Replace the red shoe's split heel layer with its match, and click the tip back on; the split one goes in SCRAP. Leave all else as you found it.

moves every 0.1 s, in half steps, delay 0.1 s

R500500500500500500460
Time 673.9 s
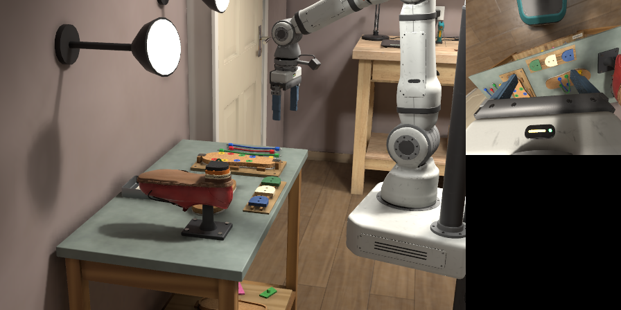C519 R534626701500600500453500412110e608531658

R492500490500500500460
R481500475500498500460
R467500455500498500465
R456502441500498500500
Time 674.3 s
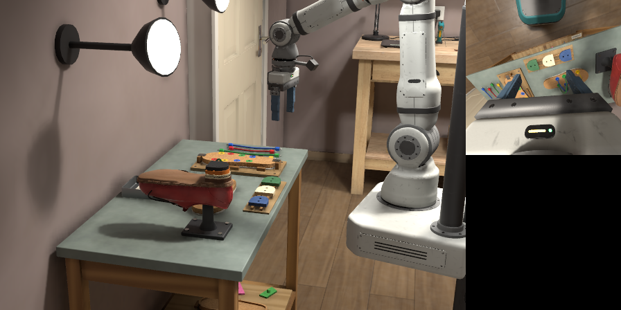C519 R531626698500600500454500411088e607531658

R450504433500496500500
R448504431500496500500
R449502429500496500500
R447502428500494502500
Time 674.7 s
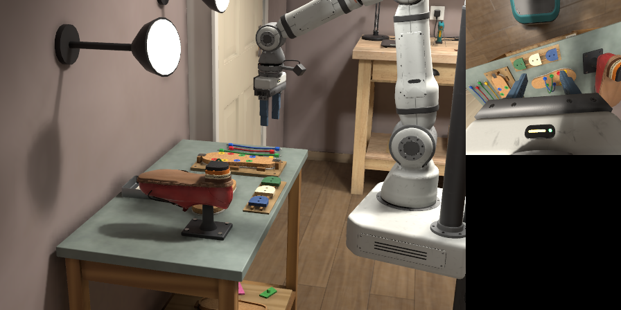C519 R521627684500600501456501410067e603531658

R447504428
R446504430498496500500
R446506430498494500500
R446506430
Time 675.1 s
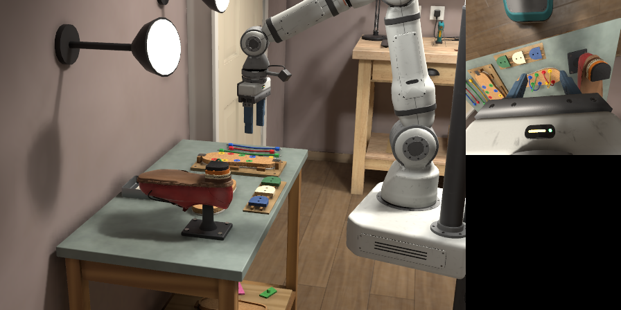C519 R510627668501600501459501409067e596532657

R449506429500494502500
R449506429500494502500
R446508430498494500500
R446510430498492500500
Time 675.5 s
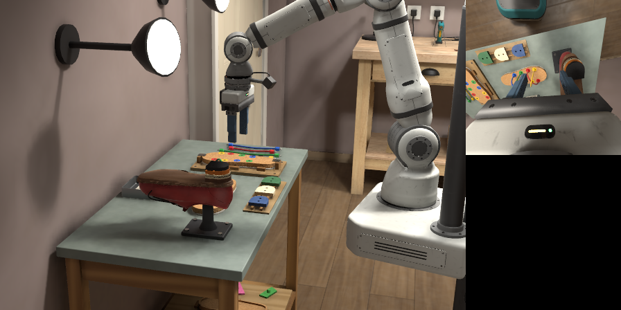C519 R499629653500600501463501407067e586535654

R451514435500490500500
R458514441500490502500
R469514458500492502500
R481512475498494500500
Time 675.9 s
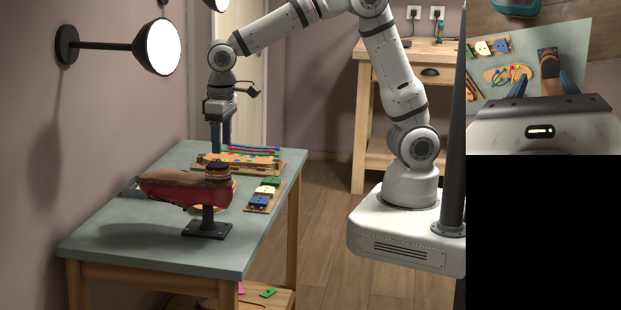C519 R489632640500600501469501405067e575538650

R492508490498494500500
R499506496
hold
R500502500
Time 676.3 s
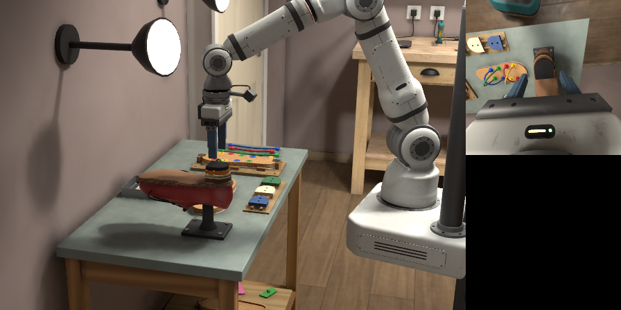C519 R487633637500600500472500404067e572540649

hold
hold
hold
R498514500
R494528499
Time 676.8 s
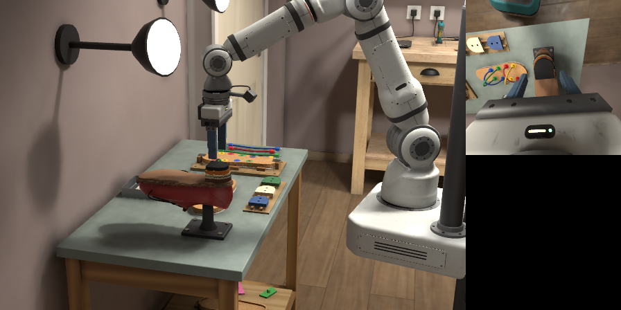C519 R487634638500600500472500404067e572540649

R494534499502498500500
R498530500
R500522500
R500512500
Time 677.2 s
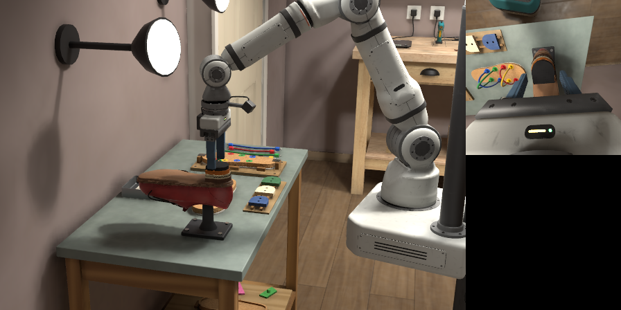C519 R486641637500600501473501404067e569541648

R500504500
hold
R500500500500500500471
hold
hold
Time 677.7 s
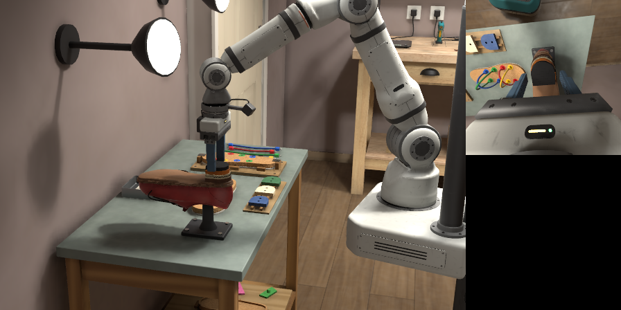C519 R486642637500600501473501404067e569542648

hold
hold
hold
hold
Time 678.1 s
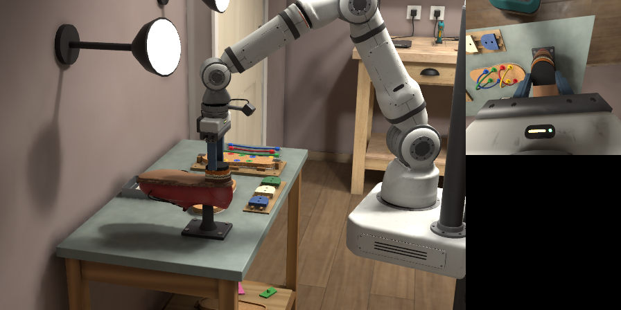C519 R486642637500600501473501404048e569542648

hold
R504492499
R506486499
R509480498
R507480497500500502500
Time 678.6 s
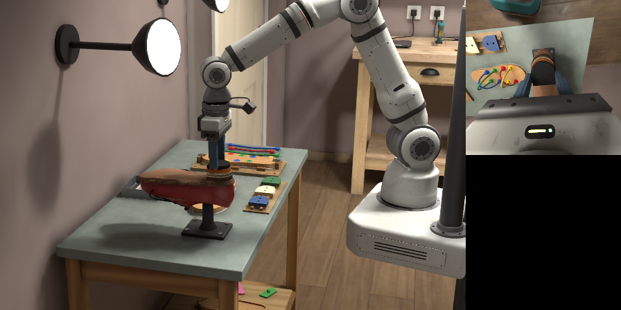C519 R487640637501600500473501404048e569541648

R507478497
R509478498500500502500
R506486499
R504494499
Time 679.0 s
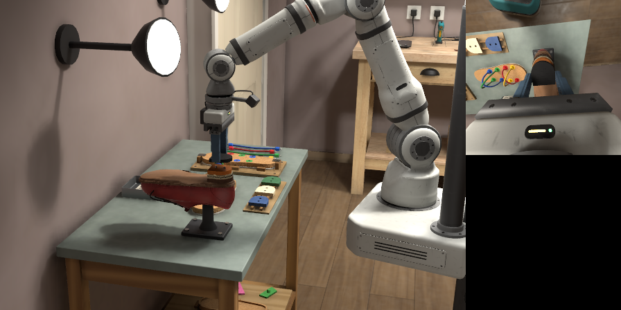C519 R489636637500600500473500404048e573540649

hold
hold
R500498500
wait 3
R498492483
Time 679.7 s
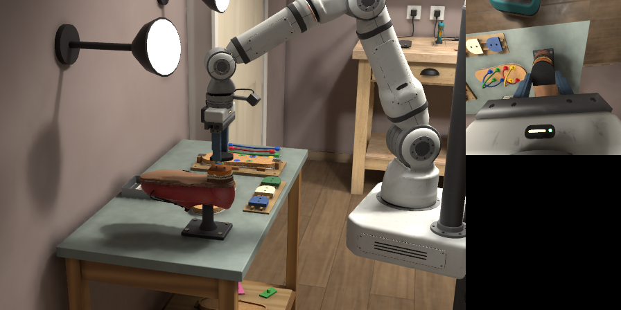C519 R489635637500600500473500404048e573539649

R494488462
R489498432
R483516412
R483542406
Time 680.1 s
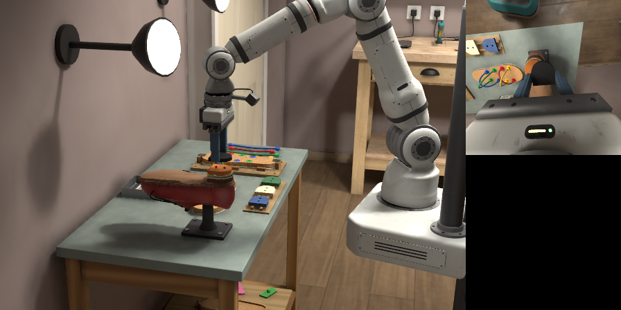C519 R487635626500600500473500404048e570541644

R485562412
R490580428
R495592441
R500600457
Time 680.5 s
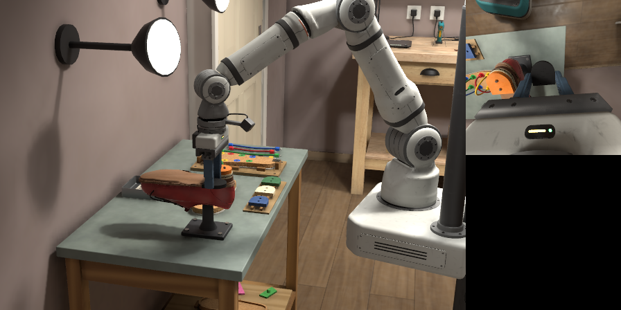C519 R485646611500600501473501404048e563546637

R505604468
R510608482
R514606493
R515592499
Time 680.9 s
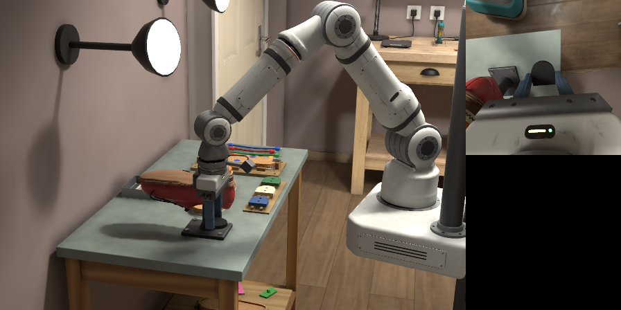C519 R485669603500600500473500404048e554554631

R514574503
R509550504
R503528503
R501514502
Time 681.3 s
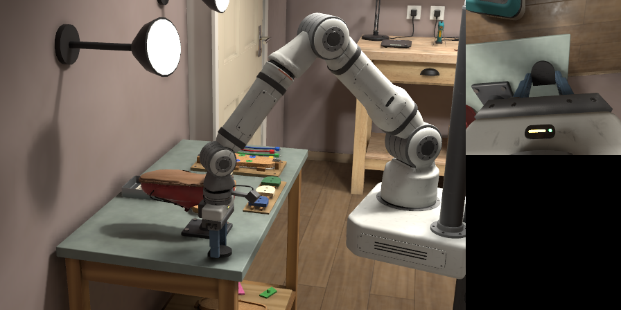C519 R488685604500600500473500404048e548560628

R500508500
R500504500
hold
hold
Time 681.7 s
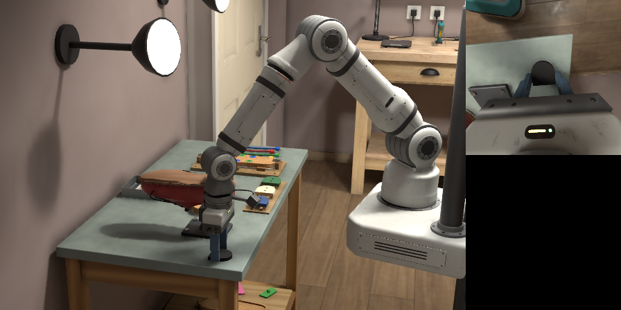C519 R488687604499600501473500404048e547561628

R500500500500500500500
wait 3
R500500500500500500511
hold
hold
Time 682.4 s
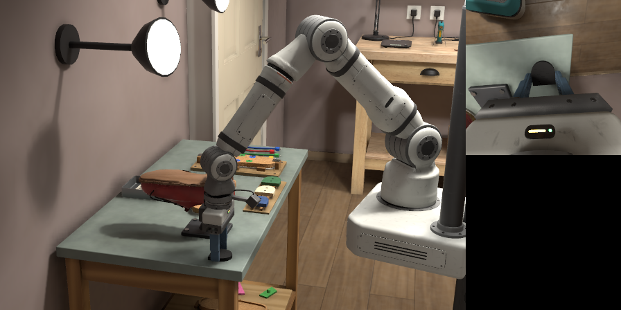C519 R488687604499600501473501404055e547561628

hold
hold
hold
R500486500498500500500
R500472500499500498511
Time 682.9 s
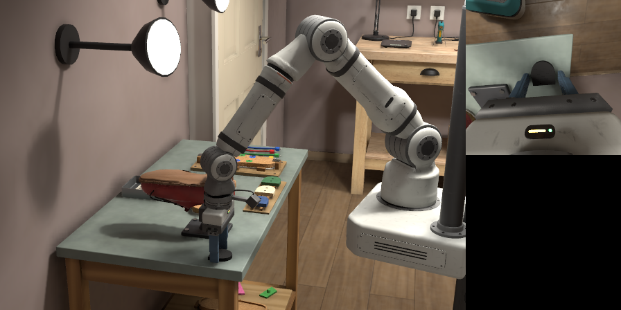C519 R488687604499600501473500404059e547561628

R500450500
R497434497
R493414494
R489400493
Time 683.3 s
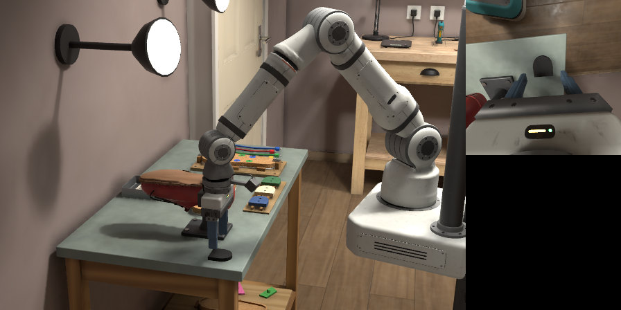C519 R488675604500600500473500404070e552556630

R488394497
R488394507
R488400524
R490406543
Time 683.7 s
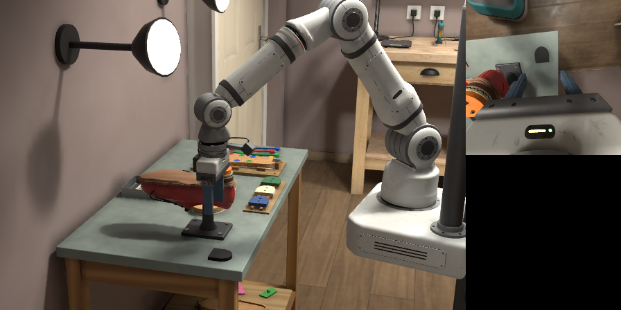C519 R485650605500600500473500404070e561548634

R497420565
R502436580
R507456592
R509474596
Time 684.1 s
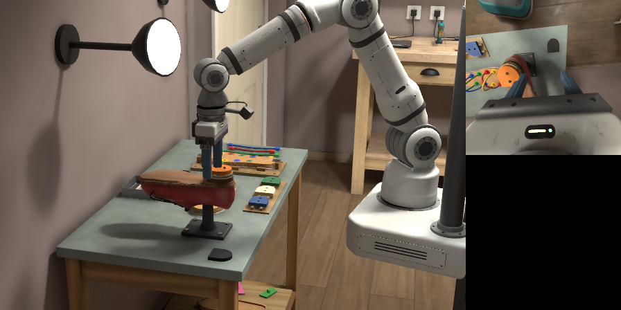C519 R485637618500600500473500404070e567544641

R509492586
R507504569
R504512544
R503512523
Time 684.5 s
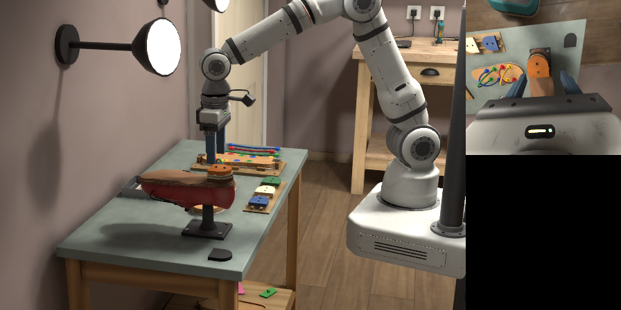C519 R486636636500600500473500404070e571541648

R502510511
R501506504
R500504500
hold
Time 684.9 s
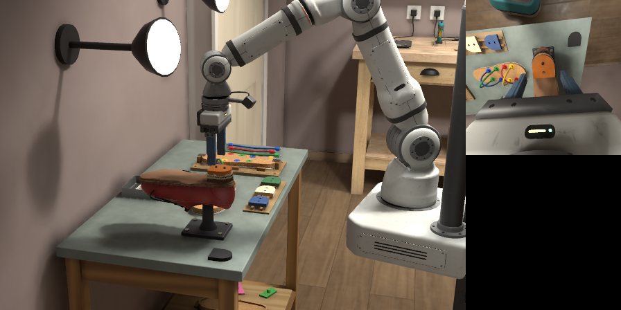C519 R487638638500600500473500404070e570541649

hold
hold
R505510497
R510520494
R509526496
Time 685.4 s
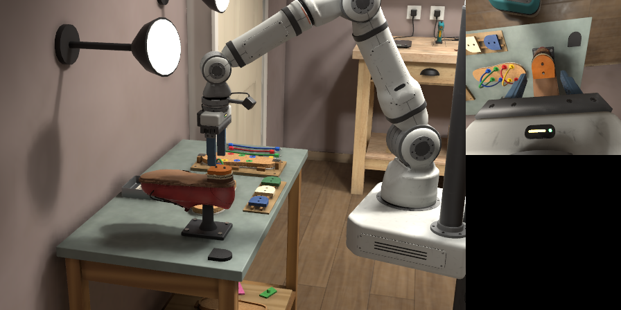C519 R487639637500600500473500404070e570541648

R504526499
R500520500
R500512500
hold
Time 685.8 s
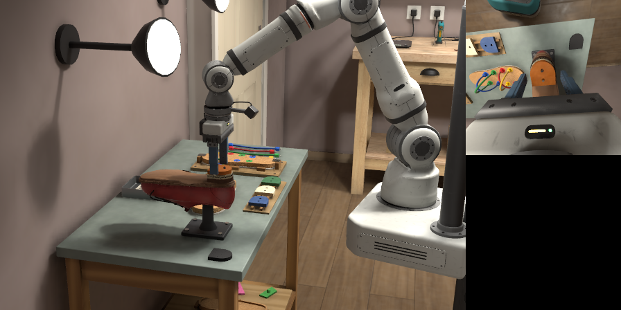C519 R488644637501600500473500404070e569542648

hold
R500498500500500502471
hold
R502500500500500500500
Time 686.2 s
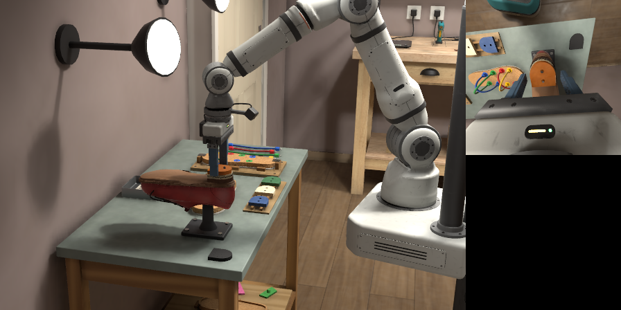C519 R488644637500600500473500404066e569541648

hold
R500500500
hold
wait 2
R500482500
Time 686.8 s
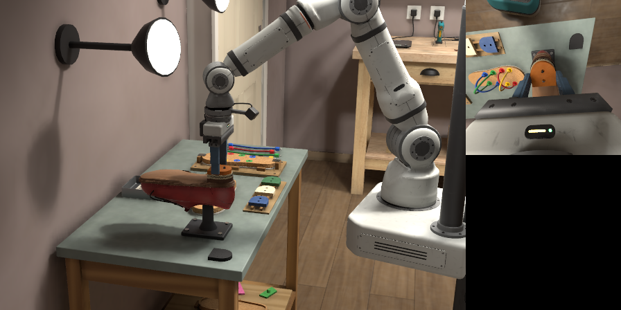C519 R488644637500600500473500404051e569541648

R500466500
R499466494
R496476481
R490482455
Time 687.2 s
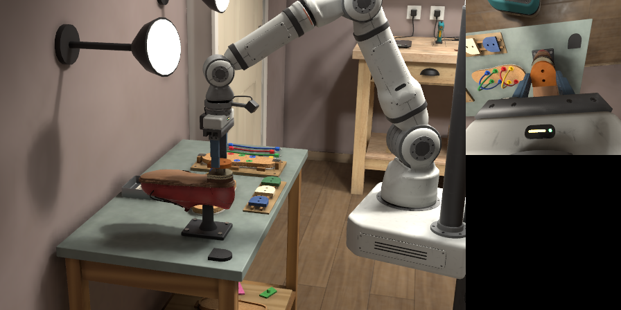C519 R488639636500600500473500404051e571540648

R485488433
R477504415
R469524411
R463546420
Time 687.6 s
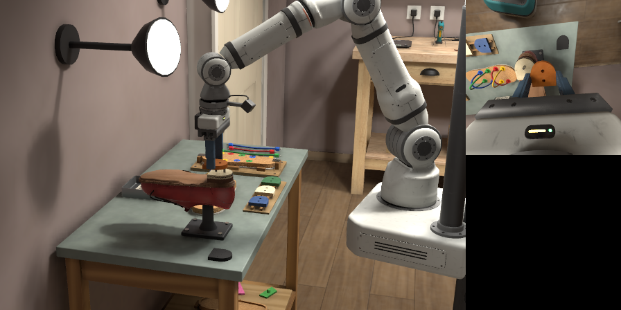C519 R484638621500600500473500404051e566544641

R462566434
R464582451
R464590467
R469596483
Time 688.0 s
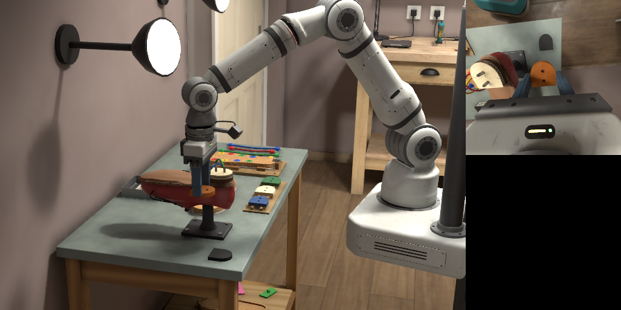C519 R476653608500600500473500404051e553554634

R475598494
R483600504
R487596511
R493580511
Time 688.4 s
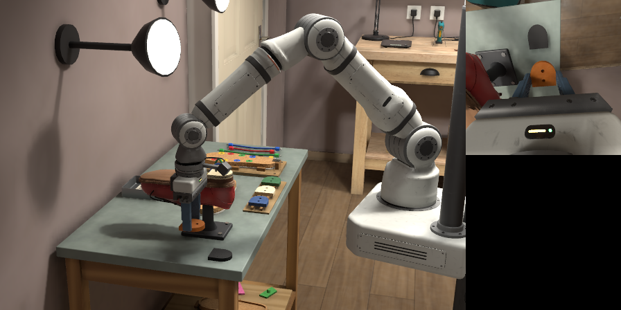C519 R471674607500600500473500404051e543564631

R499562506
R501540502
R501524502
R502510500
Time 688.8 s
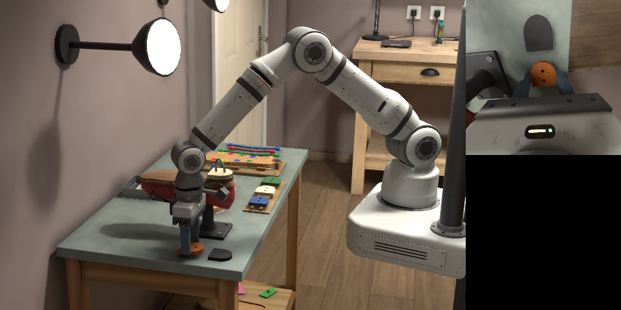C519 R471686608500600500473500404051e539568630

R502506500
hold
hold
R500502500500502500512
hold
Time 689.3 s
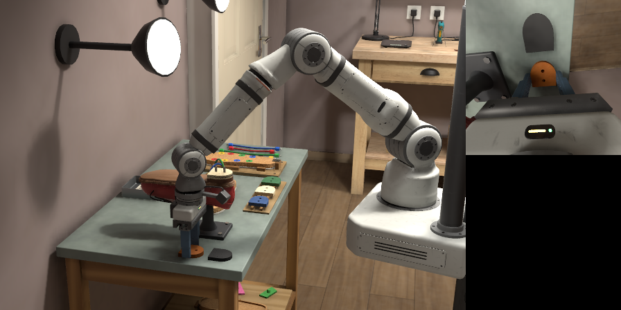C519 R471687608500600500473500404051e539568630

hold
hold
hold
hold
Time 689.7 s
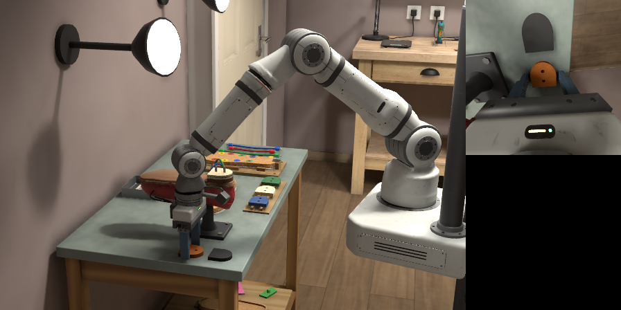C519 R471687608500600500472500404063e539569630

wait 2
R500486500
R500468500500500500511
R499448498
R497432495
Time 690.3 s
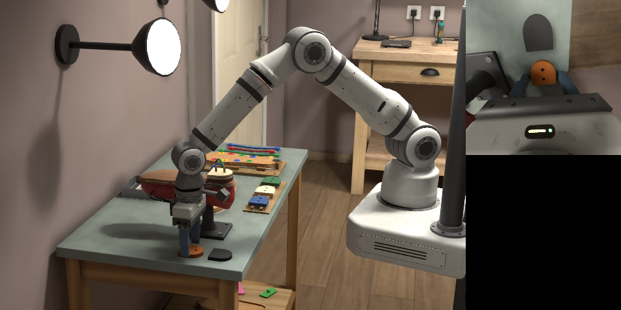C519 R471684608500600500472500404063e540567631

R498414491
R500400490
R507394496
R516396504
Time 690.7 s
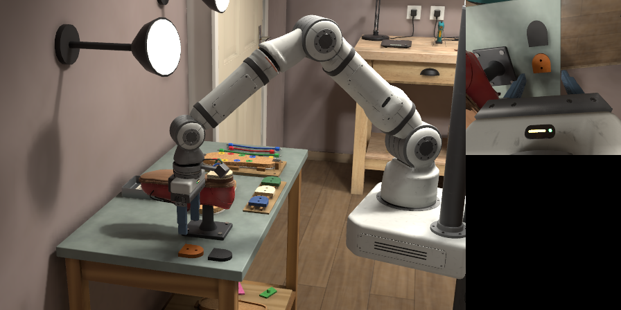C519 R470667607499600500472500404074e546560632

R528400519
R537408533500498498500
R544420549
R549434565
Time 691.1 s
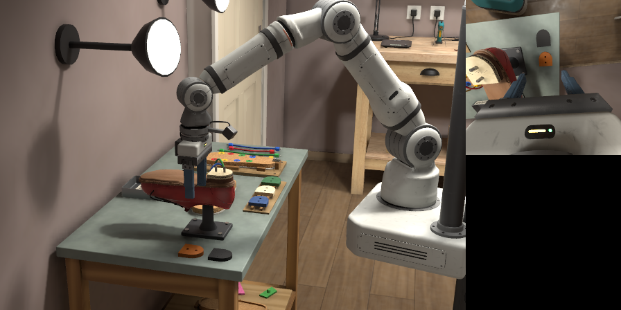C519 R476645610500600500473500404074e557550637

R548452579
R541470588
R529494581
R518508566
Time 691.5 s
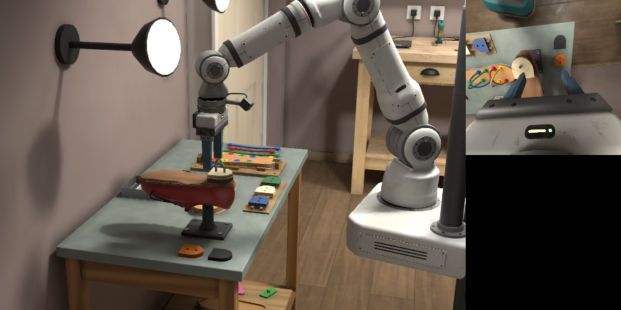C519 R485635626500600500473500404074e570541645

R509514541
R503514523
R500510510
R499506504
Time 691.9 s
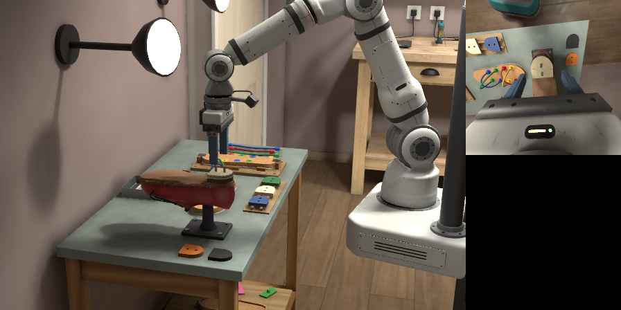C519 R488637637500600500473500404074e572540648

hold
hold
R500500500
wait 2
R500516500
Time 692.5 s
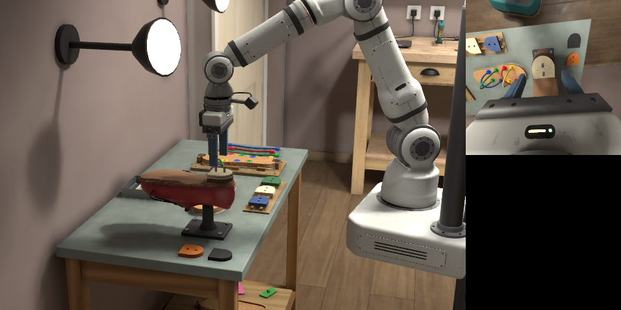C519 R488638637500600500473500404074e571540648

R500532498
R502538499
R500534500
R500526500
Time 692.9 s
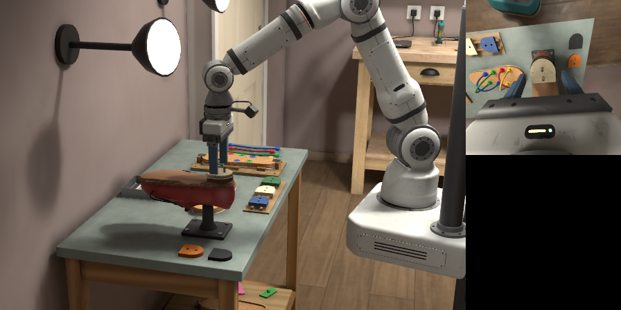C519 R488644637500600500473500404074e569541648

R500516500
hold
hold
R500500500500500500471
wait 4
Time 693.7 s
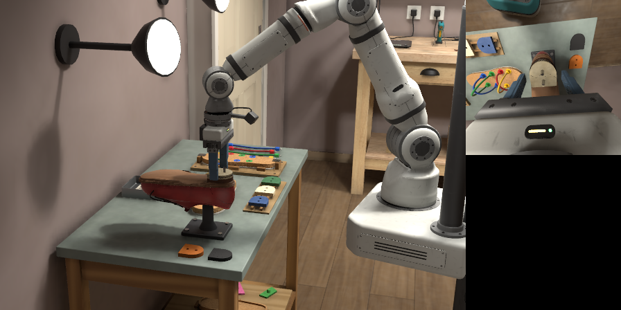C519 R488647637500600500473500404074e568542648

hold
hold
hold
hold
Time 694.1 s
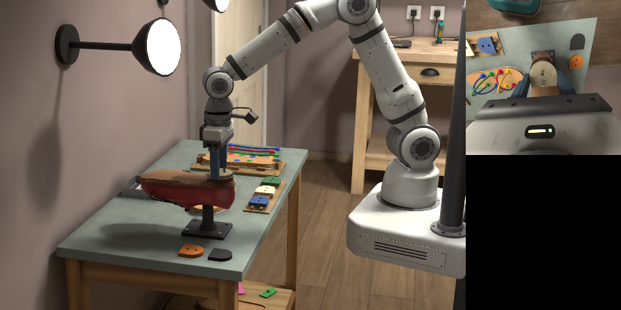C519 R488647637500600500473500404054e568542648

hold
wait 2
R500486500
R500470500
R500462500
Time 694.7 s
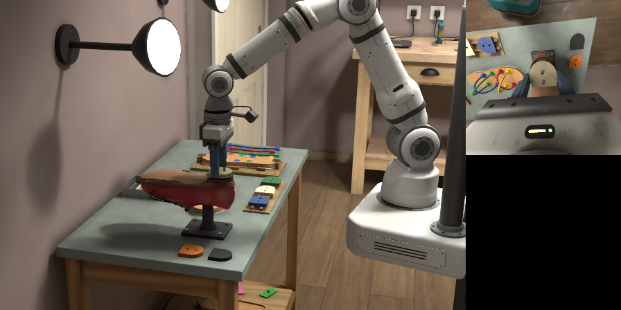C519 R488645637500600500473500404054e568542648

R501464502
R500472518
R495480538
R489488565500496500500
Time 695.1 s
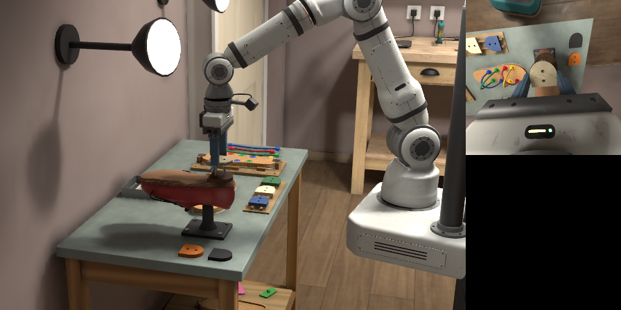C519 R488638639500600500473500404054e571540649

R480492586500494500500
R469500598500494500500
R457508597502492500500
R445520588502492500500
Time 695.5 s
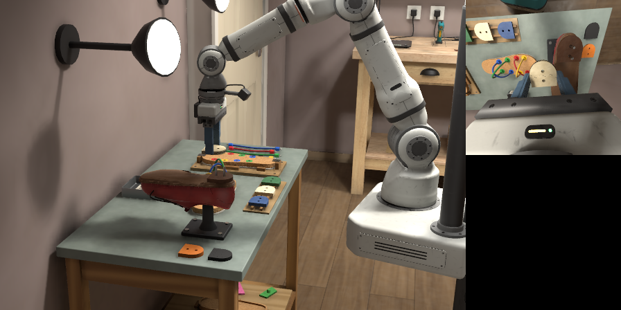C519 R483637657500600499477499403054e569541655

R435528577500492500500
R428536570500492500500
R426542563501492502500
R425548559501492502500
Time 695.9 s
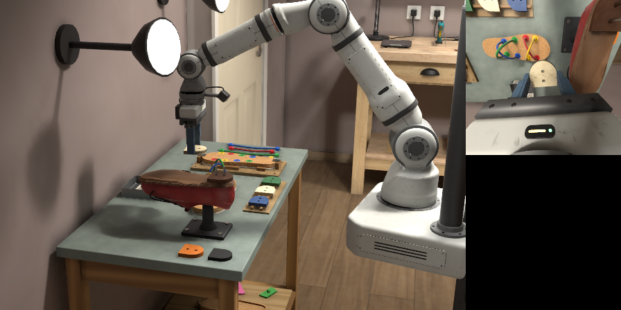C519 R468644673501600500483500401054e556550662

R425552557502492500500
R426556555500492500500
R428556555500492502500
R431556558500492502500
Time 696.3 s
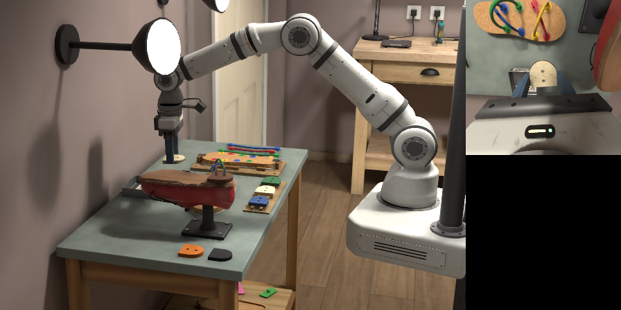C519 R453655685501600500489500401054e540564668

R435556561501492502500
R438558564502492500500
R442556565500494500500
R452550557500494502500
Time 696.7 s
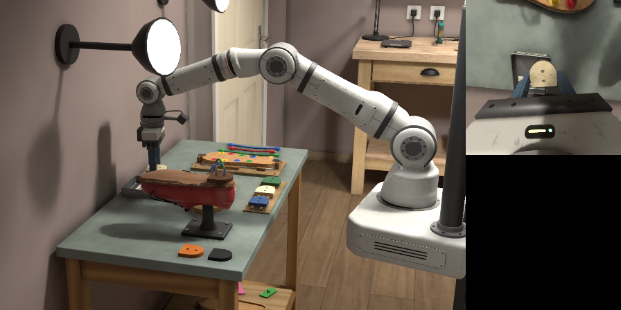C519 R439667699501600500495500400054e528584676

R465538545
R479522530501498502500
R487516520
R494508509
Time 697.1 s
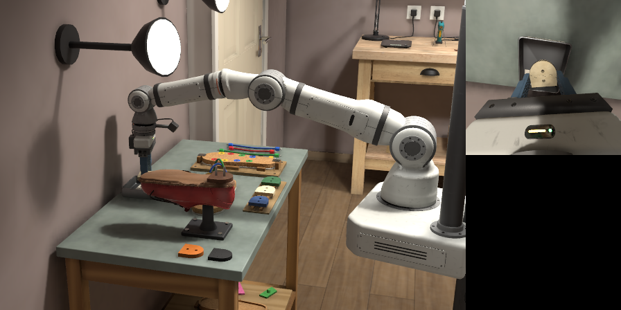C519 R432675707500600500497500400054e521603681

R497504503
hold
hold
hold
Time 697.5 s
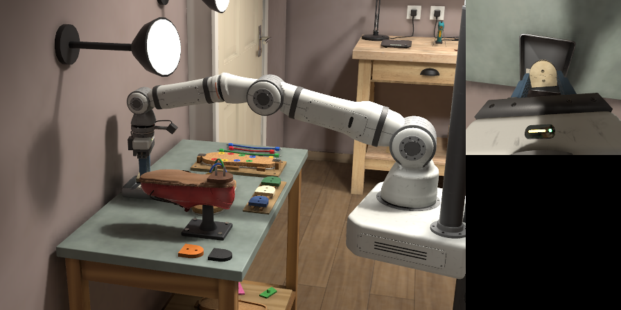C519 R431676708500600500497500400054e520607682

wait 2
R502514499
R503530497
R500540498
R500540500
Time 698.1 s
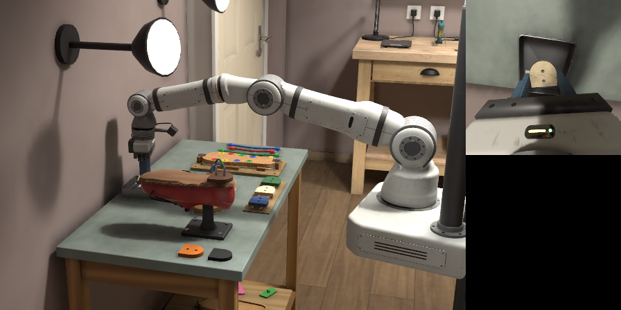C519 R432679708500600500497500400054e520607682

R500532500
R500520500
R500510500
R502506500
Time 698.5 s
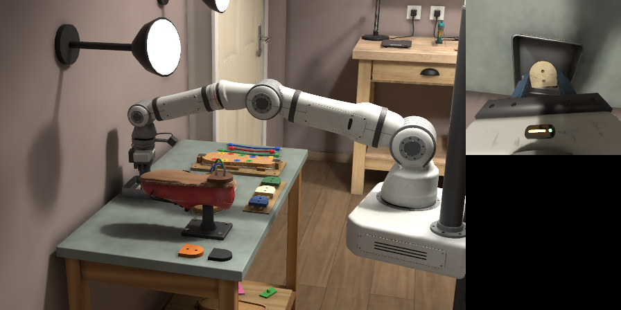C519 R431686708500600500497500400054e520610682

hold
hold
R500504500
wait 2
R500502500
R500500500500500500510
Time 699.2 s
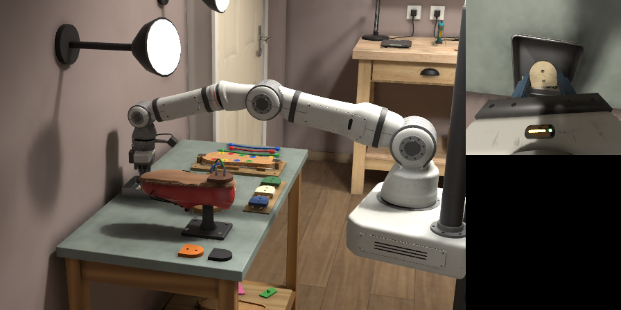C519 R432686708500600500497500400054e520610682

R500500500500500500509
hold
hold
hold
hold
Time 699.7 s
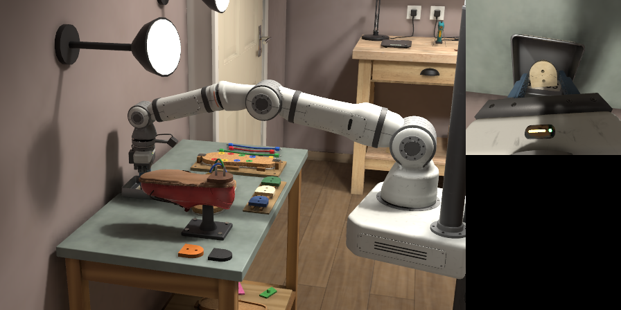C519 R432686708500600500497500400063e519610682

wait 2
R500474498
R500454500
R504458501
R511480507500498500510
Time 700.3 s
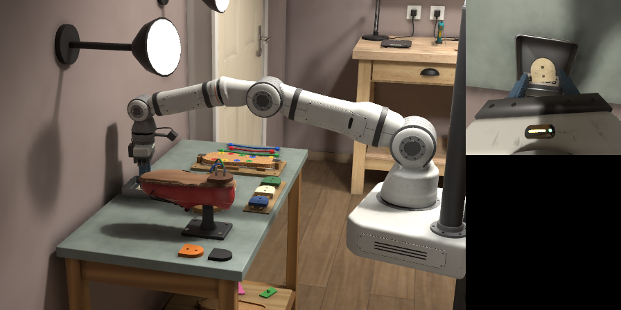C519 R432680708500600500497500400063e520608682

R528488519500492500500
R550484532500484500500
R570482543500474500500
R580484545500466500500
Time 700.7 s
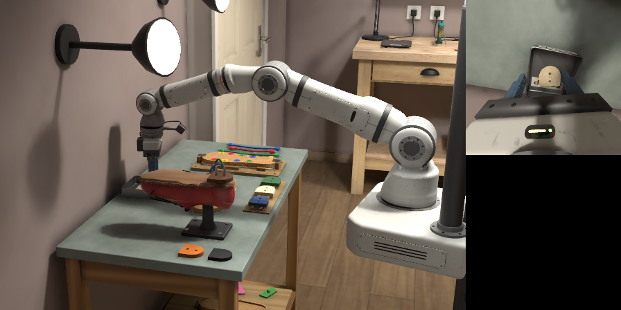C519 R439677713500600500506500400073e524597684

R588486545500462500500
R591486540500460498500
R593486532500460498500
R595488524500462498500
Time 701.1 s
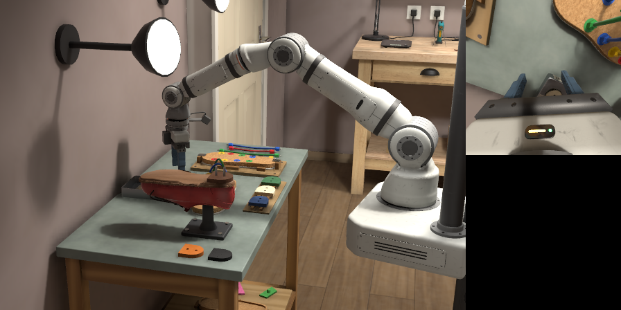C519 R458674722500600500533500406073e534579688

R600488513500462500500
R600490501500462500500
R597490488500462498500
R594490475499460498500
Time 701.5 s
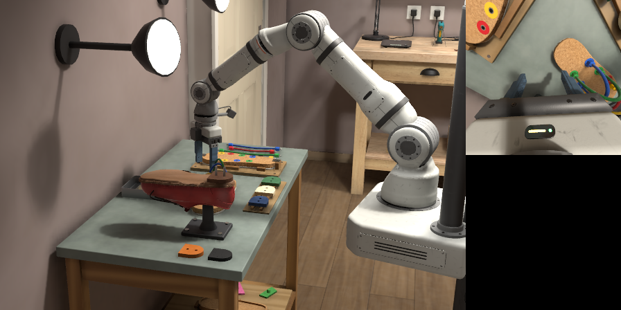C519 R479672724499600500558501419073e547564688

R591492461499460498500
R589494453500462498500
R582496445500462500500
R579496440500462500500
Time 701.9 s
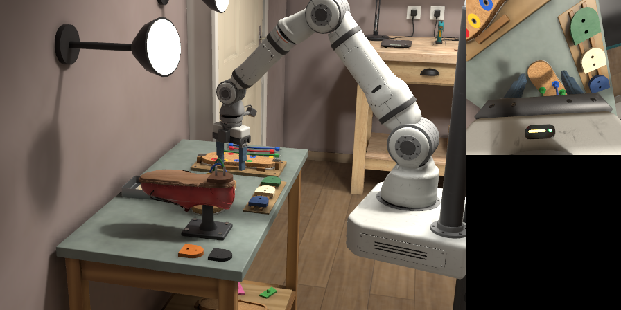C519 R498671716500600500579500439073e559552684

R578500438500462498500
R576506437500462498500
R566514445498466500500
R555520455498474500500
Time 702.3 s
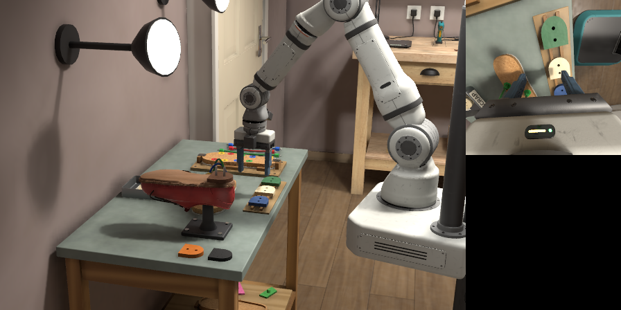C519 R514671703500600501593500463073e569544676

R535522471500486500500
R518520486500494500500
R505514495
R500508498
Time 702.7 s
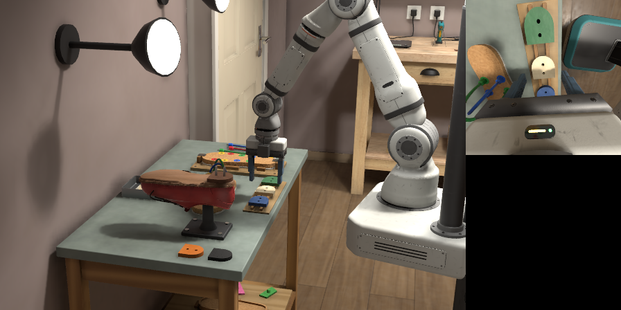C519 R521676697499600500596501473073e571542674

hold
R500500500
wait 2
R502512500
R501524502
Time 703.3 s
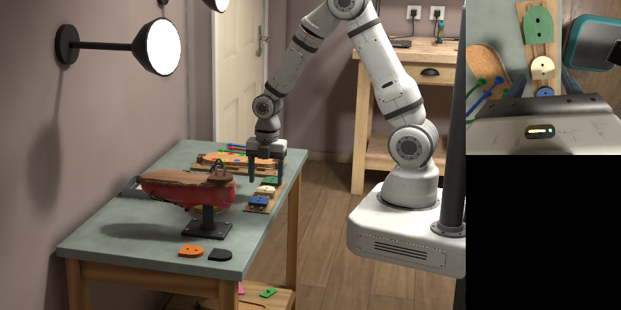C519 R521676697500600500596500473073e571543674

R501528502
R502526500
R500518500
R500510500
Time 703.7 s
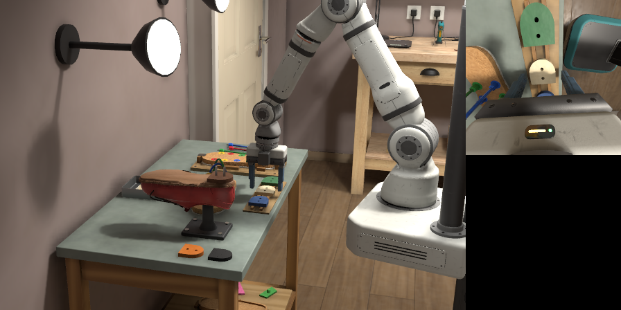C519 R521682698500600500596500473073e566545677

hold
hold
R500500500500500500472
hold
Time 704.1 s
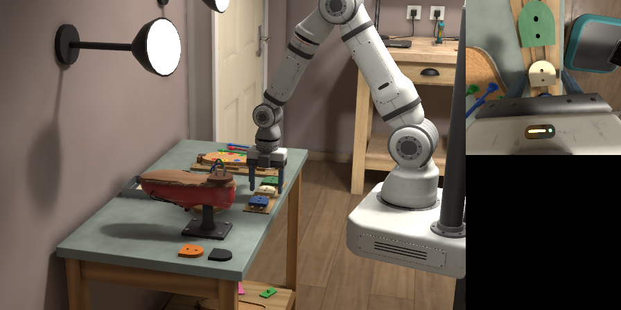C519 R521683698500600500596500473073e566546677

hold
hold
hold
hold
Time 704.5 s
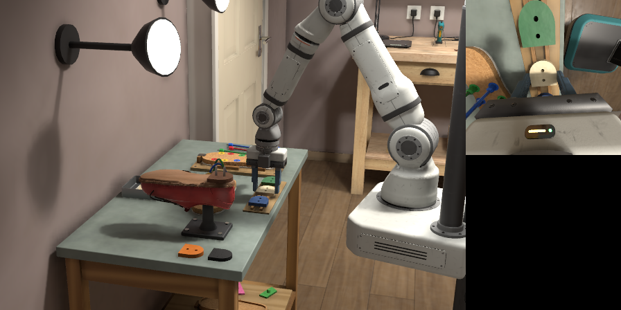C519 R521683698500600500596500473054e566546677

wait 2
R500486500
R499470498
R493460486500506500500
R488458473500514500500
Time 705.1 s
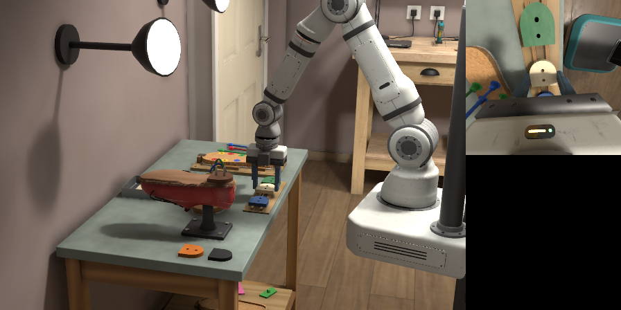C519 R521679697500600500596500472054e569543674

R482456463500526498500
R481454459500534500500
R479454458500536500500
R481454459498536500500
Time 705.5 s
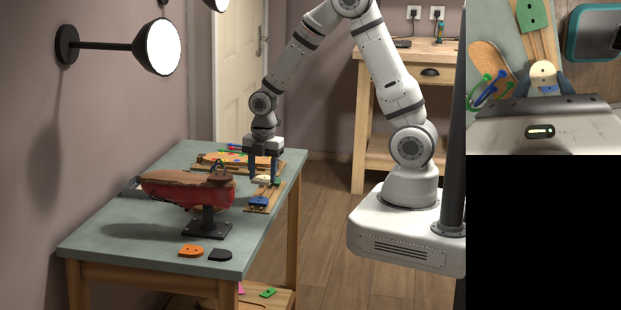C519 R517671690500600500590500456054e573541669

R479452458498538500500
R479452458500538500500
R479452458500536500500
R478454460500536500500
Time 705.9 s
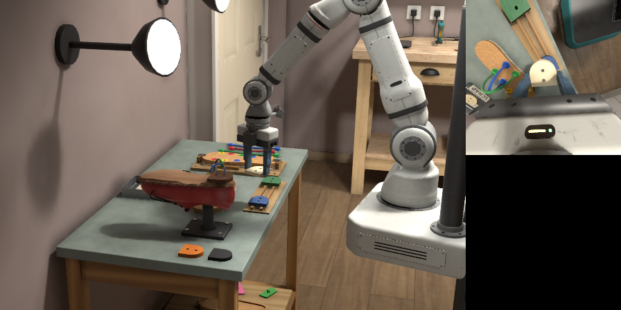C519 R513661681500600500575500434054e578538664

R479454458500538500500
R479454458500538500500
R477454458500538500500
R475456457498538500500
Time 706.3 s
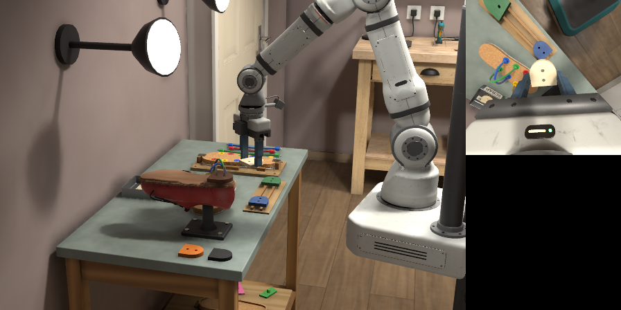C519 R508650671500600501551500414054e582536659

R475458455498536500500
R475460455500536502500
R472462452500538502500
R469468450500538500500
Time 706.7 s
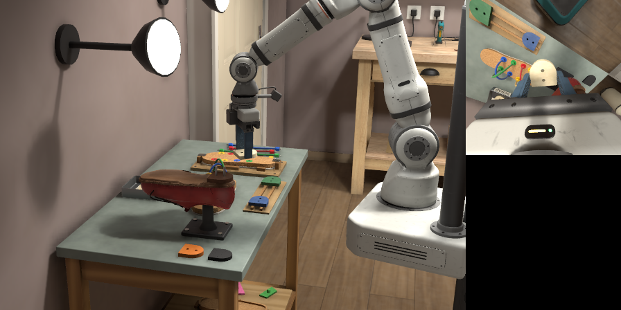C519 R504642663500600500529500404054e583536657

R469476448500536500500
R467482447500536500500
R467488445498538500500
R466496445498538500500
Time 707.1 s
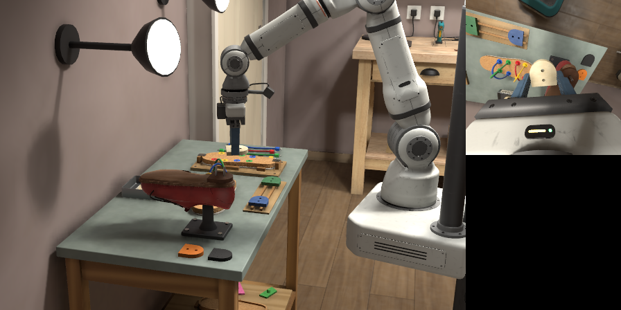C519 R497636652500600501502501400054e580537654

R466502445500534500500
R469508450500530502500
R476514462500520502500
R485516476
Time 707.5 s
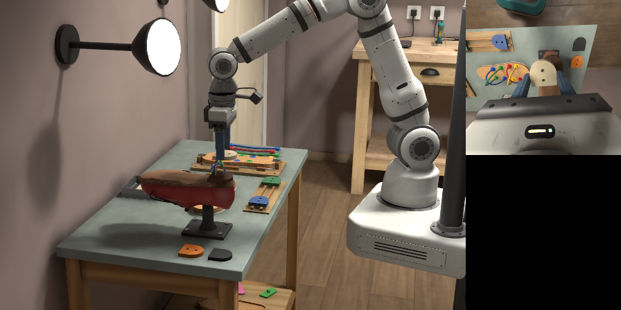C519 R490636640500600500477501403054e574539650

R493514488500502500500
R499510496
hold
hold
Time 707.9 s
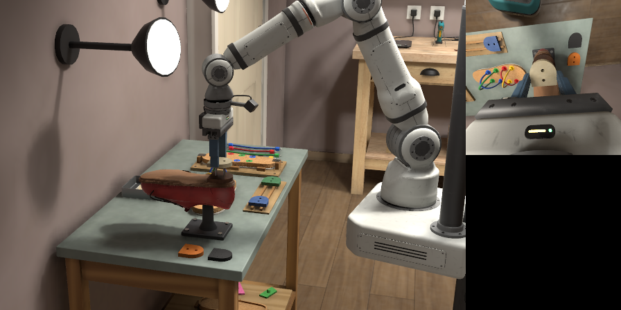C519 R488639637500600500473500404054e571541648

R500500500
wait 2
R500502500
R498504500
R498508500
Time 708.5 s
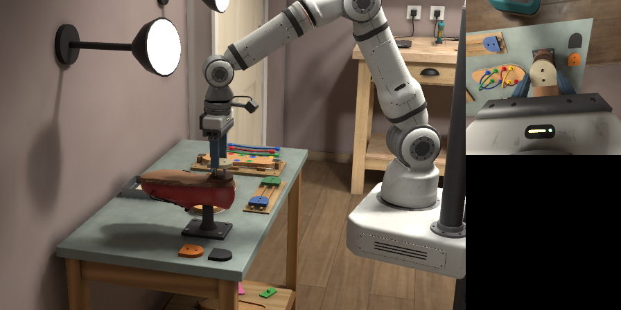C519 R488640637500600500473500404054e571541648

R500510498
R500512498
R500512500
R500512502
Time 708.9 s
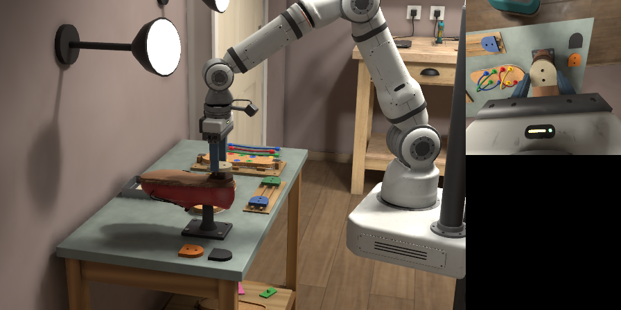C519 R488642637500600500473500404054e570541648

R502510500
R500510500
R500510500
R500512500
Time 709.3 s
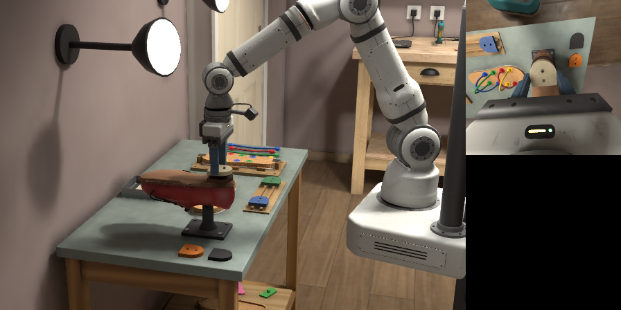C519 R488645637500600500473500404054e569542648

R502512500
R500508500
R500502500
hold
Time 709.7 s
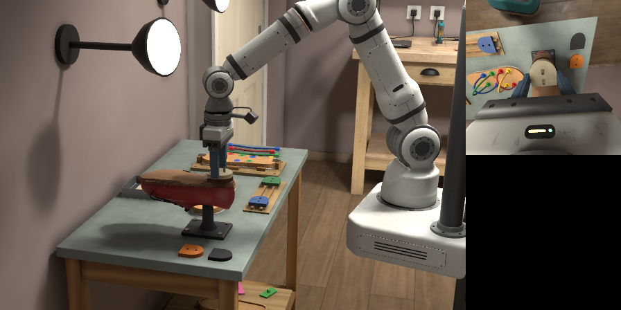C519 R488647637500600500473500404054e568542648

hold
R500500500500500500512
hold
hold
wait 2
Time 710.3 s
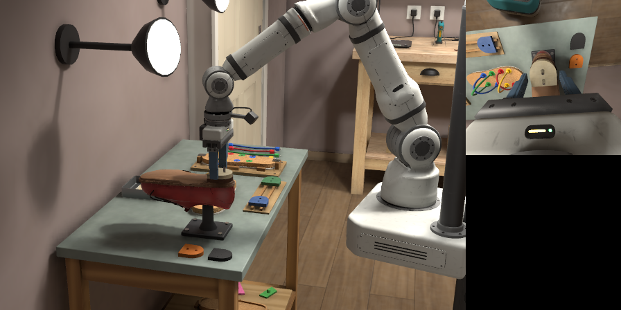C519 R488647637500600500473500404066e568542648

hold
R500480500
R500460498
R502458492
R502470482500500500504
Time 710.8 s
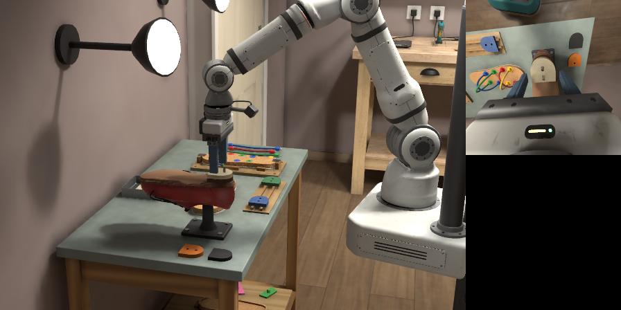C519 R488641637500600500473500404066e570541648

R496474454
R488474425
R472494409
R453520409
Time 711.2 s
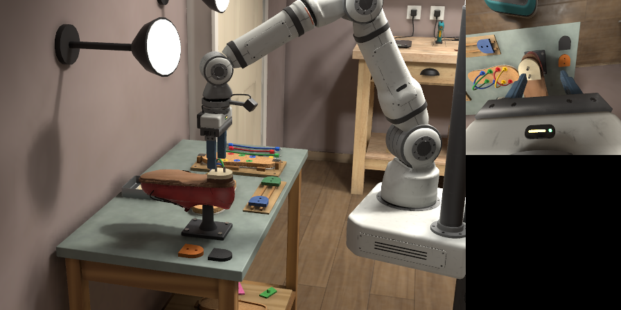C519 R486636625500600500473500404070e570541645

R442548421
R441566435
R445582454
R451596470
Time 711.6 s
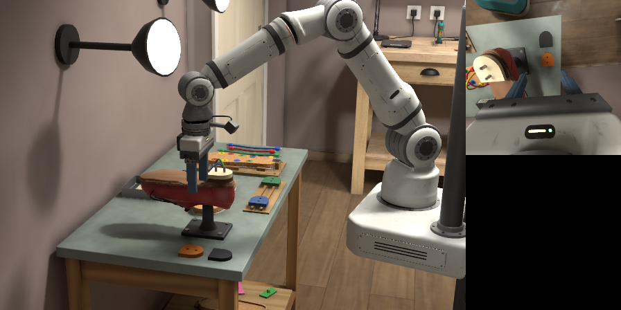C519 R475647609500600501473501404070e557550636

R470606487
R487608501
R502596509
R510578510
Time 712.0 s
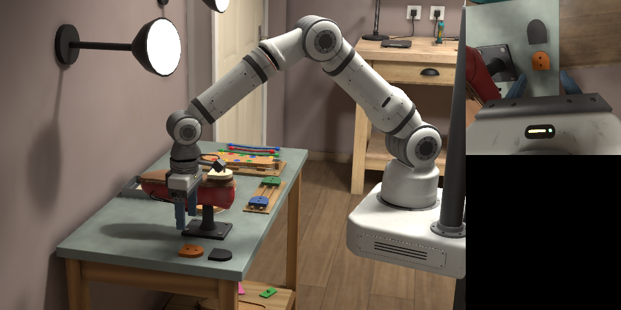C519 R469669607500600501473501404070e545561632

R510554509
R507532506
R501516502500502500500
R500508500
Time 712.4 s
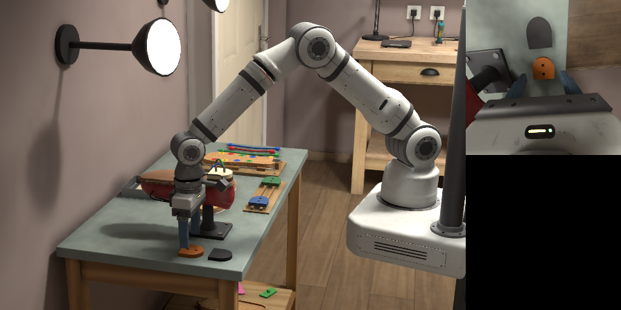C519 R471680608500600500473500404070e542565631

hold
hold
hold
R500510500
R500522500
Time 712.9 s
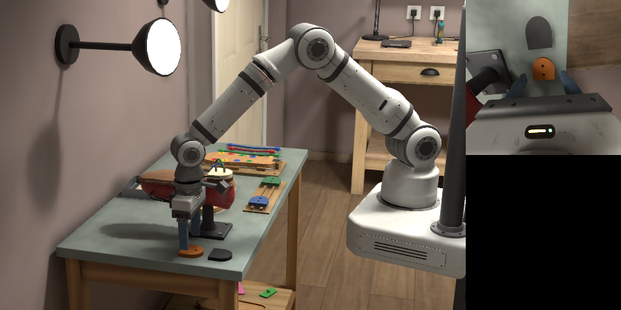C519 R471680608500600500472500404070e541566631

R500530500
R500526500500502500500
R500518500
R500510500
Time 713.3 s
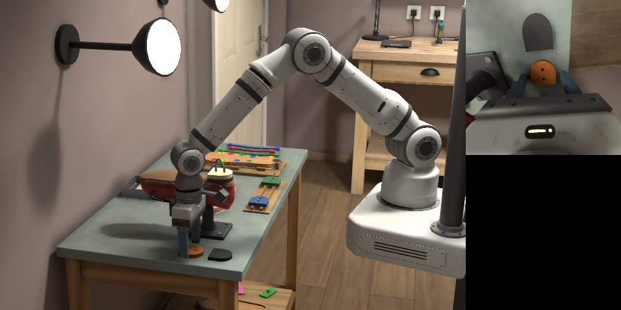C519 R471686608500600500471500404070e539569630

hold
hold
R500500498500500500471
hold
R500500500
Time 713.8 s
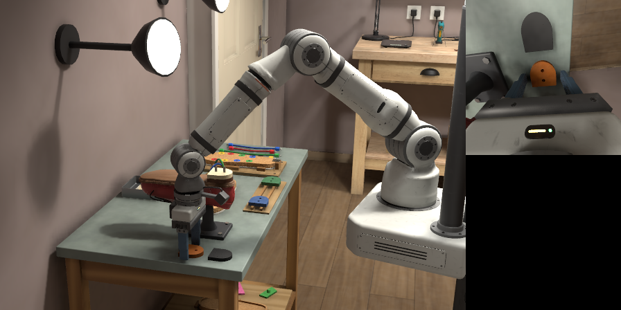C519 R471687608500600500471500404070e539569630

hold
hold
hold
hold
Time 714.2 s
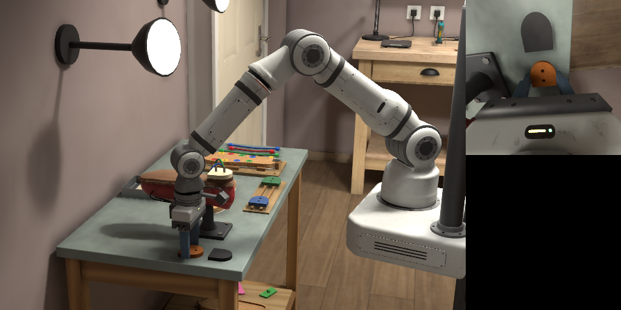C519 R470687608500600500471500404051e539569630

hold
R500484500
R500466498
R501442494
R504426491
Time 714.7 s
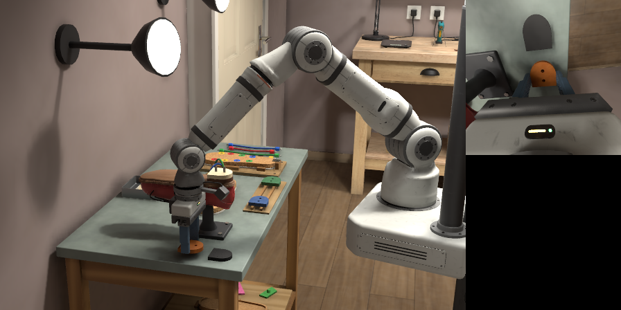C519 R471682608500600500471500404051e540567631

R514408493
R523396499
R530392511
R534394522
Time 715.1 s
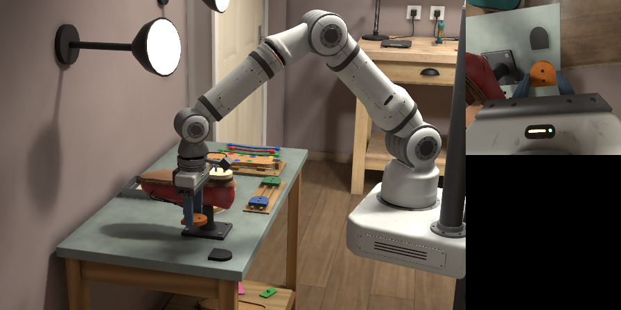C519 R474662607500600500471500404051e548558632

R535400535
R536406547500498500500
R537420564
R537436578
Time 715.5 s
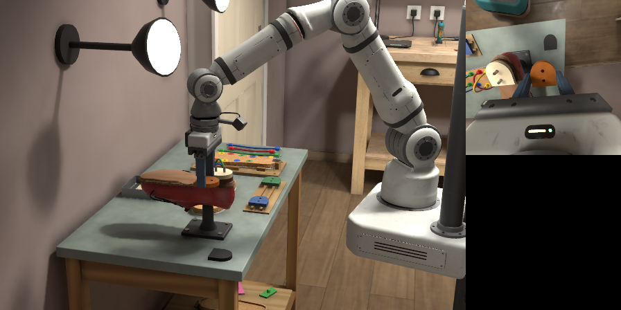C519 R481642616499600500472500404051e562547639

R531468589
R525496588500500498500
R513516567
R506522538
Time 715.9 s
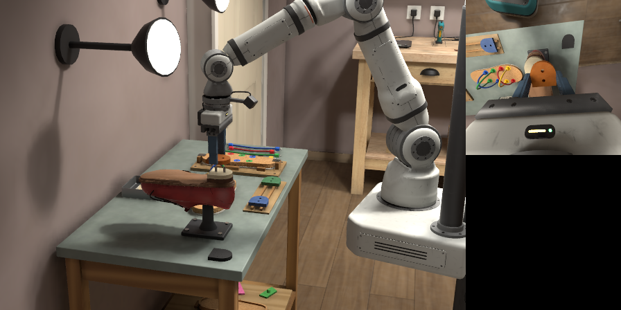C519 R488637635500600500472500404051e571540648

R501520515
R501514504
hold
hold
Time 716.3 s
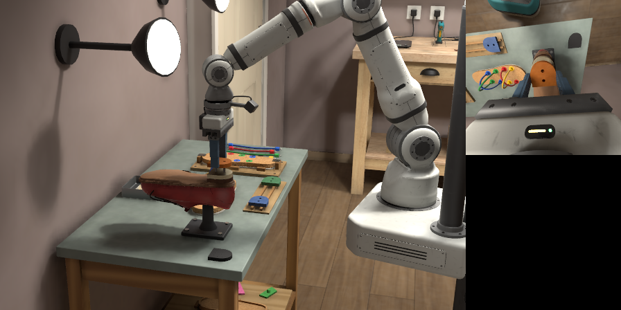C519 R488640637500600500472500404051e571541648

hold
R500500500
R500504500
R500506500
R500510500
R500510500
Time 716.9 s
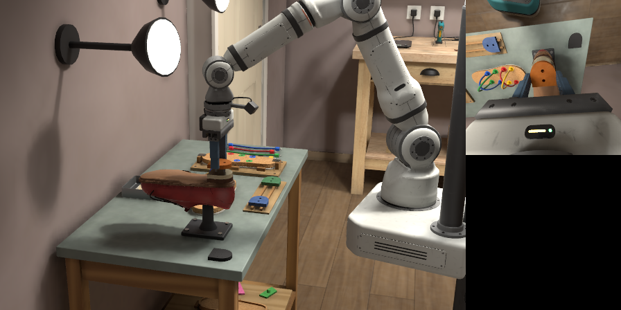C519 R488641637500600500472500404051e570541648

R500512500500498500500
R500512500
R500512498
R500510500
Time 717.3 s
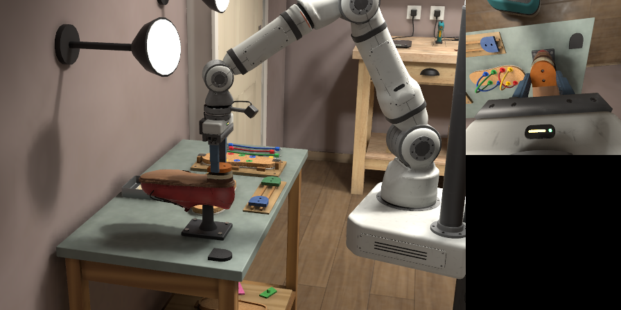C519 R488643637500600500473500404051e569541648

hold
hold
hold
R500500500500500500512
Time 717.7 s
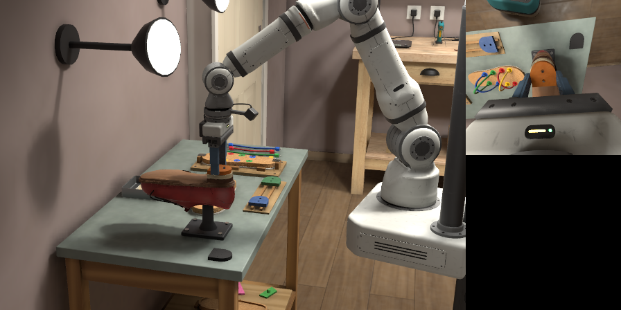C519 R488644637500600500473500404051e569542648

hold
hold
hold
hold
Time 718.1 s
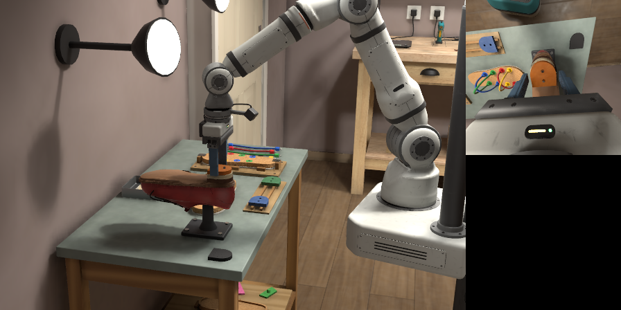C519 R488645637500600500473500404063e569542648

hold
R500486500
R501472496
R500466482
R498468463500500500504
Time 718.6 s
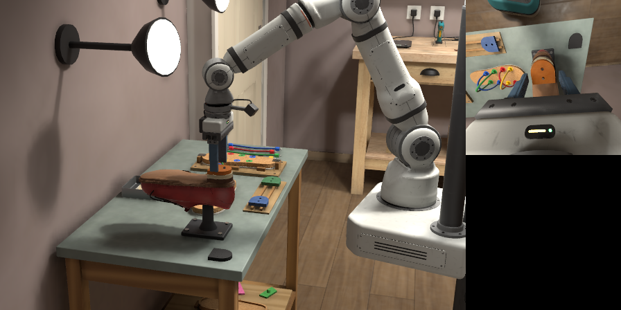C519 R488640635500600500473500404063e570541648

R494476437
R495486415
R493508404
R495532406
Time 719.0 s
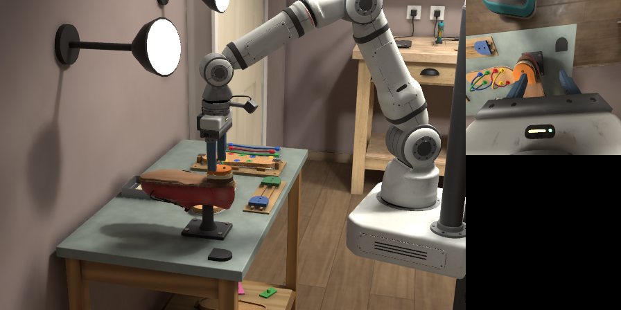C519 R487637622500600500473500404067e570541644

R496558419
R497576434
R501590453
R505598468
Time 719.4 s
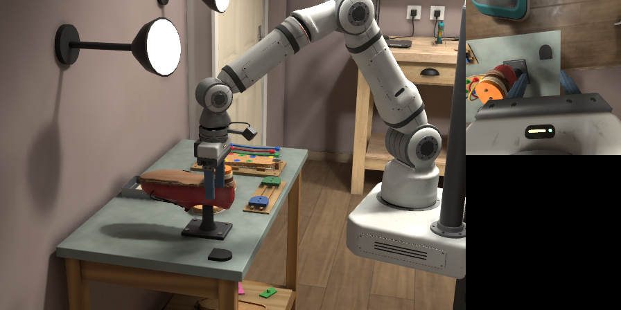C519 R486650605500600501473501404067e563546636

R507600485
R509598496
R510584502
R509566506
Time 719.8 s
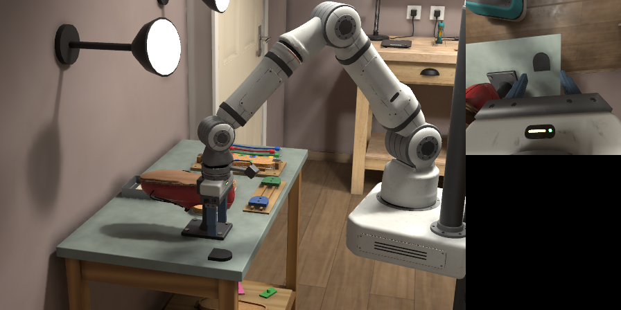C519 R488671603500600500473500404067e555553630

R507542506500502500500
R503524505
R500512500
R500508500
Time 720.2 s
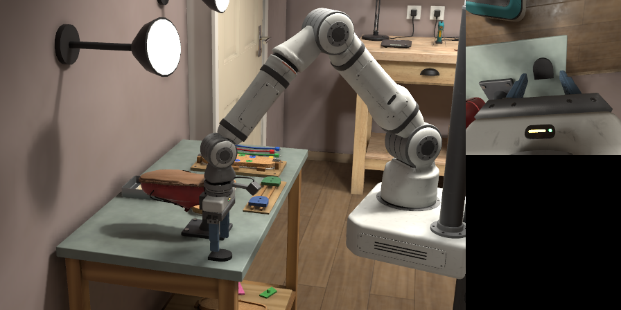C519 R489679604500600500472500404067e551557629

hold
hold
hold
R500510500
R502522499
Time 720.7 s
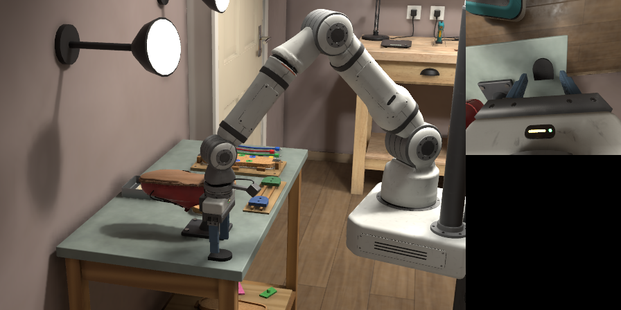C519 R489680603500600500472500404067e551557629

R502528499
R500526498
R500518500
R500510500
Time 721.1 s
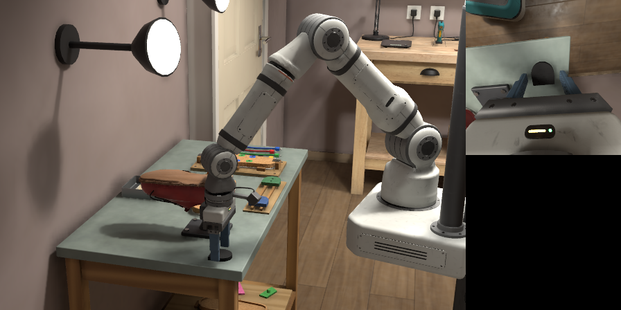C519 R489686603500600500472500404067e548560628

hold
hold
R500500500500498500471
hold
hold
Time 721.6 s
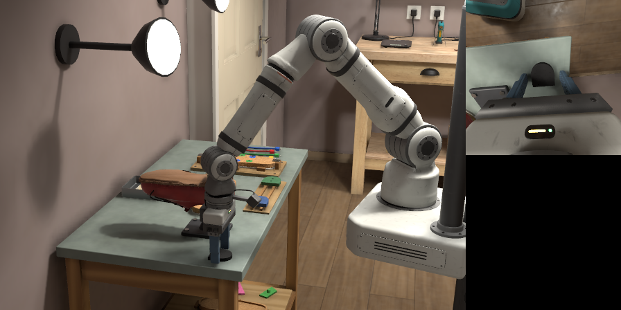C519 R489687603500600500472500404067e548560627

hold
hold
hold
hold
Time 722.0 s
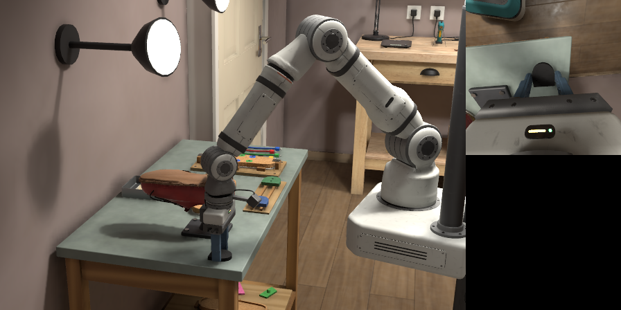C519 R489687603500600500473500404046e548560627

hold
R500484500
R500466500
R497442497
R496426493
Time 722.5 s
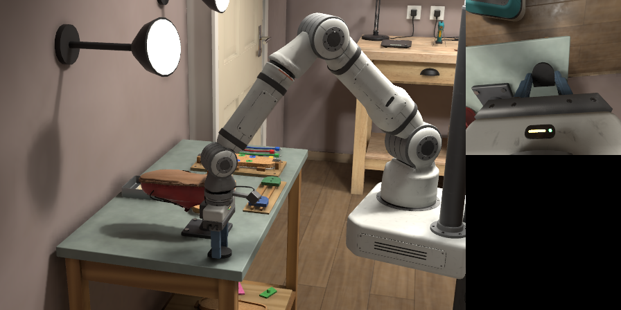C519 R489682603500600500473500404046e551557629

R493408496
R491394504
R494390517
R495392530500498500500
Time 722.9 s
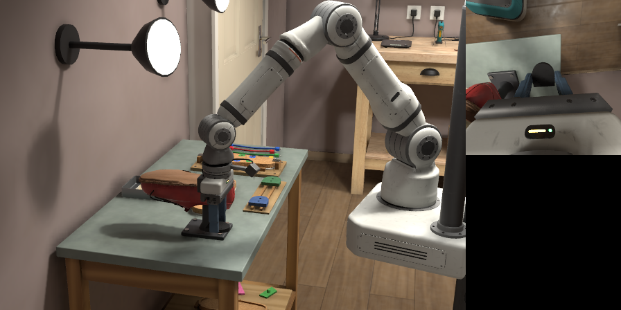C519 R487665603500600500473500404046e557551631

R498400545
R500408562
R502424579
R506442592500498500500
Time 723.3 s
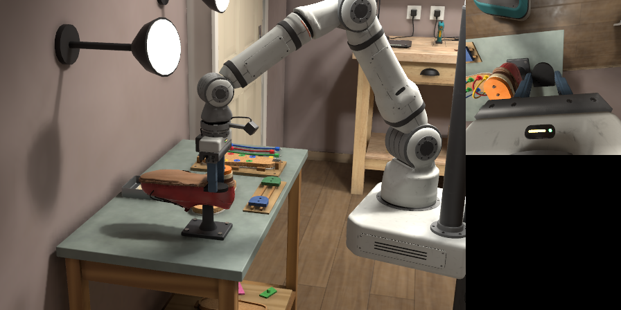C519 R487643612500600500474500404046e566544639

R507472596
R506498592
R503516568
R503522540
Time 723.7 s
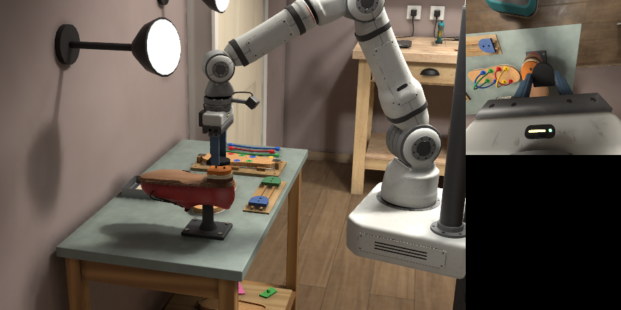C519 R488636631500600499475499403046e572540647

R503518515
R501512504
hold
hold
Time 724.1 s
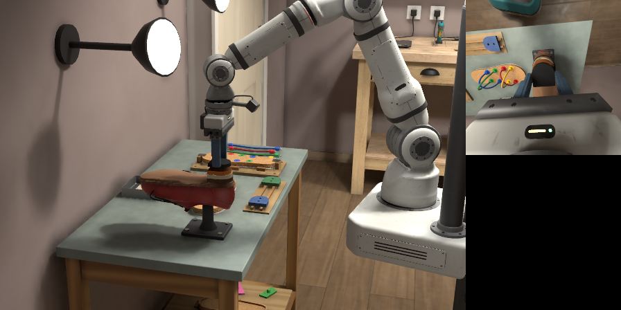C519 R488640637500600500475500403047e571540648

hold
R500502498
R500504498
R500506500
R500506500
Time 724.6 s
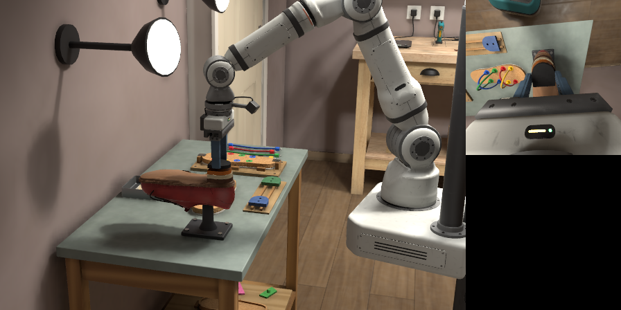C519 R488640637500600500475500403048e571541648

R500506500
hold
R500504500
hold
hold
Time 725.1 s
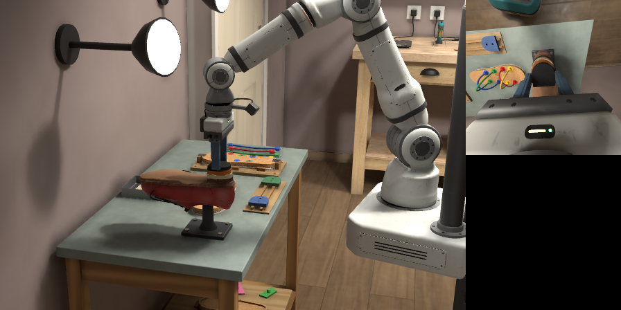C519 R488641637500600500475500403048e570541648

R500506500
R500510500
R500514500
R500520500
R500524500
R500530500
R502534500
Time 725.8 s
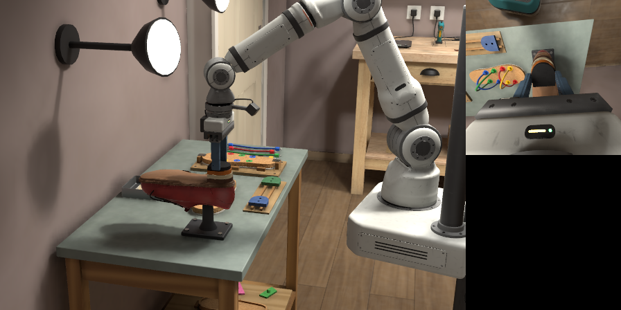C519 R488642637499600500474500403048e570541648

R502538500
R500542500
hold
R498500500500500498500
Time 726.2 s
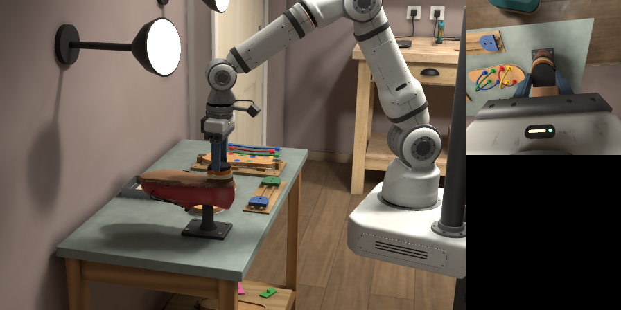C519 R488642637498600500474499403049e570541648

hold
hold
hold
hold
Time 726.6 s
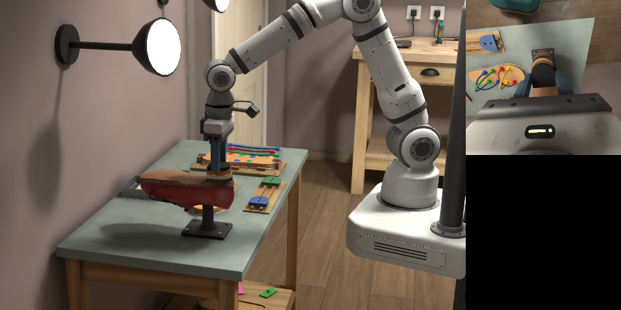C519 R488643637498600500474500403048e570541648

hold
R504496501499498496500
R504494501
R504494501
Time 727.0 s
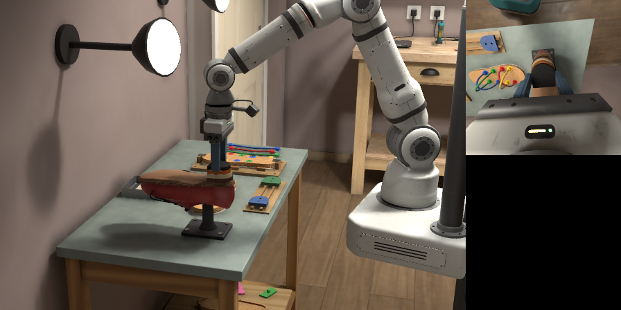C519 R488642637500600500475500403048e570541648

hold
R500498498500498500500
hold
hold
R500502498
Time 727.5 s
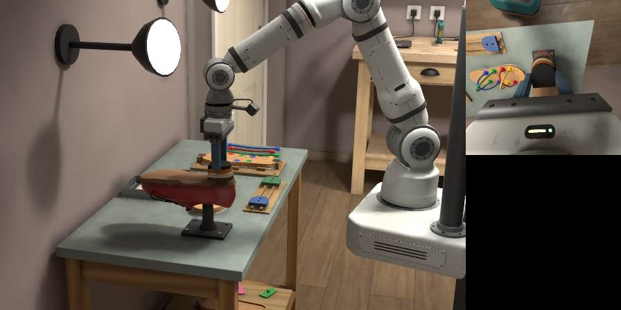C519 R488642637500600500475500403048e570541648

R500504500498498500511
hold
hold
hold
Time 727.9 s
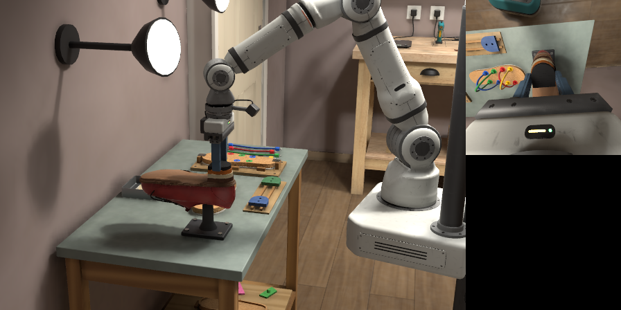C519 R488642637500600500475500403057e570541648

R502498500500500498540
R502482500500500498540
R502462499500500500532
R514436501
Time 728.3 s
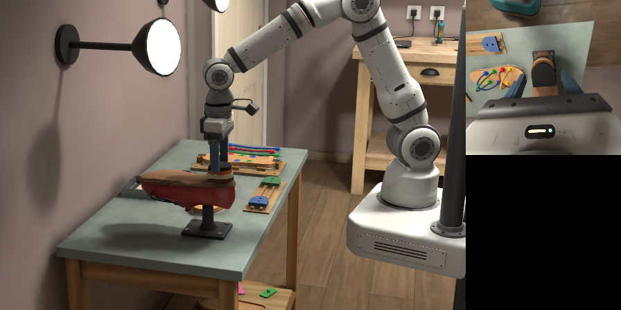C519 R488641637501600500475500403077e570541648

R528420504
R536424506
R536442504
R526464504
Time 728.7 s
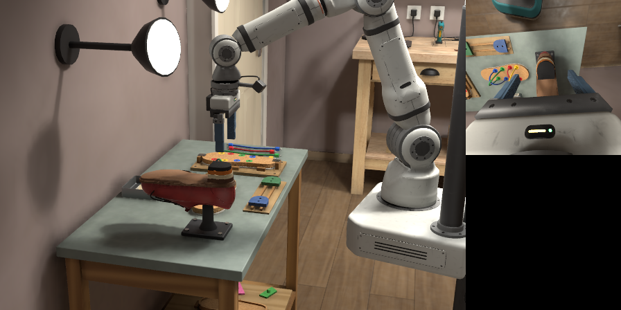C519 R493626638500600500475500403100e580537650

R514482501
R504494501
hold
hold
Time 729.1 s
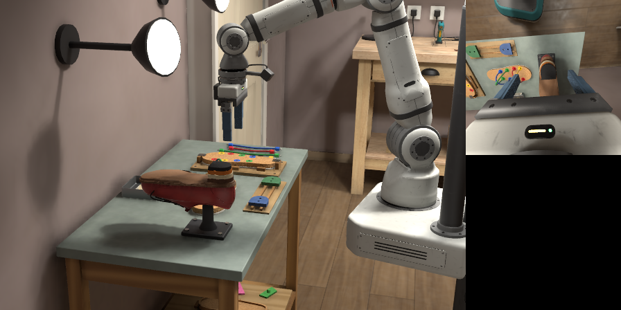C519 R497621638501600500475500403100e585535650

hold
hold
hold
hold
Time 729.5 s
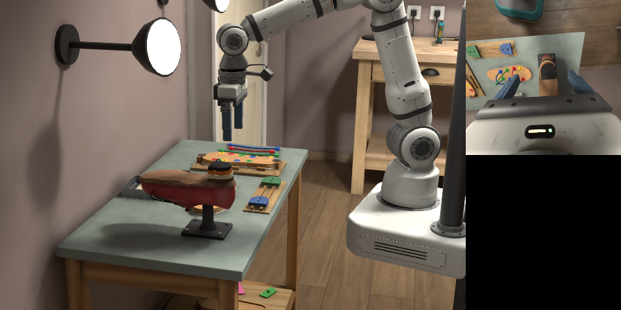C519 R497621638501600500475500403100e585535650

hold
hold
hold
hold
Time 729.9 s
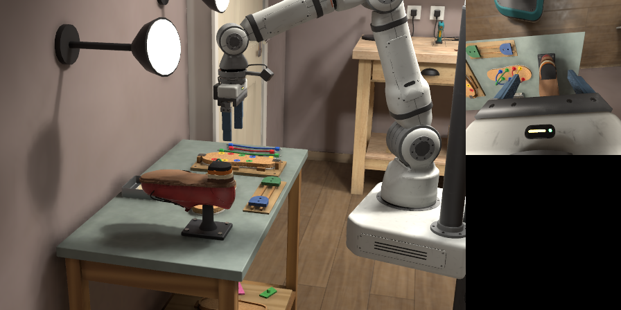C519 R497621638501600500475500403100e585535650

done
